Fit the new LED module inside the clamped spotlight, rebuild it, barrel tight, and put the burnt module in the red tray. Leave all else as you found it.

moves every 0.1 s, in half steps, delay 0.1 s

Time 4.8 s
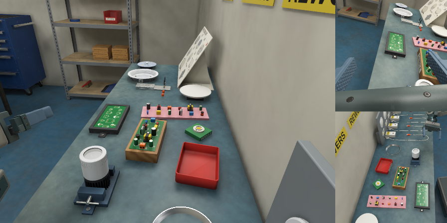C530 R430556341504527596595470504110e349511312

hold
B505500500
B518500500
B534500500
B542500501
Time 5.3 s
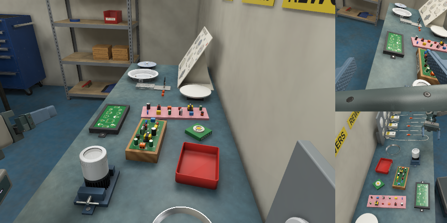C530 R436555342505527596595469504110e355511313

B537500501
B522500501
hold
hold
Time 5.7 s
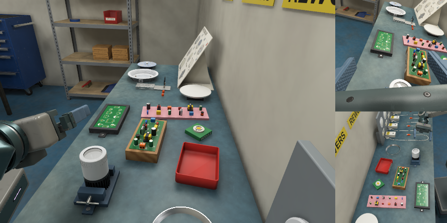C530 R447556344504527596595470504110e366511315

hold
hold
hold
R502504502493502509500
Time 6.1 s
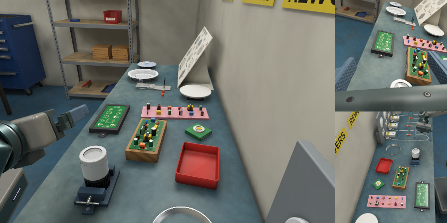C530 R446556343504527596595470504110e365511315

R508508503483506517495
R515516509468510526500
R521522513454514533495
R525526514440520536500
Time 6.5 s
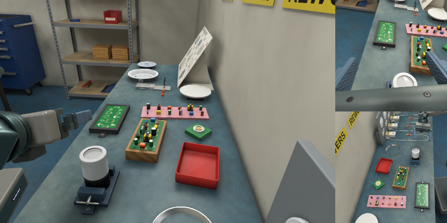C530 R449558345504546589599486503102e366510320

R529526512432524537497
R531524512428528533500
R533524510426530529496
R531520510426534525500
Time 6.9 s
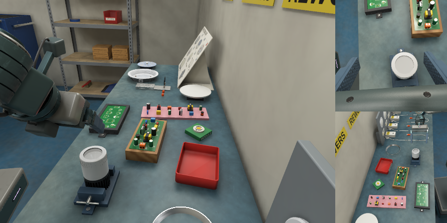C530 R455564347502583556599507486095e367509328

R531518508427538521497
R528516504435540515500
R524514502443538510500
R518510501456532507500
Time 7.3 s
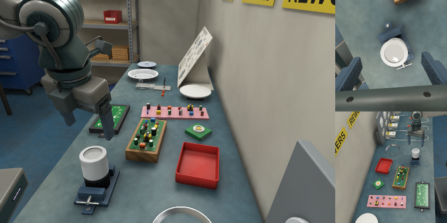C530 R460567349501599513591505458092e373510330

R512508501472524504500
R504504500486514501500
hold
hold
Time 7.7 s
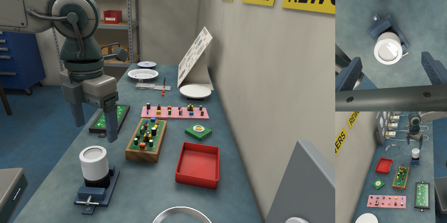C530 R462568349500600500585500447092e376511330

hold
hold
R500500500
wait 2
R496518498500502500495
R492538495500504500488
R485560493500506500500e488498499
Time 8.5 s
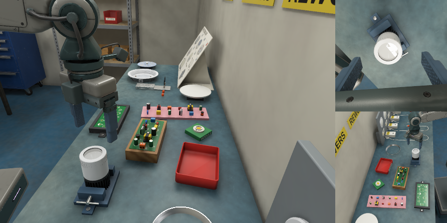C530 R461570349500600500585500447080e375510331

R485570493500506500495
R490572495500506500500
R494566498500506500497
R498552500500504500500
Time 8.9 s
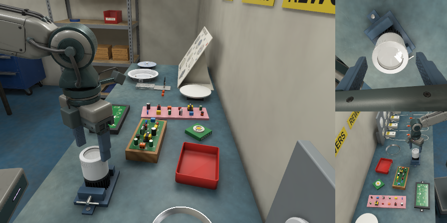C530 R459583348500600500582500443072e374510330

R500538500500504500500
R500520500
R500508500
hold
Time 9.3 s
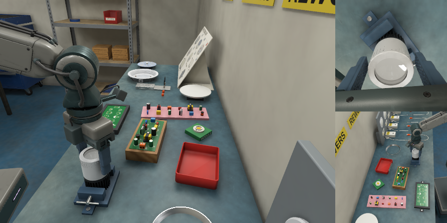C530 R459590348500600500581500441072e375511329

R500500500500500500492
hold
hold
hold
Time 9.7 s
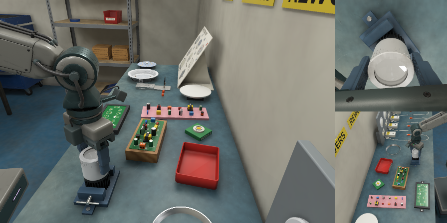C530 R459590348500600500581500441064e375511329

R500500500500500500484
hold
hold
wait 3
R500500500500460500500
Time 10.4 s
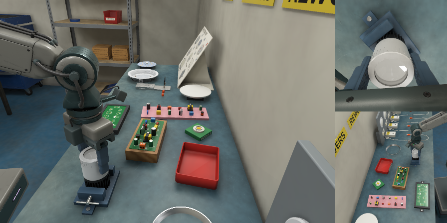C530 R459590348500600500581500441058e375511329

R500500500500420500500
R500500500500392500500e503502482
R500500500500384500500
R500500500500378500500
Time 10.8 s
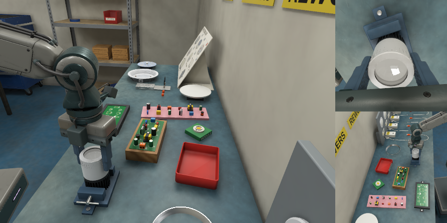C530 R459590348500600500600500491058e376511327

R500500500500378500500e504506474
R500500500500378500500
R500500500500380500500e509510461
R500500500500380500500
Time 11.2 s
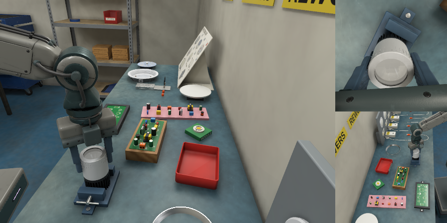C530 R459590348500600500573500569058e377512321

R500498500500380500500
R500498500500378500500e518520445
R500498500500378500500
R500498500500378500500
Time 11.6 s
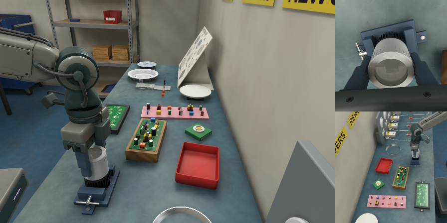C530 R459590348500600500498500600058e380516311

R500498500500380500500e529538432
R500498500500380500500
R500498500500380500500
R500498500500380500500e538550439
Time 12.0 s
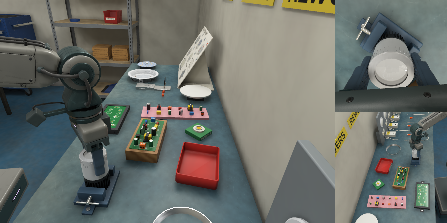C530 R459590348500600500424500565058e386524298

R500496500500380500500
R500494500500378500500
R500494500500378500500e543558453
R500494500500380500500
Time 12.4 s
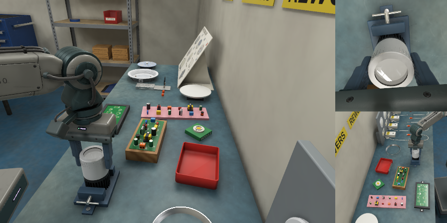C530 R459590348500600500401500487058e394535287

R500494500500380500500
R500494498500380500500e544560469
R500494498500380502500
R500494498500380502500e527538486
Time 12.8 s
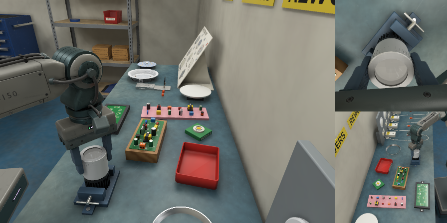C530 R459590348500600499443500418058e403547281

R500494498500386500500e510516495
R500494498500426500500
R500494498500468500500
hold
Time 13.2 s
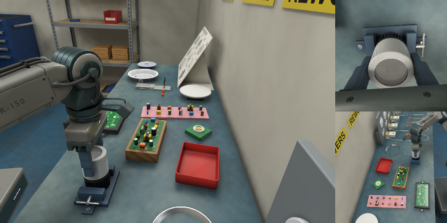C530 R459590348500600500503500400058e405550280

hold
R500500500500500500500
hold
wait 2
R500500498500502500510
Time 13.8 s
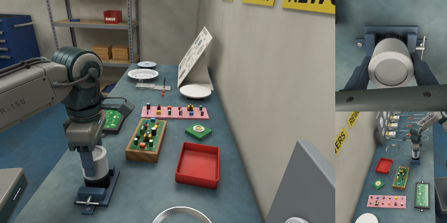C530 R459590348500600500505500400058e405550280

hold
R500500500500504500500
R498498502500538500500
R498494500500582500500
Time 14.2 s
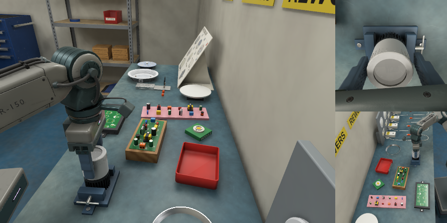C530 R459590348500600500502500400068e404548280

R498494500500612500500e461446523
R500498500502618500500
R502500500502620500500
R500500500500620500500
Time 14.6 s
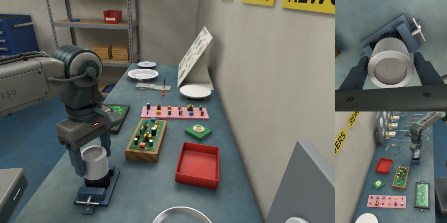C530 R459590347500600500434500425068e396537286

R500500500500620500500e461444543
R500500500500618500500
R500500500500618500500
R500500500500618500500
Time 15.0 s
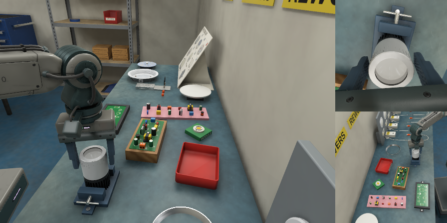C530 R459590347500600500400500499068e388526295

R500500500500620500500e466456559
R500500500500620500500
R500500502500618500500
R500500502500618500500e474468562
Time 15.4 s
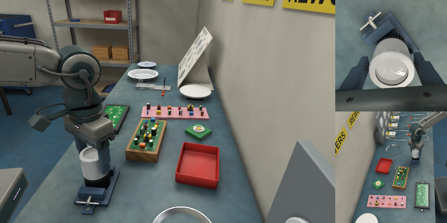C530 R459590347500600500432500573068e381517308

R500500500502618500500
R500500498502618500500
R498500500500618500500e485484549
R500500500500620500500
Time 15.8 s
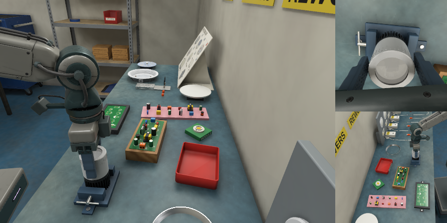C530 R459590347500600500507500600068e377513319

R500502500500620500500
R500500500500620500500
R500500500500618500500e498494522
R500500500500618500500
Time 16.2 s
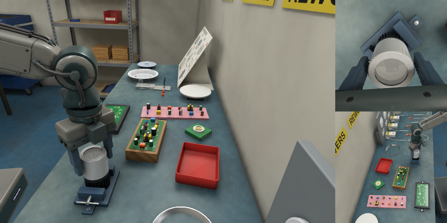C530 R459590348500600500571500570068e376511325

R500500500500618500500
R500500502500620500500
R500500500500620500500
R500500498500616500500e499500508
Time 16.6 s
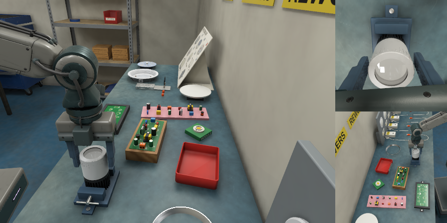C530 R459590348500600500599500485068e375510330

R500500500500582500500
R500500500500538500500
hold
R500500500500500500479
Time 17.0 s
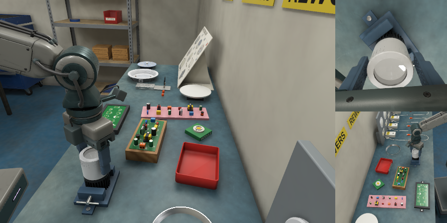C530 R459590348500600500581500441068e375510330

hold
hold
hold
R500500500500496500500
R500500500500462500500
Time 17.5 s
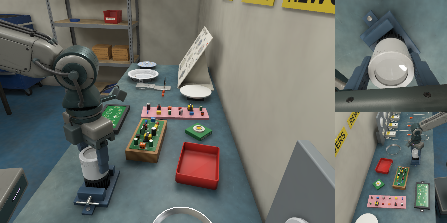C530 R459590348500600500581500441059e375510330

R500500500500418500500
R500500500500390500500
R500500500500382500500e503502482
R500500500500380500500
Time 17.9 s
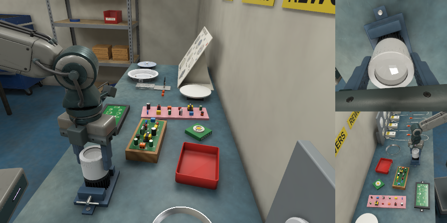C530 R459590348500600500600500493059e375511329

R500500500500380500500
R500500500500380500500e504506478
R500500500500380500500
R500500500500380500500
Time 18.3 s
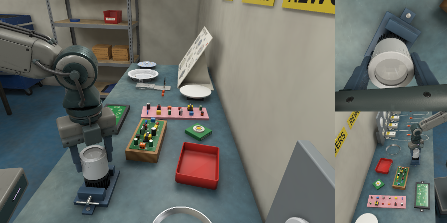C530 R459590348500600500572500569059e376512324

R500500500500382500500e509508463
R500500500500382500500
R500500500500380500500
R500500500500380500500e518522445
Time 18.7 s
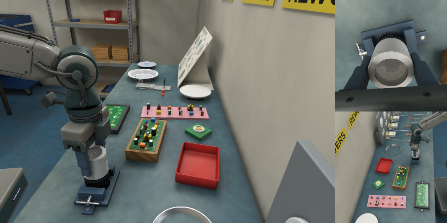C530 R459590348500600500498500600059e378514317

R500500500500380500500
R500500500500380500500
R500500500500380500500e529536434
R500500500500382500500
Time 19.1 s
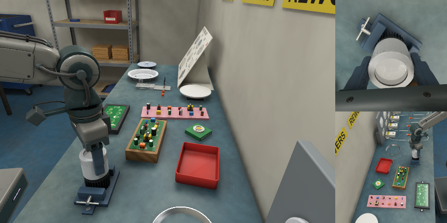C530 R459590348500600500425500566059e383520304

R500498500500382500500
R500498500500382500500e536550439
R500496500500380500500
R500496500502380500500
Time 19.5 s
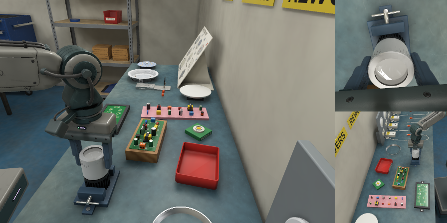C530 R459590348500600500401500490059e390529292

R500496498502380500500
R500496498500382500500e543560457
R500496498500382500500
R500496498500382500500
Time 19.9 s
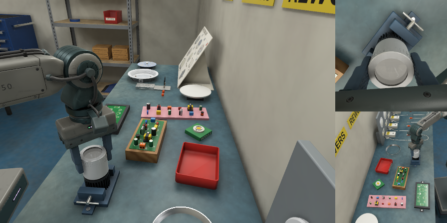C530 R459590348500600500433500426059e396538285

R500496498500384500500
R500496498500418500500
R500496498500462500500
hold
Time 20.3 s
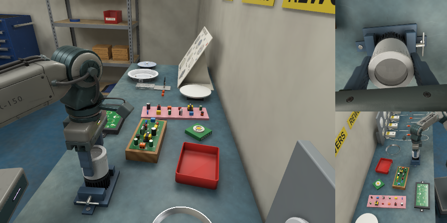C530 R459590348500600500503500400059e404548280

hold
R500500500500500500500
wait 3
R500500500500500500500
hold
hold
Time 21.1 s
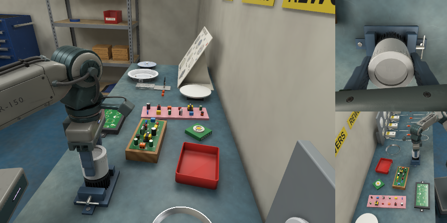C530 R459590348500600500505500400059e404549280

hold
hold
R500500500500500500510
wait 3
R500498500500524500500
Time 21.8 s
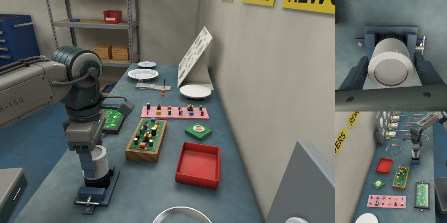C530 R459590348500600500505500400069e404549280

R500498498500566500500
R500496498500602500500
R498498500500618500500e462444527
R500500500502620500500
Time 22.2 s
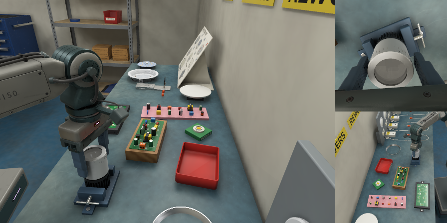C530 R459589348500600499448500414069e398540284

R500500500502620500500
R500500500500620500500
R498498502500618500500
R500500500500618500500e463450551
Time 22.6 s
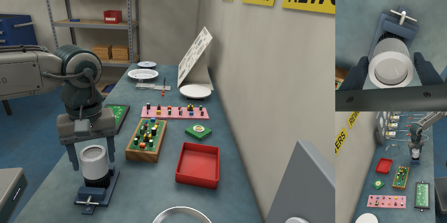C530 R459589348500600500402500480069e389528293

R500500500500618500500
R500500500500620500500
R500500502500620500500
R500500500500618500500e472466562
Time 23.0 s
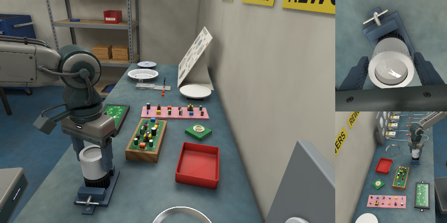C530 R459589348500600500419500559069e382519305

R500500500502618500500
R500500500502618500500
R500500500500618500500e484480555
R500500502500618502500
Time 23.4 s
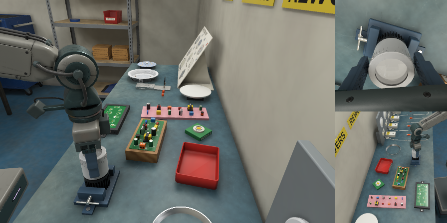C530 R459590348500600500478500598069e379514314

R500500498500620500500
R500500500500620500500e490490535
R500500500500618500500
R500500500500618500500
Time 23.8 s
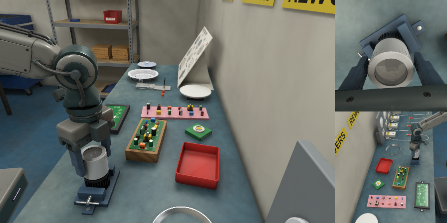C530 R459590347500600500565500576069e376511325

R500500500500620500500
R500500500500620500500e499496514
R500500500500620500500
R500500500500618500500
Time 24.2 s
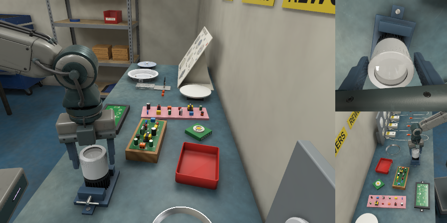C530 R459590347500600500600500503069e375510328

R500500500500618500500
R500500500500598500500
R500500500500556500500
hold
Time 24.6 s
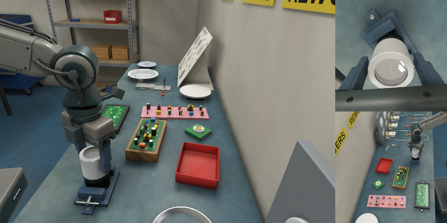C530 R459590348500600500582500442069e375510331

hold
R500500500500500500479
hold
hold
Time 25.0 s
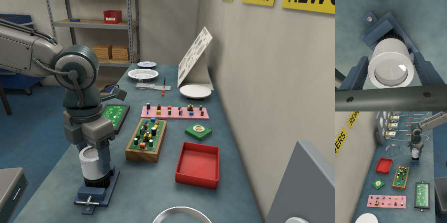C530 R459590348500600500581500441059e375510331

hold
R500500500500478500500
R500500500500436500500e501502488
R500500500500398500500
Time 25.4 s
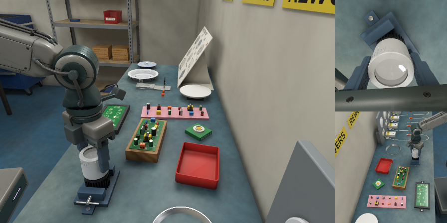C530 R459590348500600500590500457059e375510330

R500500500500382500500
R500500500500380500500
R500500500500380500500e503504482
R500500500500380500500
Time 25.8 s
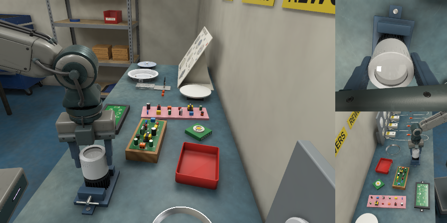C530 R459590348500600500593500537059e376511328

R500500500500382500500
R500500500500382500500e506506472
R500500500500380500500
R502500500500380500500
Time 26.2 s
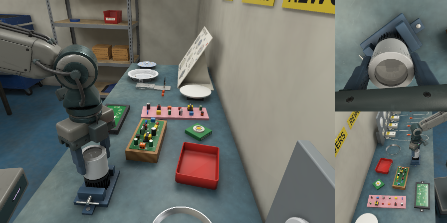C530 R459590348500600500536500593059e377512322

R502500500500380500500e511512457
R502500500500380500500
R502500500500380500500e518522441
R502500500500380500500
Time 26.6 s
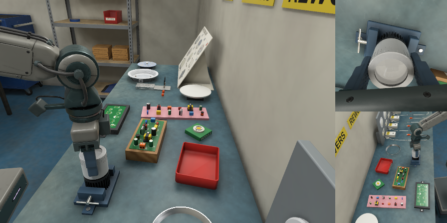C530 R459590348500600500456500590059e379515313

R500500500500382500500e525534432
R500500500500382500500
R500498500500380500500
R500498500500380500500
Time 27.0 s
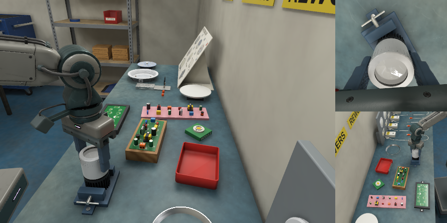C530 R459590347500600500404500528059e385522300

R500496500502380500500e538550439
R500496500502382500500
R500496500500382500500
R500496500500382500500e543560453
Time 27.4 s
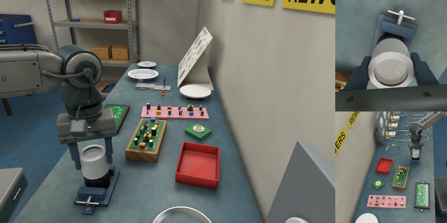C530 R459590348500600499414500449059e392532289

R500496500500380500500
R500496500500380500500
R500496500500380500500
R500496500500402500500
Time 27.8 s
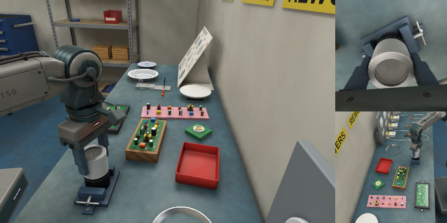C530 R459589348501600500480500402059e401544282

R500500500500446502500
R498500500500482502500e510514495
hold
hold
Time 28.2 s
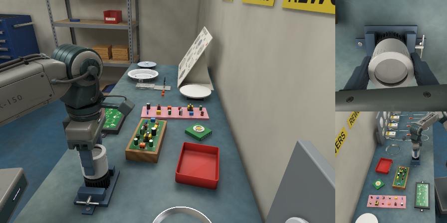C530 R459589348500600500504500400059e404548281

R500494500
R500486502
R500472502
R500462500e485472515
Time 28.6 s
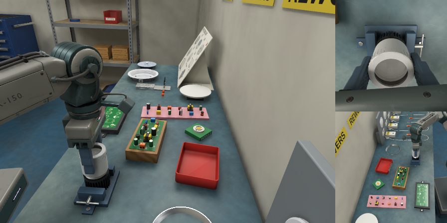C530 R459586348500600500504500400059e403547282

R498450500e475458522
R498444500e478460524
R500452500e483468521
R500468500e487476517
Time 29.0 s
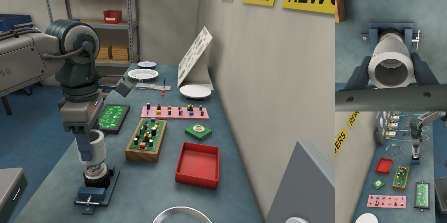C530 R459576348500600500504500400059e399539286

R500484500e491484511
hold
hold
hold
R524494500
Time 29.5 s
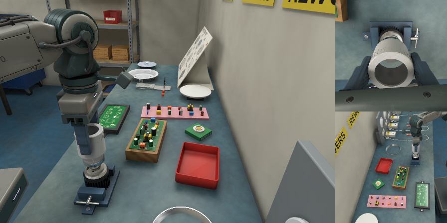C530 R459575348500600500504500400059e398537287

R552488498
R584490500e547502545
R598500501500502500500e552502557
R594532501
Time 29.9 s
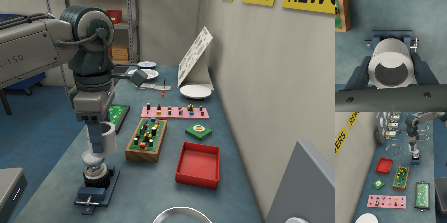C530 R471573348499600500504500400059e407538295

R576568499
R556598498
R542608499
R532602500e529544484
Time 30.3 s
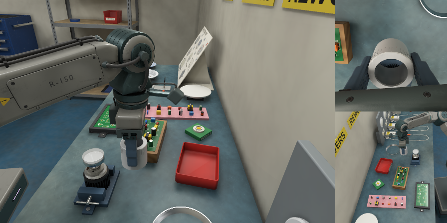C530 R485587348499600500503500400059e416545297

R524588500e523540484
R514566501e515530487
R504544500e507518489
R500522500
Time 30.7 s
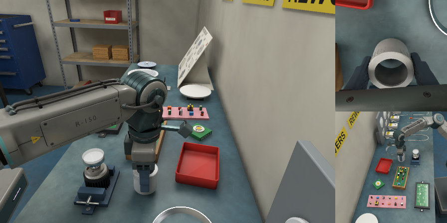C530 R489604348499600500503500400059e419552294

hold
hold
R500500500
hold
hold
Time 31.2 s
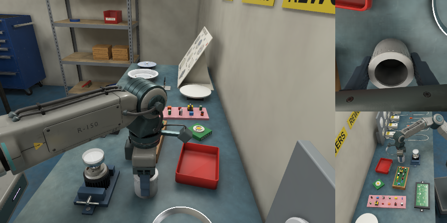C530 R489604348500600500503500400059e419552294

hold
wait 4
R500500500500500500519
hold
hold
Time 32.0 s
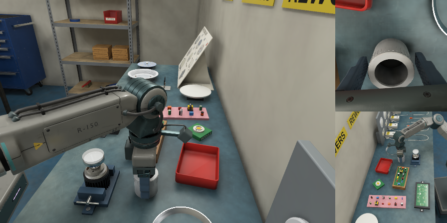C530 R489605348500600500503500400078e419552294

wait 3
R500482500
R498460500500500498500
R490434501499500492500
R478420500501500484500
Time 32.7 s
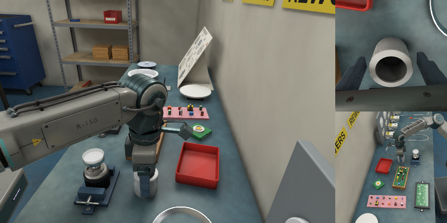C530 R489599348501600500503500400078e417548295

R462412499502500472500e426446473
R448418498501498460497e401444457
R436434496501498450500e378448444
R428452499502498444500
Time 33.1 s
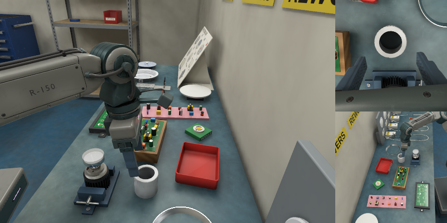C530 R481583348522597501504500400075e399537288

R424474499502498442500
R422488499502496442497
R424500499502496444500e378506446
R428504499502496448500e394518451
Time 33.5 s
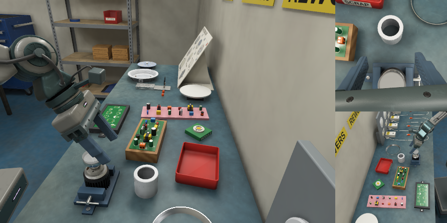C530 R466578347559580503506500400072e371534276

R444506500503498460500
R460504501502498472500
R480502501501500486500
hold
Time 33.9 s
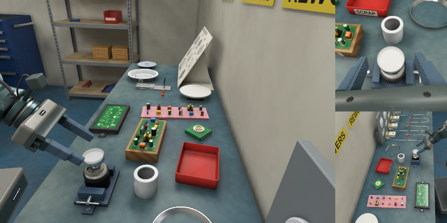C530 R455579347578562506507500400072e359537271

R500502500500500500500
hold
R500500500
hold
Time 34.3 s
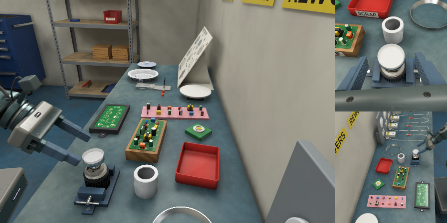C530 R455579347579561506507500400072e359537271

hold
hold
R510512499500500500497
R518524501
R526532502500500500496
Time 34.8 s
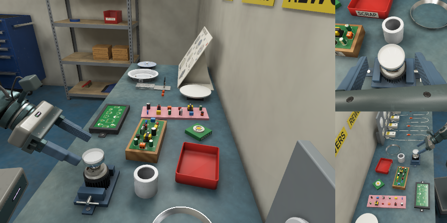C530 R456580347579561506507500400069e361536271

R526532502500500500493
R524530502
R518524501
R510514501
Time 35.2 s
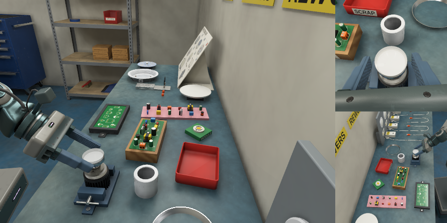C530 R461586348579561506507500400062e365535273

hold
hold
R500498500500500500492
hold
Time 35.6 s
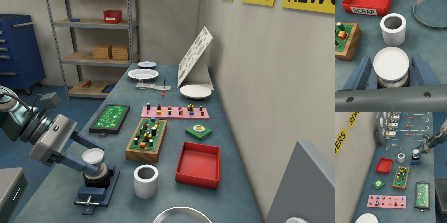C530 R462588348579561506507500400062e366535273

hold
hold
R500500500500500500488
hold
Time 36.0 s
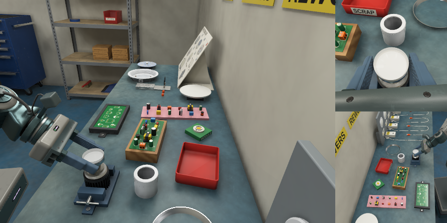C530 R462587348579561506507500400047e366535273

hold
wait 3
R500488500
R500478500
R500470500
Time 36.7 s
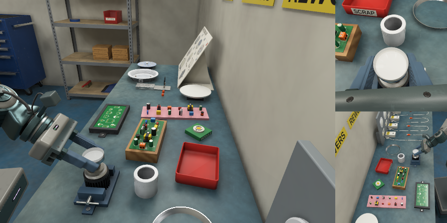C530 R462585348579561506507500400047e365535273

R500472500
R500480500
hold
hold
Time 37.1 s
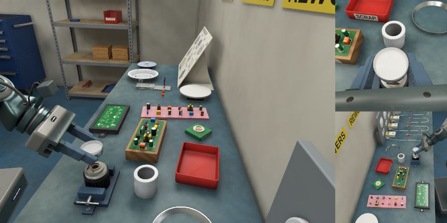C530 R462582348579561506507500400047e364535273

hold
R498500526500498500500
R494502557500494500500
R490504591498490500500
R488504609500488500500
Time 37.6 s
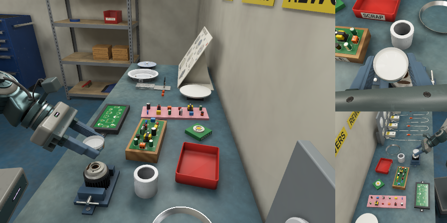C530 R461582358579561508511500401047e369531279

R486504621500488500500
R486512619500488500500e540450589
R489540599500488500500
R491572573
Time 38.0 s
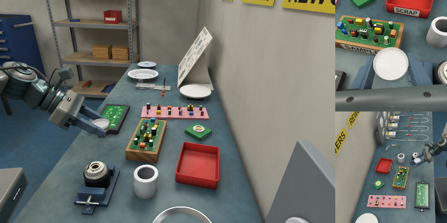C530 R458585380578561514519499402047e377521296

R495592538502496500500
R497592514
R500572500
R500548498
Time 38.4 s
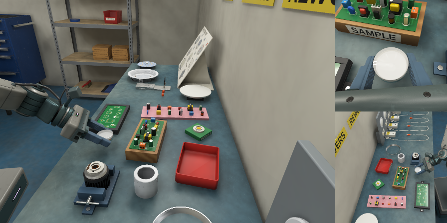C530 R457602385578561516520500402047e384518308

R500522500
hold
hold
R500500500500500500500
hold
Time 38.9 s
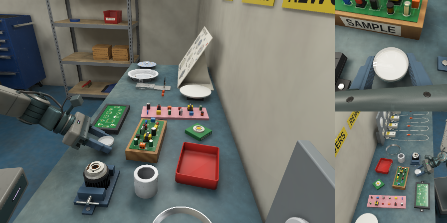C530 R457605385578561516520500402047e385518309

hold
hold
R500500500500500500523
hold
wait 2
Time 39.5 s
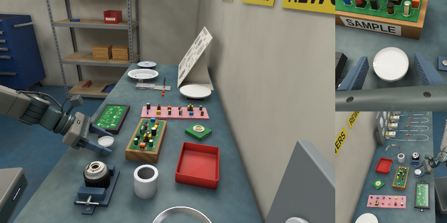C530 R457605385578561516520500402070e385518309

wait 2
R492480499500500502500
R486456497
R485424493
R493410486500500500497
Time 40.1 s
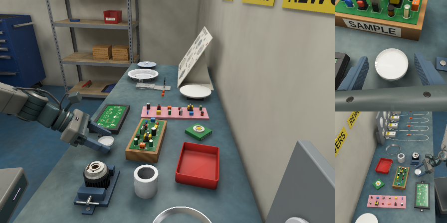C530 R456601385577561516520500402070e382518307

R497420456500504500500
R501446422500508500497
R503474396500510500500
R504490387500512500497
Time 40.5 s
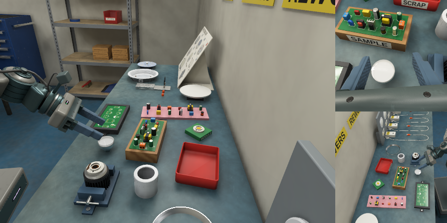C530 R455585374578562513517500401064e372525288

R504498389500512500500
R503498398498512500500
R502498418498508500500
R500498442500506500500
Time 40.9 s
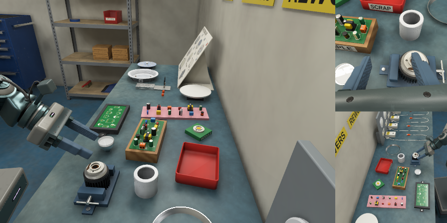C530 R456585355578562508510500401061e365532276

R500500470
hold
R502500500
hold
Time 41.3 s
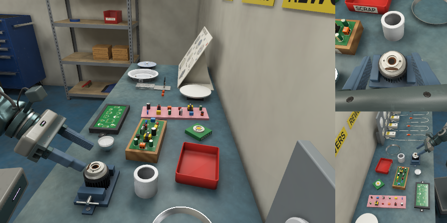C530 R456584348578562506508500400061e361536271

hold
hold
R514516501500500500491
R526532502500500500486
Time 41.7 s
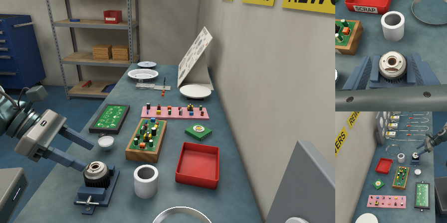C530 R457585347578562506508500400051e362536272

R526540502
R516532501
R506520500e507492508
Re500494506
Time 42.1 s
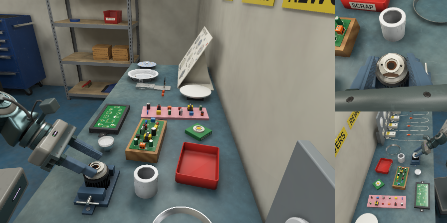C530 R461592348578562506508500400047e366535273

hold
R500500500500500500497
R500500500500500500497
hold
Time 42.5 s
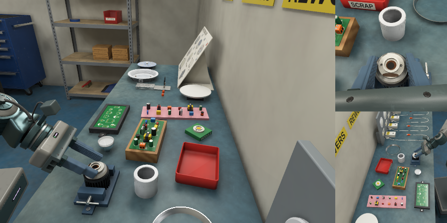C530 R461592348579562506508500400044e366535274

R500500500500500500489
hold
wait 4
R500490500
R500480500
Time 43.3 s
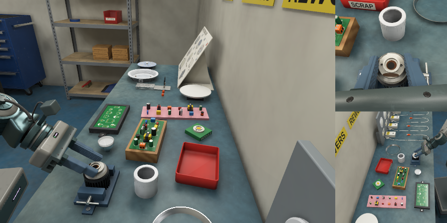C530 R461592348579562506508500400039e365535274

R500472500
R500474500
R500482500
hold
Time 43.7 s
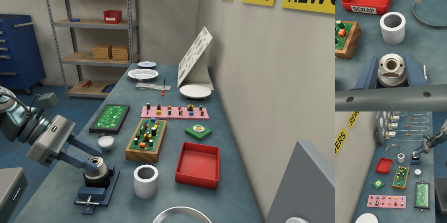C530 R461587348579562506508500400039e364534274

hold
hold
R524502506500504500500
R553502514500506502500
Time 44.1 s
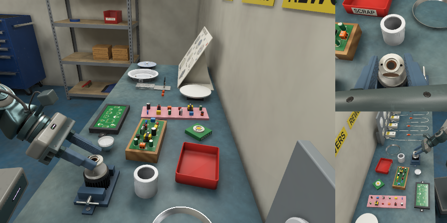C530 R462586348579562505507500400039e365534275

R584502526500510502500
R600502529500512502500
R610500530500512500500e593478572
R614500530500512500500e599494565
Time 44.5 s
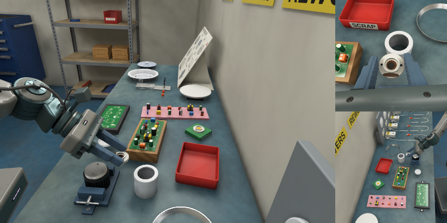C530 R481587354578563499499500400039e381527288

R614500530500514500500e603508561
R615502532500514502500e604520559
R615510532500512502500e606534555
R612516530500512500500e606544553
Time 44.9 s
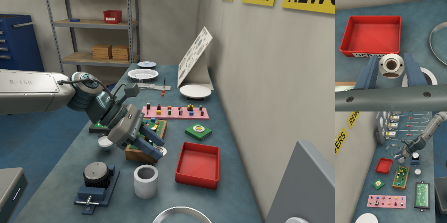C530 R504587360577564493490500400039e401531299

R608526531500512500500e602552553
R600530529500512500500e592556552
R582530522500510500500
R557524514500506500500
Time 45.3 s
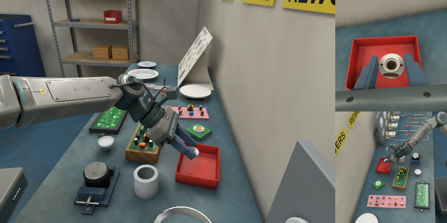C530 R524593366575564486483500402039e419541310

R529514508
R510506501500502500500
hold
hold
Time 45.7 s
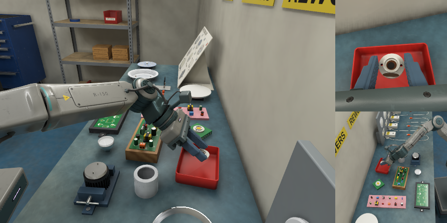C530 R527595367575564485481500402039e423544312

hold
R506516500
R512534497
R516550497e520528497
R512550497
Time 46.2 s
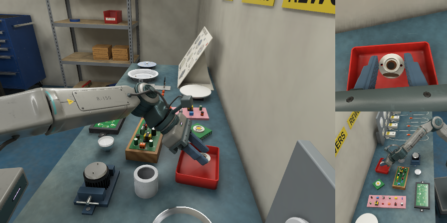C530 R529600367575564485481499402039e425546312

R508542499
R502530500
R500516500
hold
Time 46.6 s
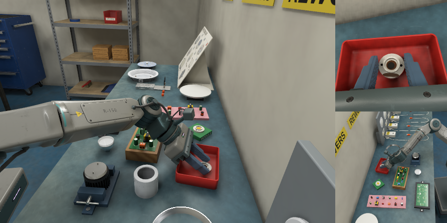C530 R530607366575564485481500402039e427549312

R500502500
hold
hold
R500502500500500500513
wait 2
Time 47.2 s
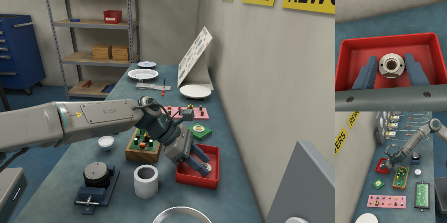C530 R530607366575564485481500402052e427549312

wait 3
R496478500
R492454507e488482501
R490432527500500502500e489478515
R490436553500498504503e500484534
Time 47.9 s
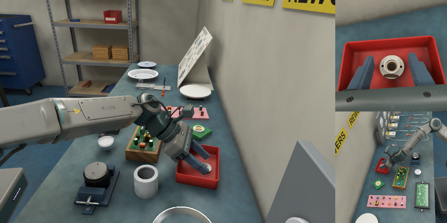C530 R529601367575564485481500402052e425546313

R494452585500498504500e512494557
R495474605502498504505e525506572
R498494616502500504500e532518584
R498500616500500504500e532524588
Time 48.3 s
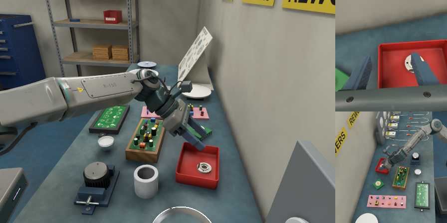C530 R528593384573567487482500402060e429547326

R498506612500500504500e528528590
R499512604500498504500e524528585
R500512582500498504500e517526569
R500508558500500502503
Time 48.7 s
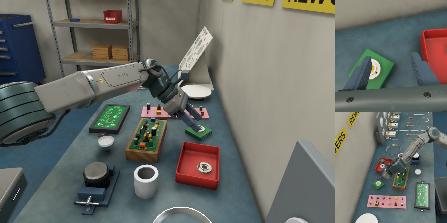C530 R527594406572569487483499401060e434552343

R500504528
hold
hold
hold
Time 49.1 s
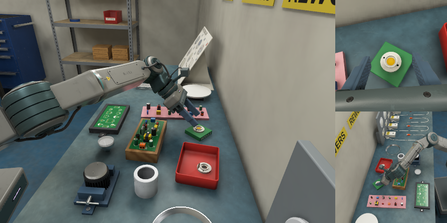C530 R527595412571569487482499402063e434554347

hold
R508512499502498500493
R516524499500498500487
R522534498500500500500
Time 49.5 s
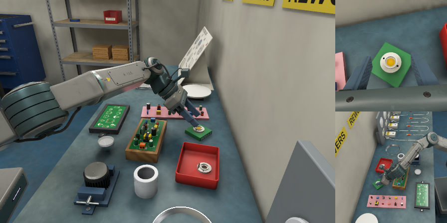C530 R528597412571569488483500401050e435555347

R520534501500500500497
R512530501
R506522500
hold
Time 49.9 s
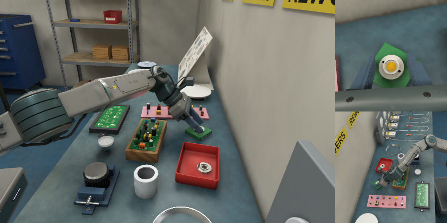C530 R531603412571569488483500401047e437558348

R500504500
hold
R500500500500500500497
hold
R500500500500500500487
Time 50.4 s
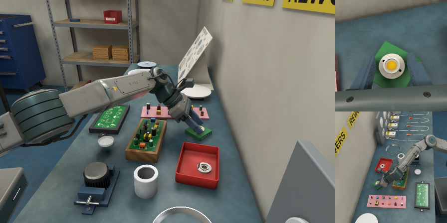C530 R531603412571569488483500401044e437558348

hold
hold
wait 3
R500490500
R500480500
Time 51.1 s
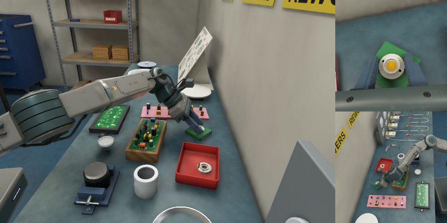C530 R531603412571569488483500401039e437558348

R500472500e498496500
R500472498
R500482498
hold
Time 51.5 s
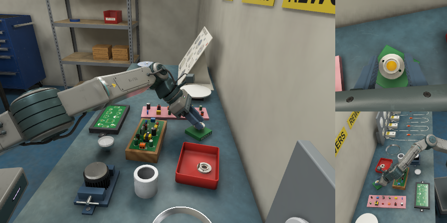C530 R531598412571569488483500401039e436557348

hold
hold
hold
R485484487500496500500
R466468472500492500500
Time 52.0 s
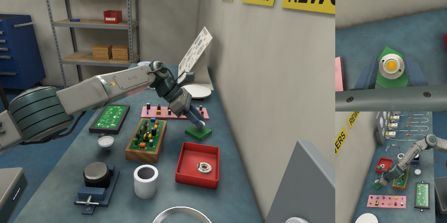C530 R531598412571569488483500401039e436556347

R445452452500486500500
R432452441500482502500e453438395
R421456429500478500500e442438384
R415466426500476500500e430442381
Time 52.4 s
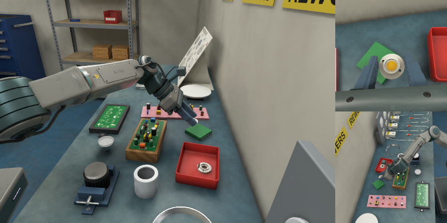C530 R520589402572569495493500400039e427544328

R411478426500476502500e422450385
R410490424500476502500e418460389
R410496422500476502500e414472390
R410498422500474502500e410484390
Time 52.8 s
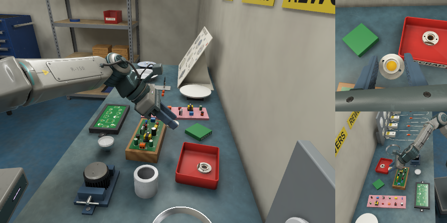C530 R503586387572569507510500400039e411535305

R410498424500474502500e410498392
R410500422500476500500e410512390
R408500422500476500500e410528390
R408500422500476500500e410544390
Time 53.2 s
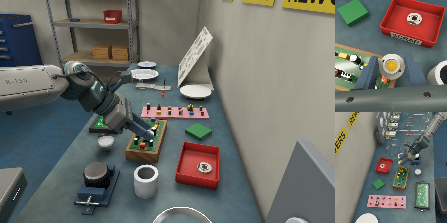C530 R485585371570569519527499404039e393536284

R410502422500474500500
R410506422500474500500
R412510424500476502500
R417512430500478502500
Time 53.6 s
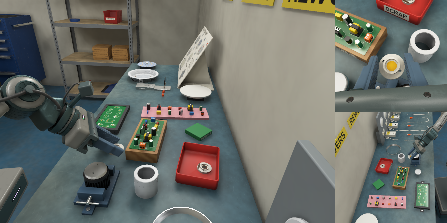C530 R467586356566569531543499410039e374549263

R434512442500482500500
R453510459500486500500
R477506480
R491502493
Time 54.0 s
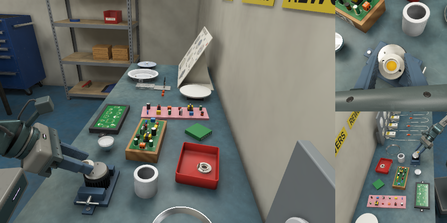C530 R455589345562569538553499415039e363561254

hold
hold
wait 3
R508502505
R517502511
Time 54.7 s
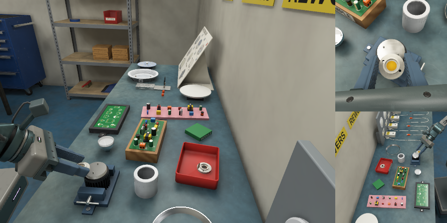C530 R455589345561569538553499415039e364561254

R523504514
R525504514
R523504514500498500500
R517502511
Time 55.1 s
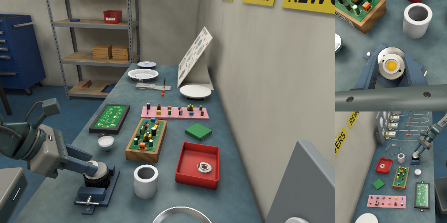C530 R459590348561569538553499415039e369559256

R511502507
R506500504
R504502502
R500504500
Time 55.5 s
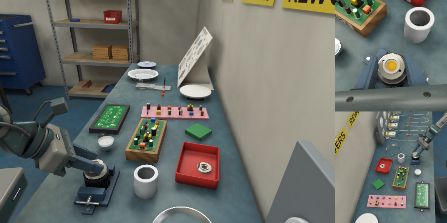C530 R461590349561569538554499416039e371559257

R500506500
R500508500
hold
hold
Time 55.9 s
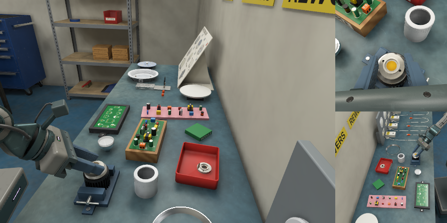C530 R461591349561569538554499416039e371559257

hold
R500502500
R500506500
hold
hold
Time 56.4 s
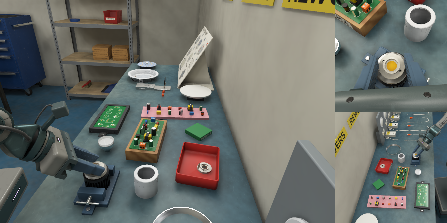C530 R461592349561569539554500416039e371559257

R500500500500500500500
hold
hold
hold
R500500500500500500517
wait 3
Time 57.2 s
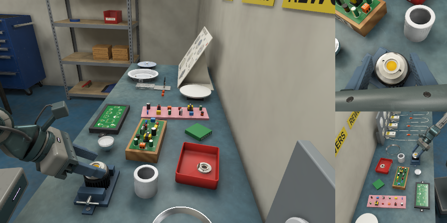C530 R461592349561569539554499416056e371559257

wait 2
R494484502500502500500
R487468509500504500500
R480462535502512498500
R478470564502520496509
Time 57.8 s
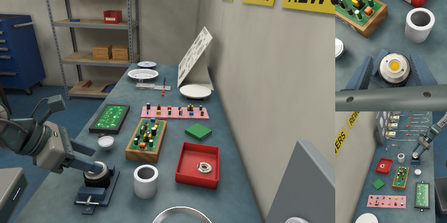C530 R459587351563569537551500414056e370555259

R478482588502524494500
R478492594503526492508
R480510594503526492500
R480526590504524494500
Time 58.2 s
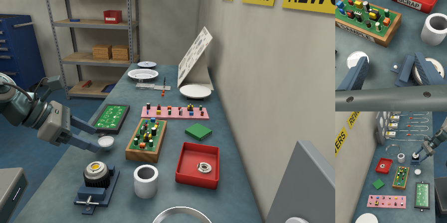C530 R454585369572565526535499406071e371533277

R483542577504522494500
R484552561504518496500
R489546545502514496500
R492534531502508498500
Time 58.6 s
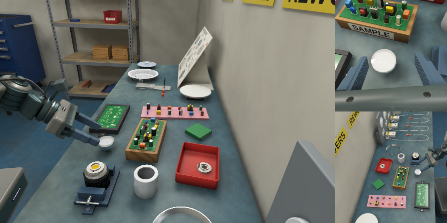C530 R451594382577562517522499403071e376520298

R495518514
hold
hold
R502498500500502500500
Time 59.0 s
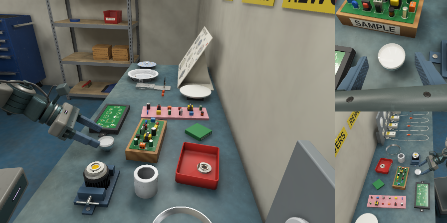C530 R450597384577561516521500402071e377518302

hold
R500500500500500500500
hold
hold
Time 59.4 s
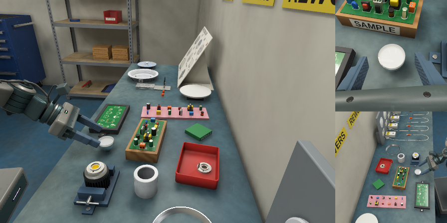C530 R450597384577561516521500402071e377518302

hold
R510510501500500500497
R518522503500500500493
R524532506
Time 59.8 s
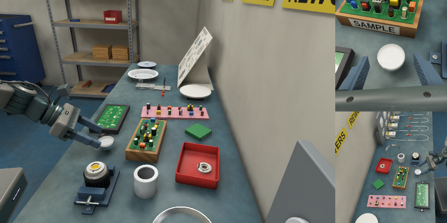C530 R452599384577561516520500402064e378517305

R524532506
R524528504
R518522503
R510514501
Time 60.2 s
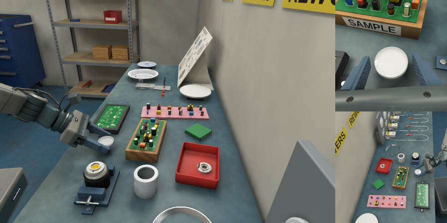C530 R457604385577561516521500402064e382516310

R504506500500500500497
R500500500500500500497
R500498500500500500491
R500500500
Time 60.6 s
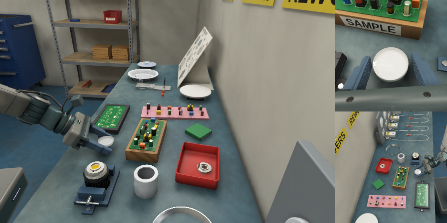C530 R457605385577561516521500402054e383517311

hold
hold
R498500500500500500488
hold
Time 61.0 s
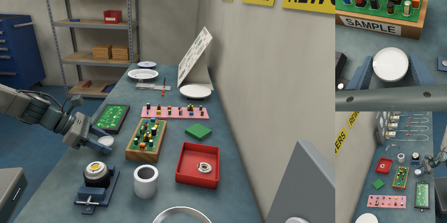C530 R457605385577561516521500402047e383517311

hold
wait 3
R500488500
R500476500
R500468500
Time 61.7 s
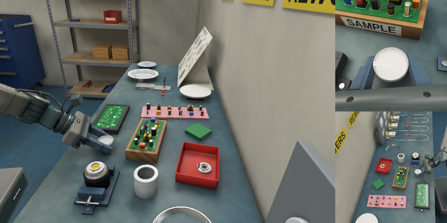C530 R457603385577561516521500402047e381516310

R500470500
R500482500
hold
hold
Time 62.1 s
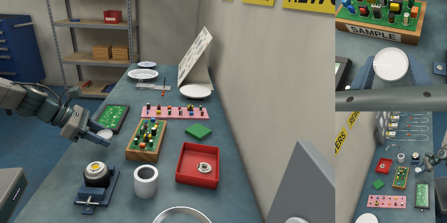C530 R457599385577561516521500402047e379516309

hold
R501482490500502500500
R504462476
R505440460500504500500
R506430447500506500500
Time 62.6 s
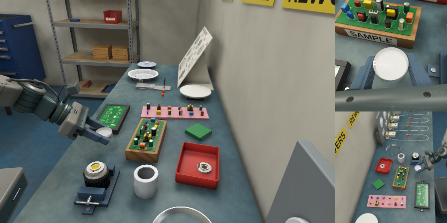C530 R458593381577561515519500402047e376518302

R507432433500508500500
R510446417500508500500
R511470405500510500500
R511488399500510500500e459536437
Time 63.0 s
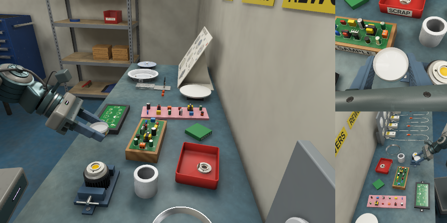C530 R460582366578562511514500401047e369525286

R511502403500510498500e458532447
R510510413500510498500
R508520443
R504526472
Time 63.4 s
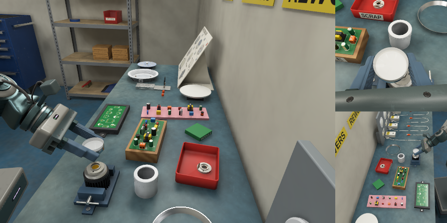C530 R462583349579561506508500400047e362531277

R501520492
hold
hold
hold
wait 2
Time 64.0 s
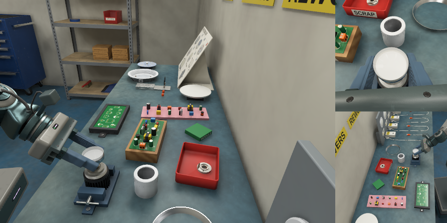C530 R462586348579561506508500400047e362532276

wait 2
R500502500
hold
R500504500
R500504500
R500506500
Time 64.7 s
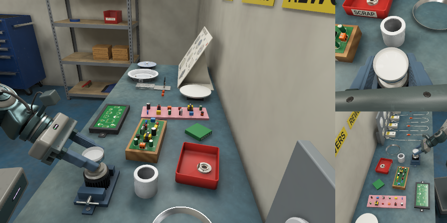C530 R462587348579561506508500400047e363532276

hold
hold
hold
R500504500
R500506500
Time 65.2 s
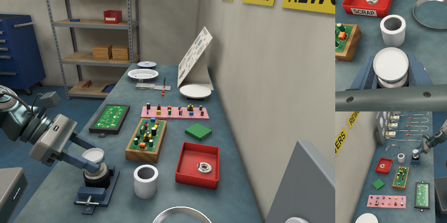C530 R462587348579561506508500400047e363532276

hold
hold
R500500500
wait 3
R500500500500500500523
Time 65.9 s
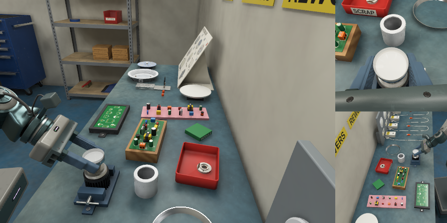C530 R462588348579561506508500400047e363532276

hold
hold
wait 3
R494480500
R490462499500502502500
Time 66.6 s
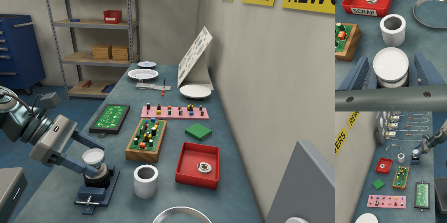C530 R462588348579561506508500400070e363532276

R502452498499502514500
R522460498500504528505
R546480501499504542500
R560498500500504554508
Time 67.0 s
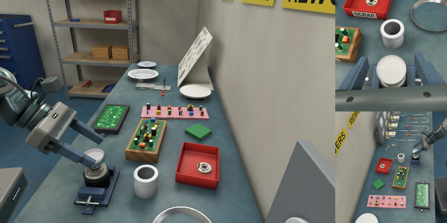C530 R464579348571571504506500400076e367530279

R568508501500504560500
R568508501500506562503e636512553
R566506501498506560500e642526558
R568510499498506560503e645542564
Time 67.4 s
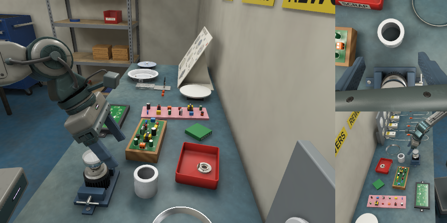C530 R475580348541591502502501400081e386530287

R560526500500504554500
R550544503499504544500
R530550502498502526500
R512544501499502510500
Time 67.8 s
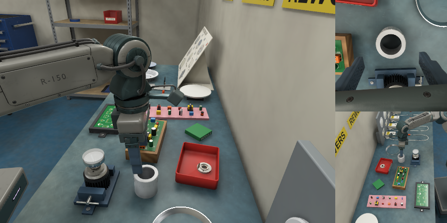C530 R488586348502600500499500400084e415541301

R500524498
hold
hold
hold
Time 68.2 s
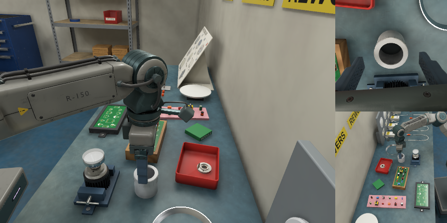C530 R489591348500600500498500400084e415542300

R500500500
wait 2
R500516500500500500495
R500536500500500500490
R500552500
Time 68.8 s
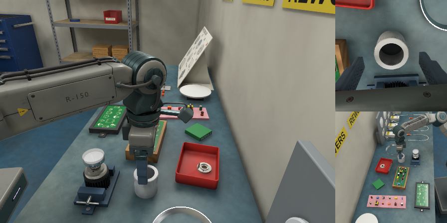C530 R489594348500600500498500400074e416543299

R500554500
R500548500e509520485
R500538500
R500522500
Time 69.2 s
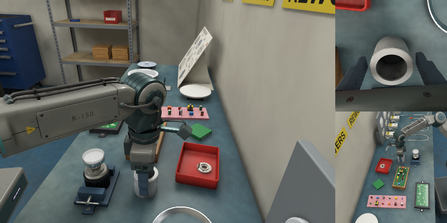C530 R489604348500600500498500400074e417547296

R500508500500500500497
hold
R500498500500500500492
hold
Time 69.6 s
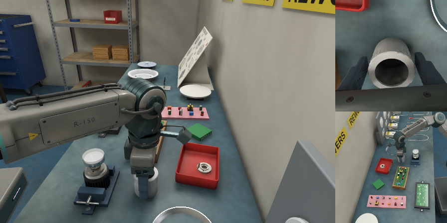C530 R489605348500600500498500400064e417547296

R500500500500500500484
R500500500
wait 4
R496476500
R488450499
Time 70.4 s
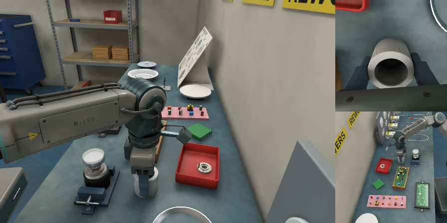C530 R489605348500600500498500400059e417546297

R474420500
R462406499
R456398501e460458507
R458402501e465464508
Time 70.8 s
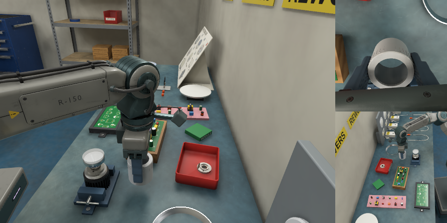C530 R483588348500600500498500400059e410538298

R466422500
R476444500
R488472499
R496490500
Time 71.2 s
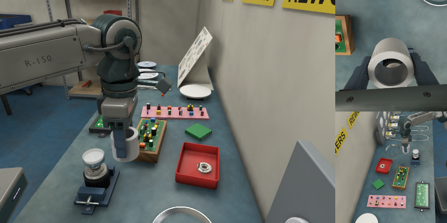C530 R477574348500600500498500400059e405534299

hold
hold
R478500500500498500500
R454502499
R426500499
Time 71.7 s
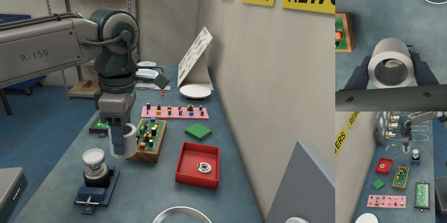C530 R475574348500600500499500400059e402532298

R418502500
R432510501
R458516501
R482514501
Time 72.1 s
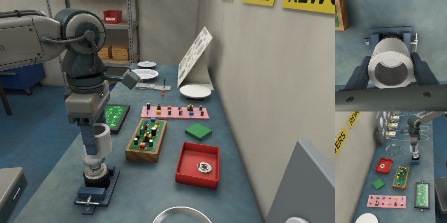C530 R460575348500600500499500400059e391528293

hold
hold
hold
hold
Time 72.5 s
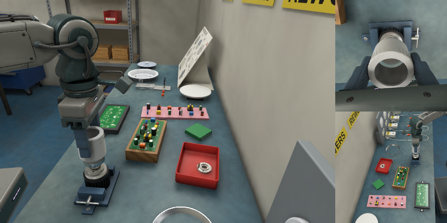C530 R459576348500600500499500400059e390528293

R500504500
R500512500
R500520500e505510490
R500526498
R500538500
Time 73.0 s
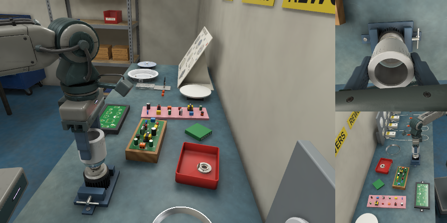C530 R459579348500600500499500400059e391530291

R498544500
R500540500
R500530500
R500522500
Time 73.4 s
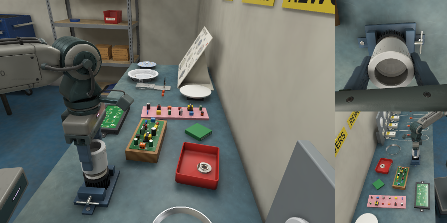C530 R459587348500600500499500400059e392531290

R500516500
R500508500
hold
hold
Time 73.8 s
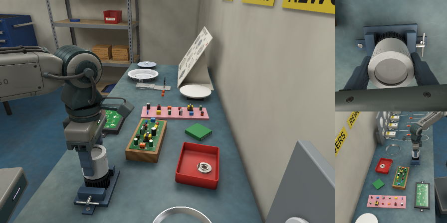C530 R459590348500600500499500400059e393532289

R500504500500546500500
R500504500500592500500
R500504500500620500500
R500504500500622500500
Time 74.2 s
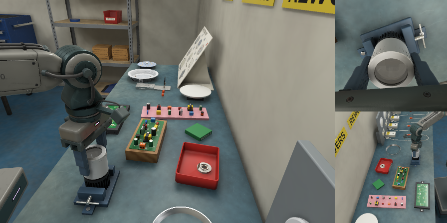C530 R459590348500600500461500408059e390528293

R500504500500622500500
R500504500500622500500
R500504500500622500500e472464564
R498504500500622500500
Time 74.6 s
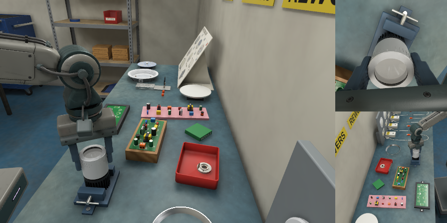C530 R459590348500600500403500477059e381517308

R498504500500622500500
R498504500500624500500
R498504500500624502500e489484547
R498504500500622502500
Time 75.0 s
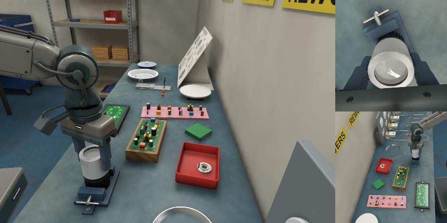C530 R459590348500600500418500557059e377512320

R498504502500622502500
R498504502500622502500
R498504502500622500500e496496522
R498504502500622500500
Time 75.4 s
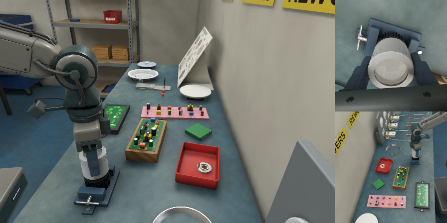C530 R459590348500600500487500599059e376510326

R498504502502624500500
R498504502502624500500
R498504502502622500500
R498504502502622500500
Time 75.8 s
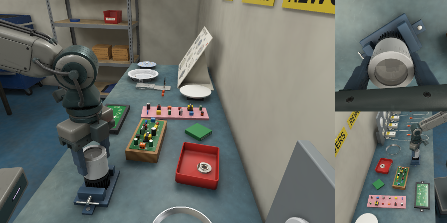C530 R459590347500600500565500576059e375510330

R498504502502622500500
R498504502502622500500
R498504502502622500500e498500504
R498504502500622500500
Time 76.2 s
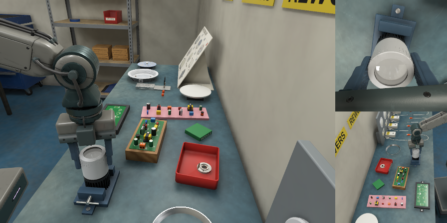C530 R459590347500600500600500502059e375510332

R498504502500622500500
R500504502500616500500
R500504502500578500500
hold
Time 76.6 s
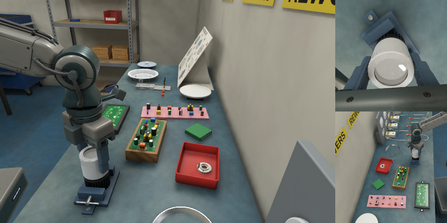C530 R459590347500600500576500435059e375510333

hold
hold
R500500500
hold
hold
hold
R500500500500500500510
R500500500500500500509
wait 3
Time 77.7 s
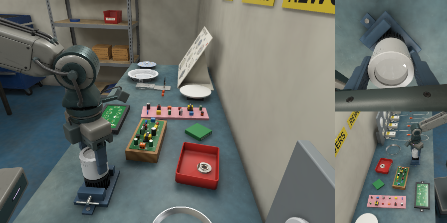C530 R459590347500600500574500433059e375510333

hold
R500500500500482500500
R500502502500440500500
R500504502500402500500
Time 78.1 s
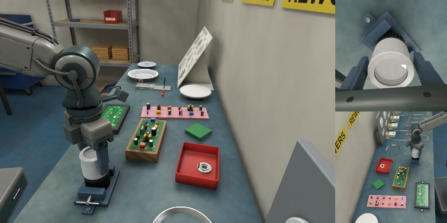C530 R459590348500600500584500446068e375510333

R500502502500382500500
R500500500500380500500
R500500500502378500500
R500500500502378500500e501502486
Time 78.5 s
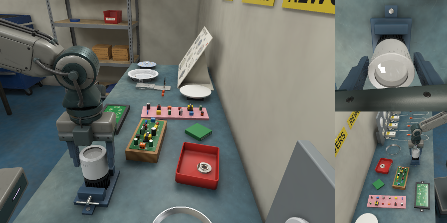C530 R459590348500600500597500525068e375510332

R500500500500380500500
R500500500500380500500
R500500500500378500500
R500500498500378500500
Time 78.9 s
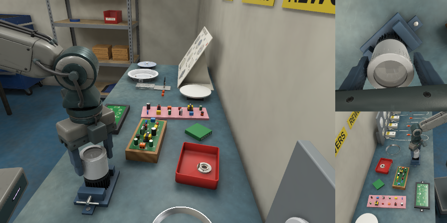C530 R459590348500600500546500589068e375510330

R500498500500380500500e503502482
R498498502500380500500
R500500498500380500500
R500500500500378500500e504506478
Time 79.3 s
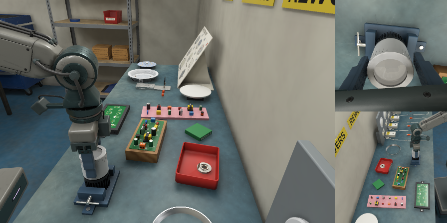C530 R459590348500600500465500594068e376510327

R500500500500378500500
R500500500500380500500
R500500500500380500500e509508463
R500500500500380500500
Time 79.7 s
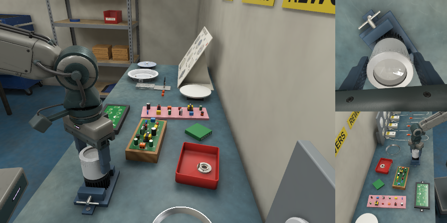C530 R459590348500600500407500537068e377512321

R500500498500378500500
R500500500500378500500e516520445
R500500500500380500500
R500500498500380500500
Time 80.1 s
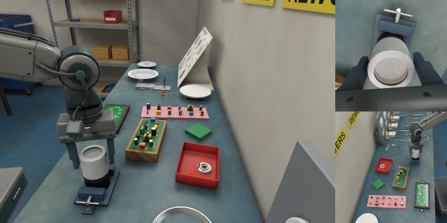C530 R459590348499600500410500456068e381516310

R500500500500380500500
R500500500500380500500e531544430
R500500500500380500500
R500500500500396500500
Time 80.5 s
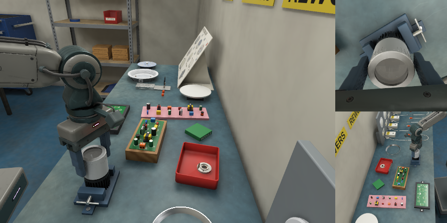C530 R459590348500600500473499404068e387524297

R500500500500440500500
hold
R500500500500498500500
R500500500500500500480
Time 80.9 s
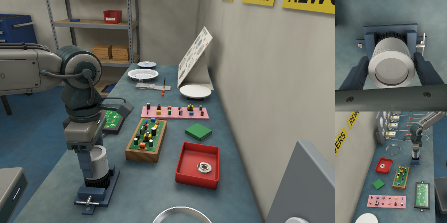C530 R459590348500600500500500400068e389527294

hold
hold
hold
R500500500500518500500
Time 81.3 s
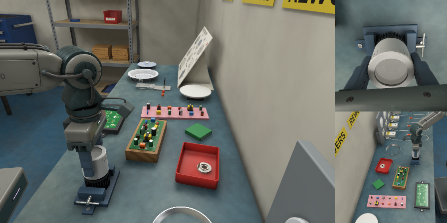C530 R459590348500600500500500400059e389527294

R500500500500560500500
R500500500500600500500
R500500502500618500500
R500500502500620500500
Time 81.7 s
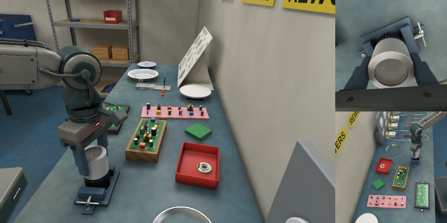C530 R459590348500600500446500416059e384520302

R500500502500620500500
R500500500500622500500
R500500500500622500500
R500500500500620500500e484480551
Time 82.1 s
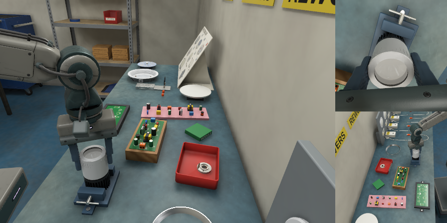C530 R459590348500600500401500485059e379514315

R498500500500620500500
R498500500500620500500
R498500502500620500500
R498500502500620500500
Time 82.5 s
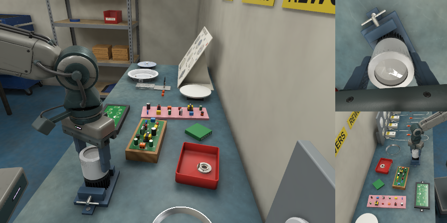C530 R459590348500600500422500563059e376511324

R498500502500622500500e495496520
R498500502500622500500
R498500502500620500500
R498500502500620500500
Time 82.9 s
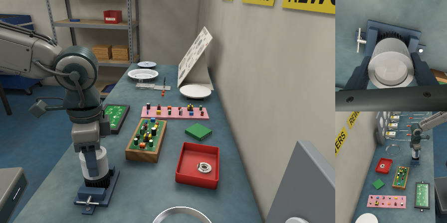C530 R459590348500600500495500600059e375510328

R498500502500620500500
R498498502500620500500
R498498502500620500500
R498498502500620500500
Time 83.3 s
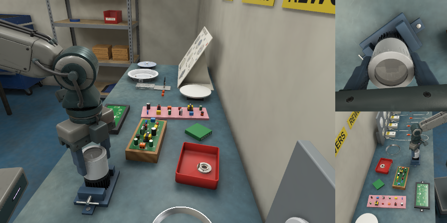C530 R459590347500600500570500571059e375510332

R498498502500622500500
R498498502500622500500e500500502
R498498502500620500500
R498498502500620500500
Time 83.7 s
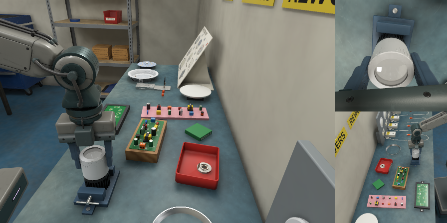C530 R459590347500600500600500495059e375510333

R498498502500620500500
R498498502500604500500
R500498502500560500500
hold
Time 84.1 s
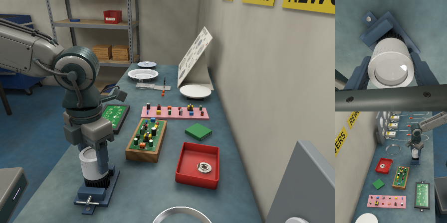C530 R459590347500600500575500433059e375509334

R500498502500502500500
hold
R500498502500500500510
hold
R500498502500498500500
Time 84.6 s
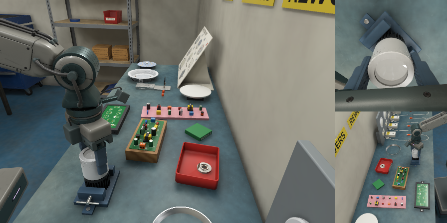C530 R459590348500600500573500432069e375509334

hold
R500500500500496500500
R498500500500464500500
R500502500500422500500
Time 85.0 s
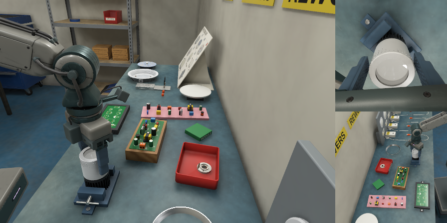C530 R459590348500600500575500434069e375509334

R500500500500396500500
R500500500500388500500
R500500498500386500500e501502486
R500500500500386500500
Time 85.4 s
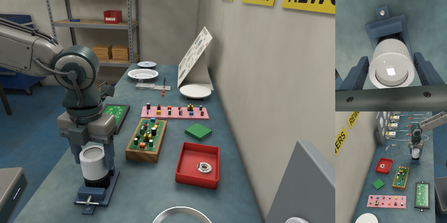C530 R459590348501600500600499499069e375510333

R500500498500388500500
R500500500500388500500
R500502500500386500500
R500500500500386502500
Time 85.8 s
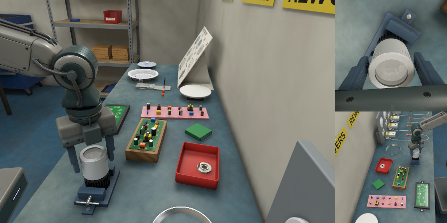C530 R459590348501600500578499562069e375510331

R500500500500386500500e505502484
R500500500500388500500
R500500498500388500500
R500500502500386500500
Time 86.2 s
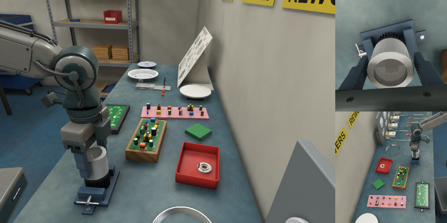C530 R459590348500600500502500600069e376510328

R500500500500386500500e505504480
R500500500500386500500
R500500500500388500500
R500500500500388500500e506508472
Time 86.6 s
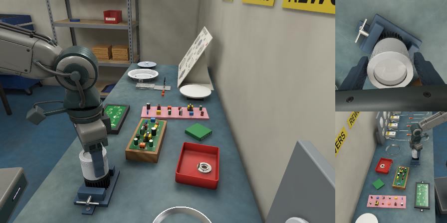C530 R459590348500600500430500571069e377511324

R500500498500388500500
R500500498500386500500e509512459
R500500500500386500500
R500500500500388500500
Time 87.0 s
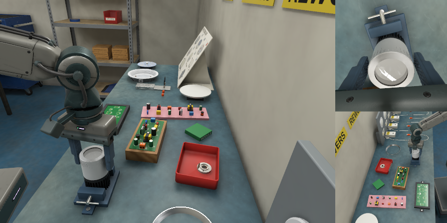C530 R459590348500600500400500501069e379513317

R500500500500388500500e516522445
R500500500500388500500
R500500498500386500500
R500500500500390500500
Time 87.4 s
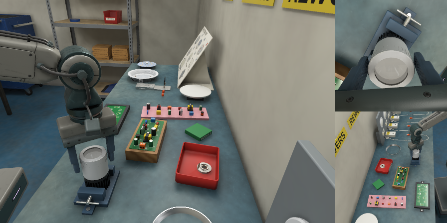C530 R459590348499600500428499430069e383518305

R500500500500422500500
hold
R498500502500492500500
R498500500500500500479
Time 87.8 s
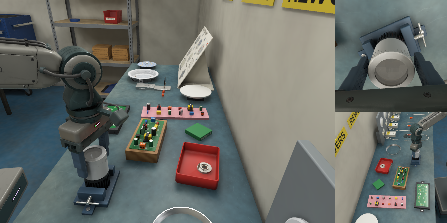C530 R459590348500600499465499406069e385522300

hold
hold
hold
R502500500500504500500
R502500500500536500500
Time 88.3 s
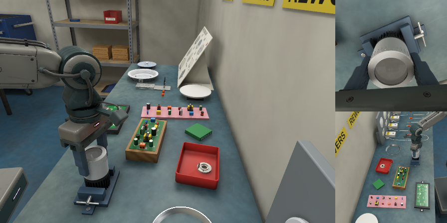C530 R459590348500600499466499406059e385522300

R500500500500576500500
R500500500500604500500
R500500500500612500500e476470556
R500500500500612500500
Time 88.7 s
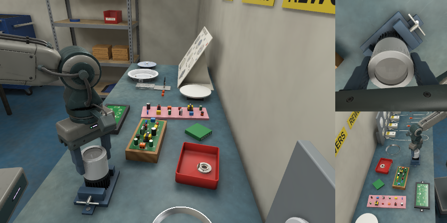C530 R459590348499600500423499436059e381516310

R500500500500612500500
R500500500500612500500
R500500500500612500500
R500500500500610500500e490490535
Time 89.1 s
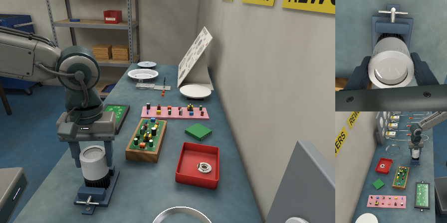C530 R459590348500600500400499509059e378512320

R498500500500610500500
R498500500500612500500
R498500500500612500500
R498500500500612500500
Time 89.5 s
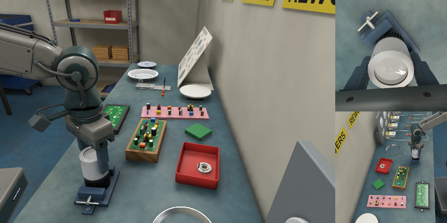C530 R459590348500600501435500576059e376511326

R498500500500612500500
R498500500500612500500e497498512
R496500500500610500500
R496500502500610502500
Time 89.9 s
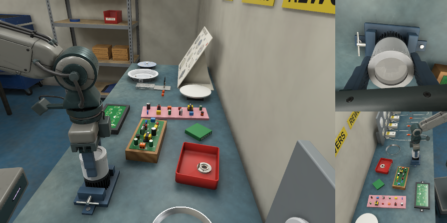C530 R459590348501600500506500600059e375510329

R496500502500612502500
R496500502500612502500
R496500502500612500500
R498500502500612500500
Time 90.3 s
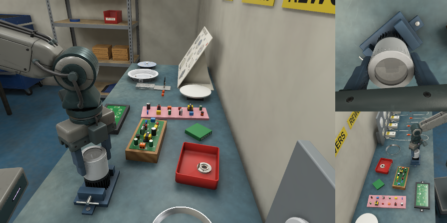C530 R459590347501600500574499567059e375510332

R498500502500610502500
R498500504500608500500
R498500504500602500500
R498500504500588500500e502500498
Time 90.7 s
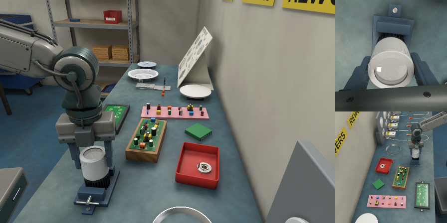C530 R459590347501600500600499497059e375510334

R498500504500572500500
R500500504500558500500
R500500504500548500500
R500500504500530500500
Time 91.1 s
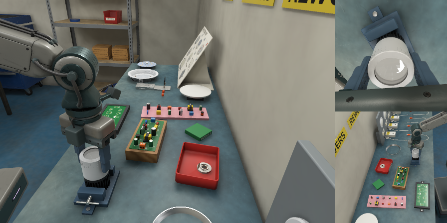C530 R459590347500600500588499452059e375510333

R498500502500514500500
R498500500
hold
hold
R500500500500500500500
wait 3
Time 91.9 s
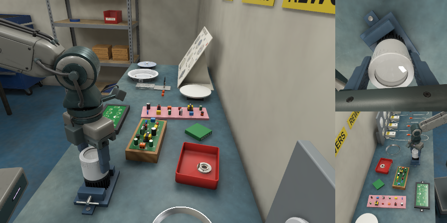C530 R459590348500600500584500445058e375510334

R500500500500500500516
hold
hold
hold
R498496500500502500506
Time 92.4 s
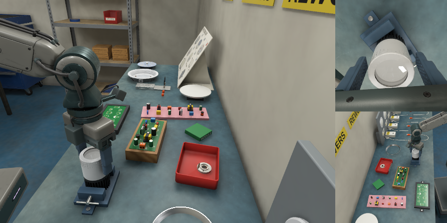C530 R459590348500600500584500445074e375510333

R498480500500504500500
R498462498500504500513
R498440498
R500426500500500500512
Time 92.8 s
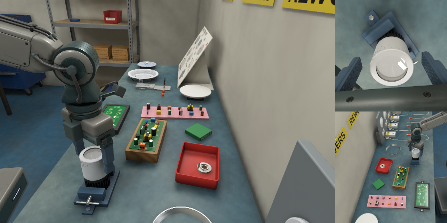C530 R459585348500600500583500444093e373509335

R500420500
R500426500500500500505
R500442500
R500462500
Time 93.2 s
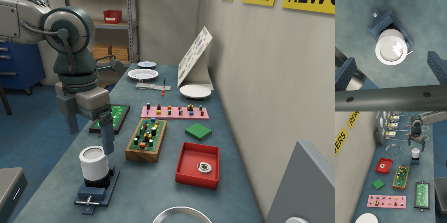C530 R459570348500600500583499444110e371509336

R500482500
hold
hold
hold
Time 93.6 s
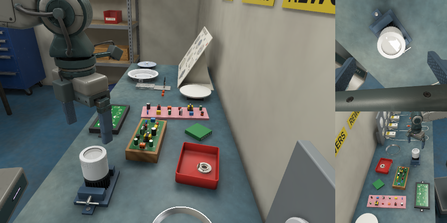C530 R459566348500600500582499443110e371509336

hold
hold
hold
hold
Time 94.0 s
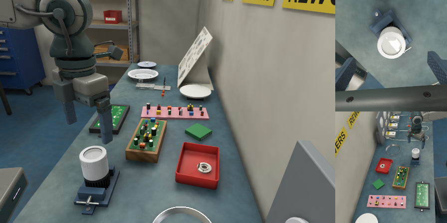C530 R459566348500600500583500444110e372509336

hold
hold
hold
hold
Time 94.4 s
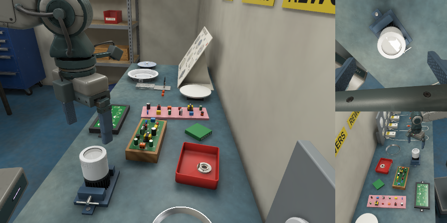C530 R459567348500600500583500444110e372509336

done
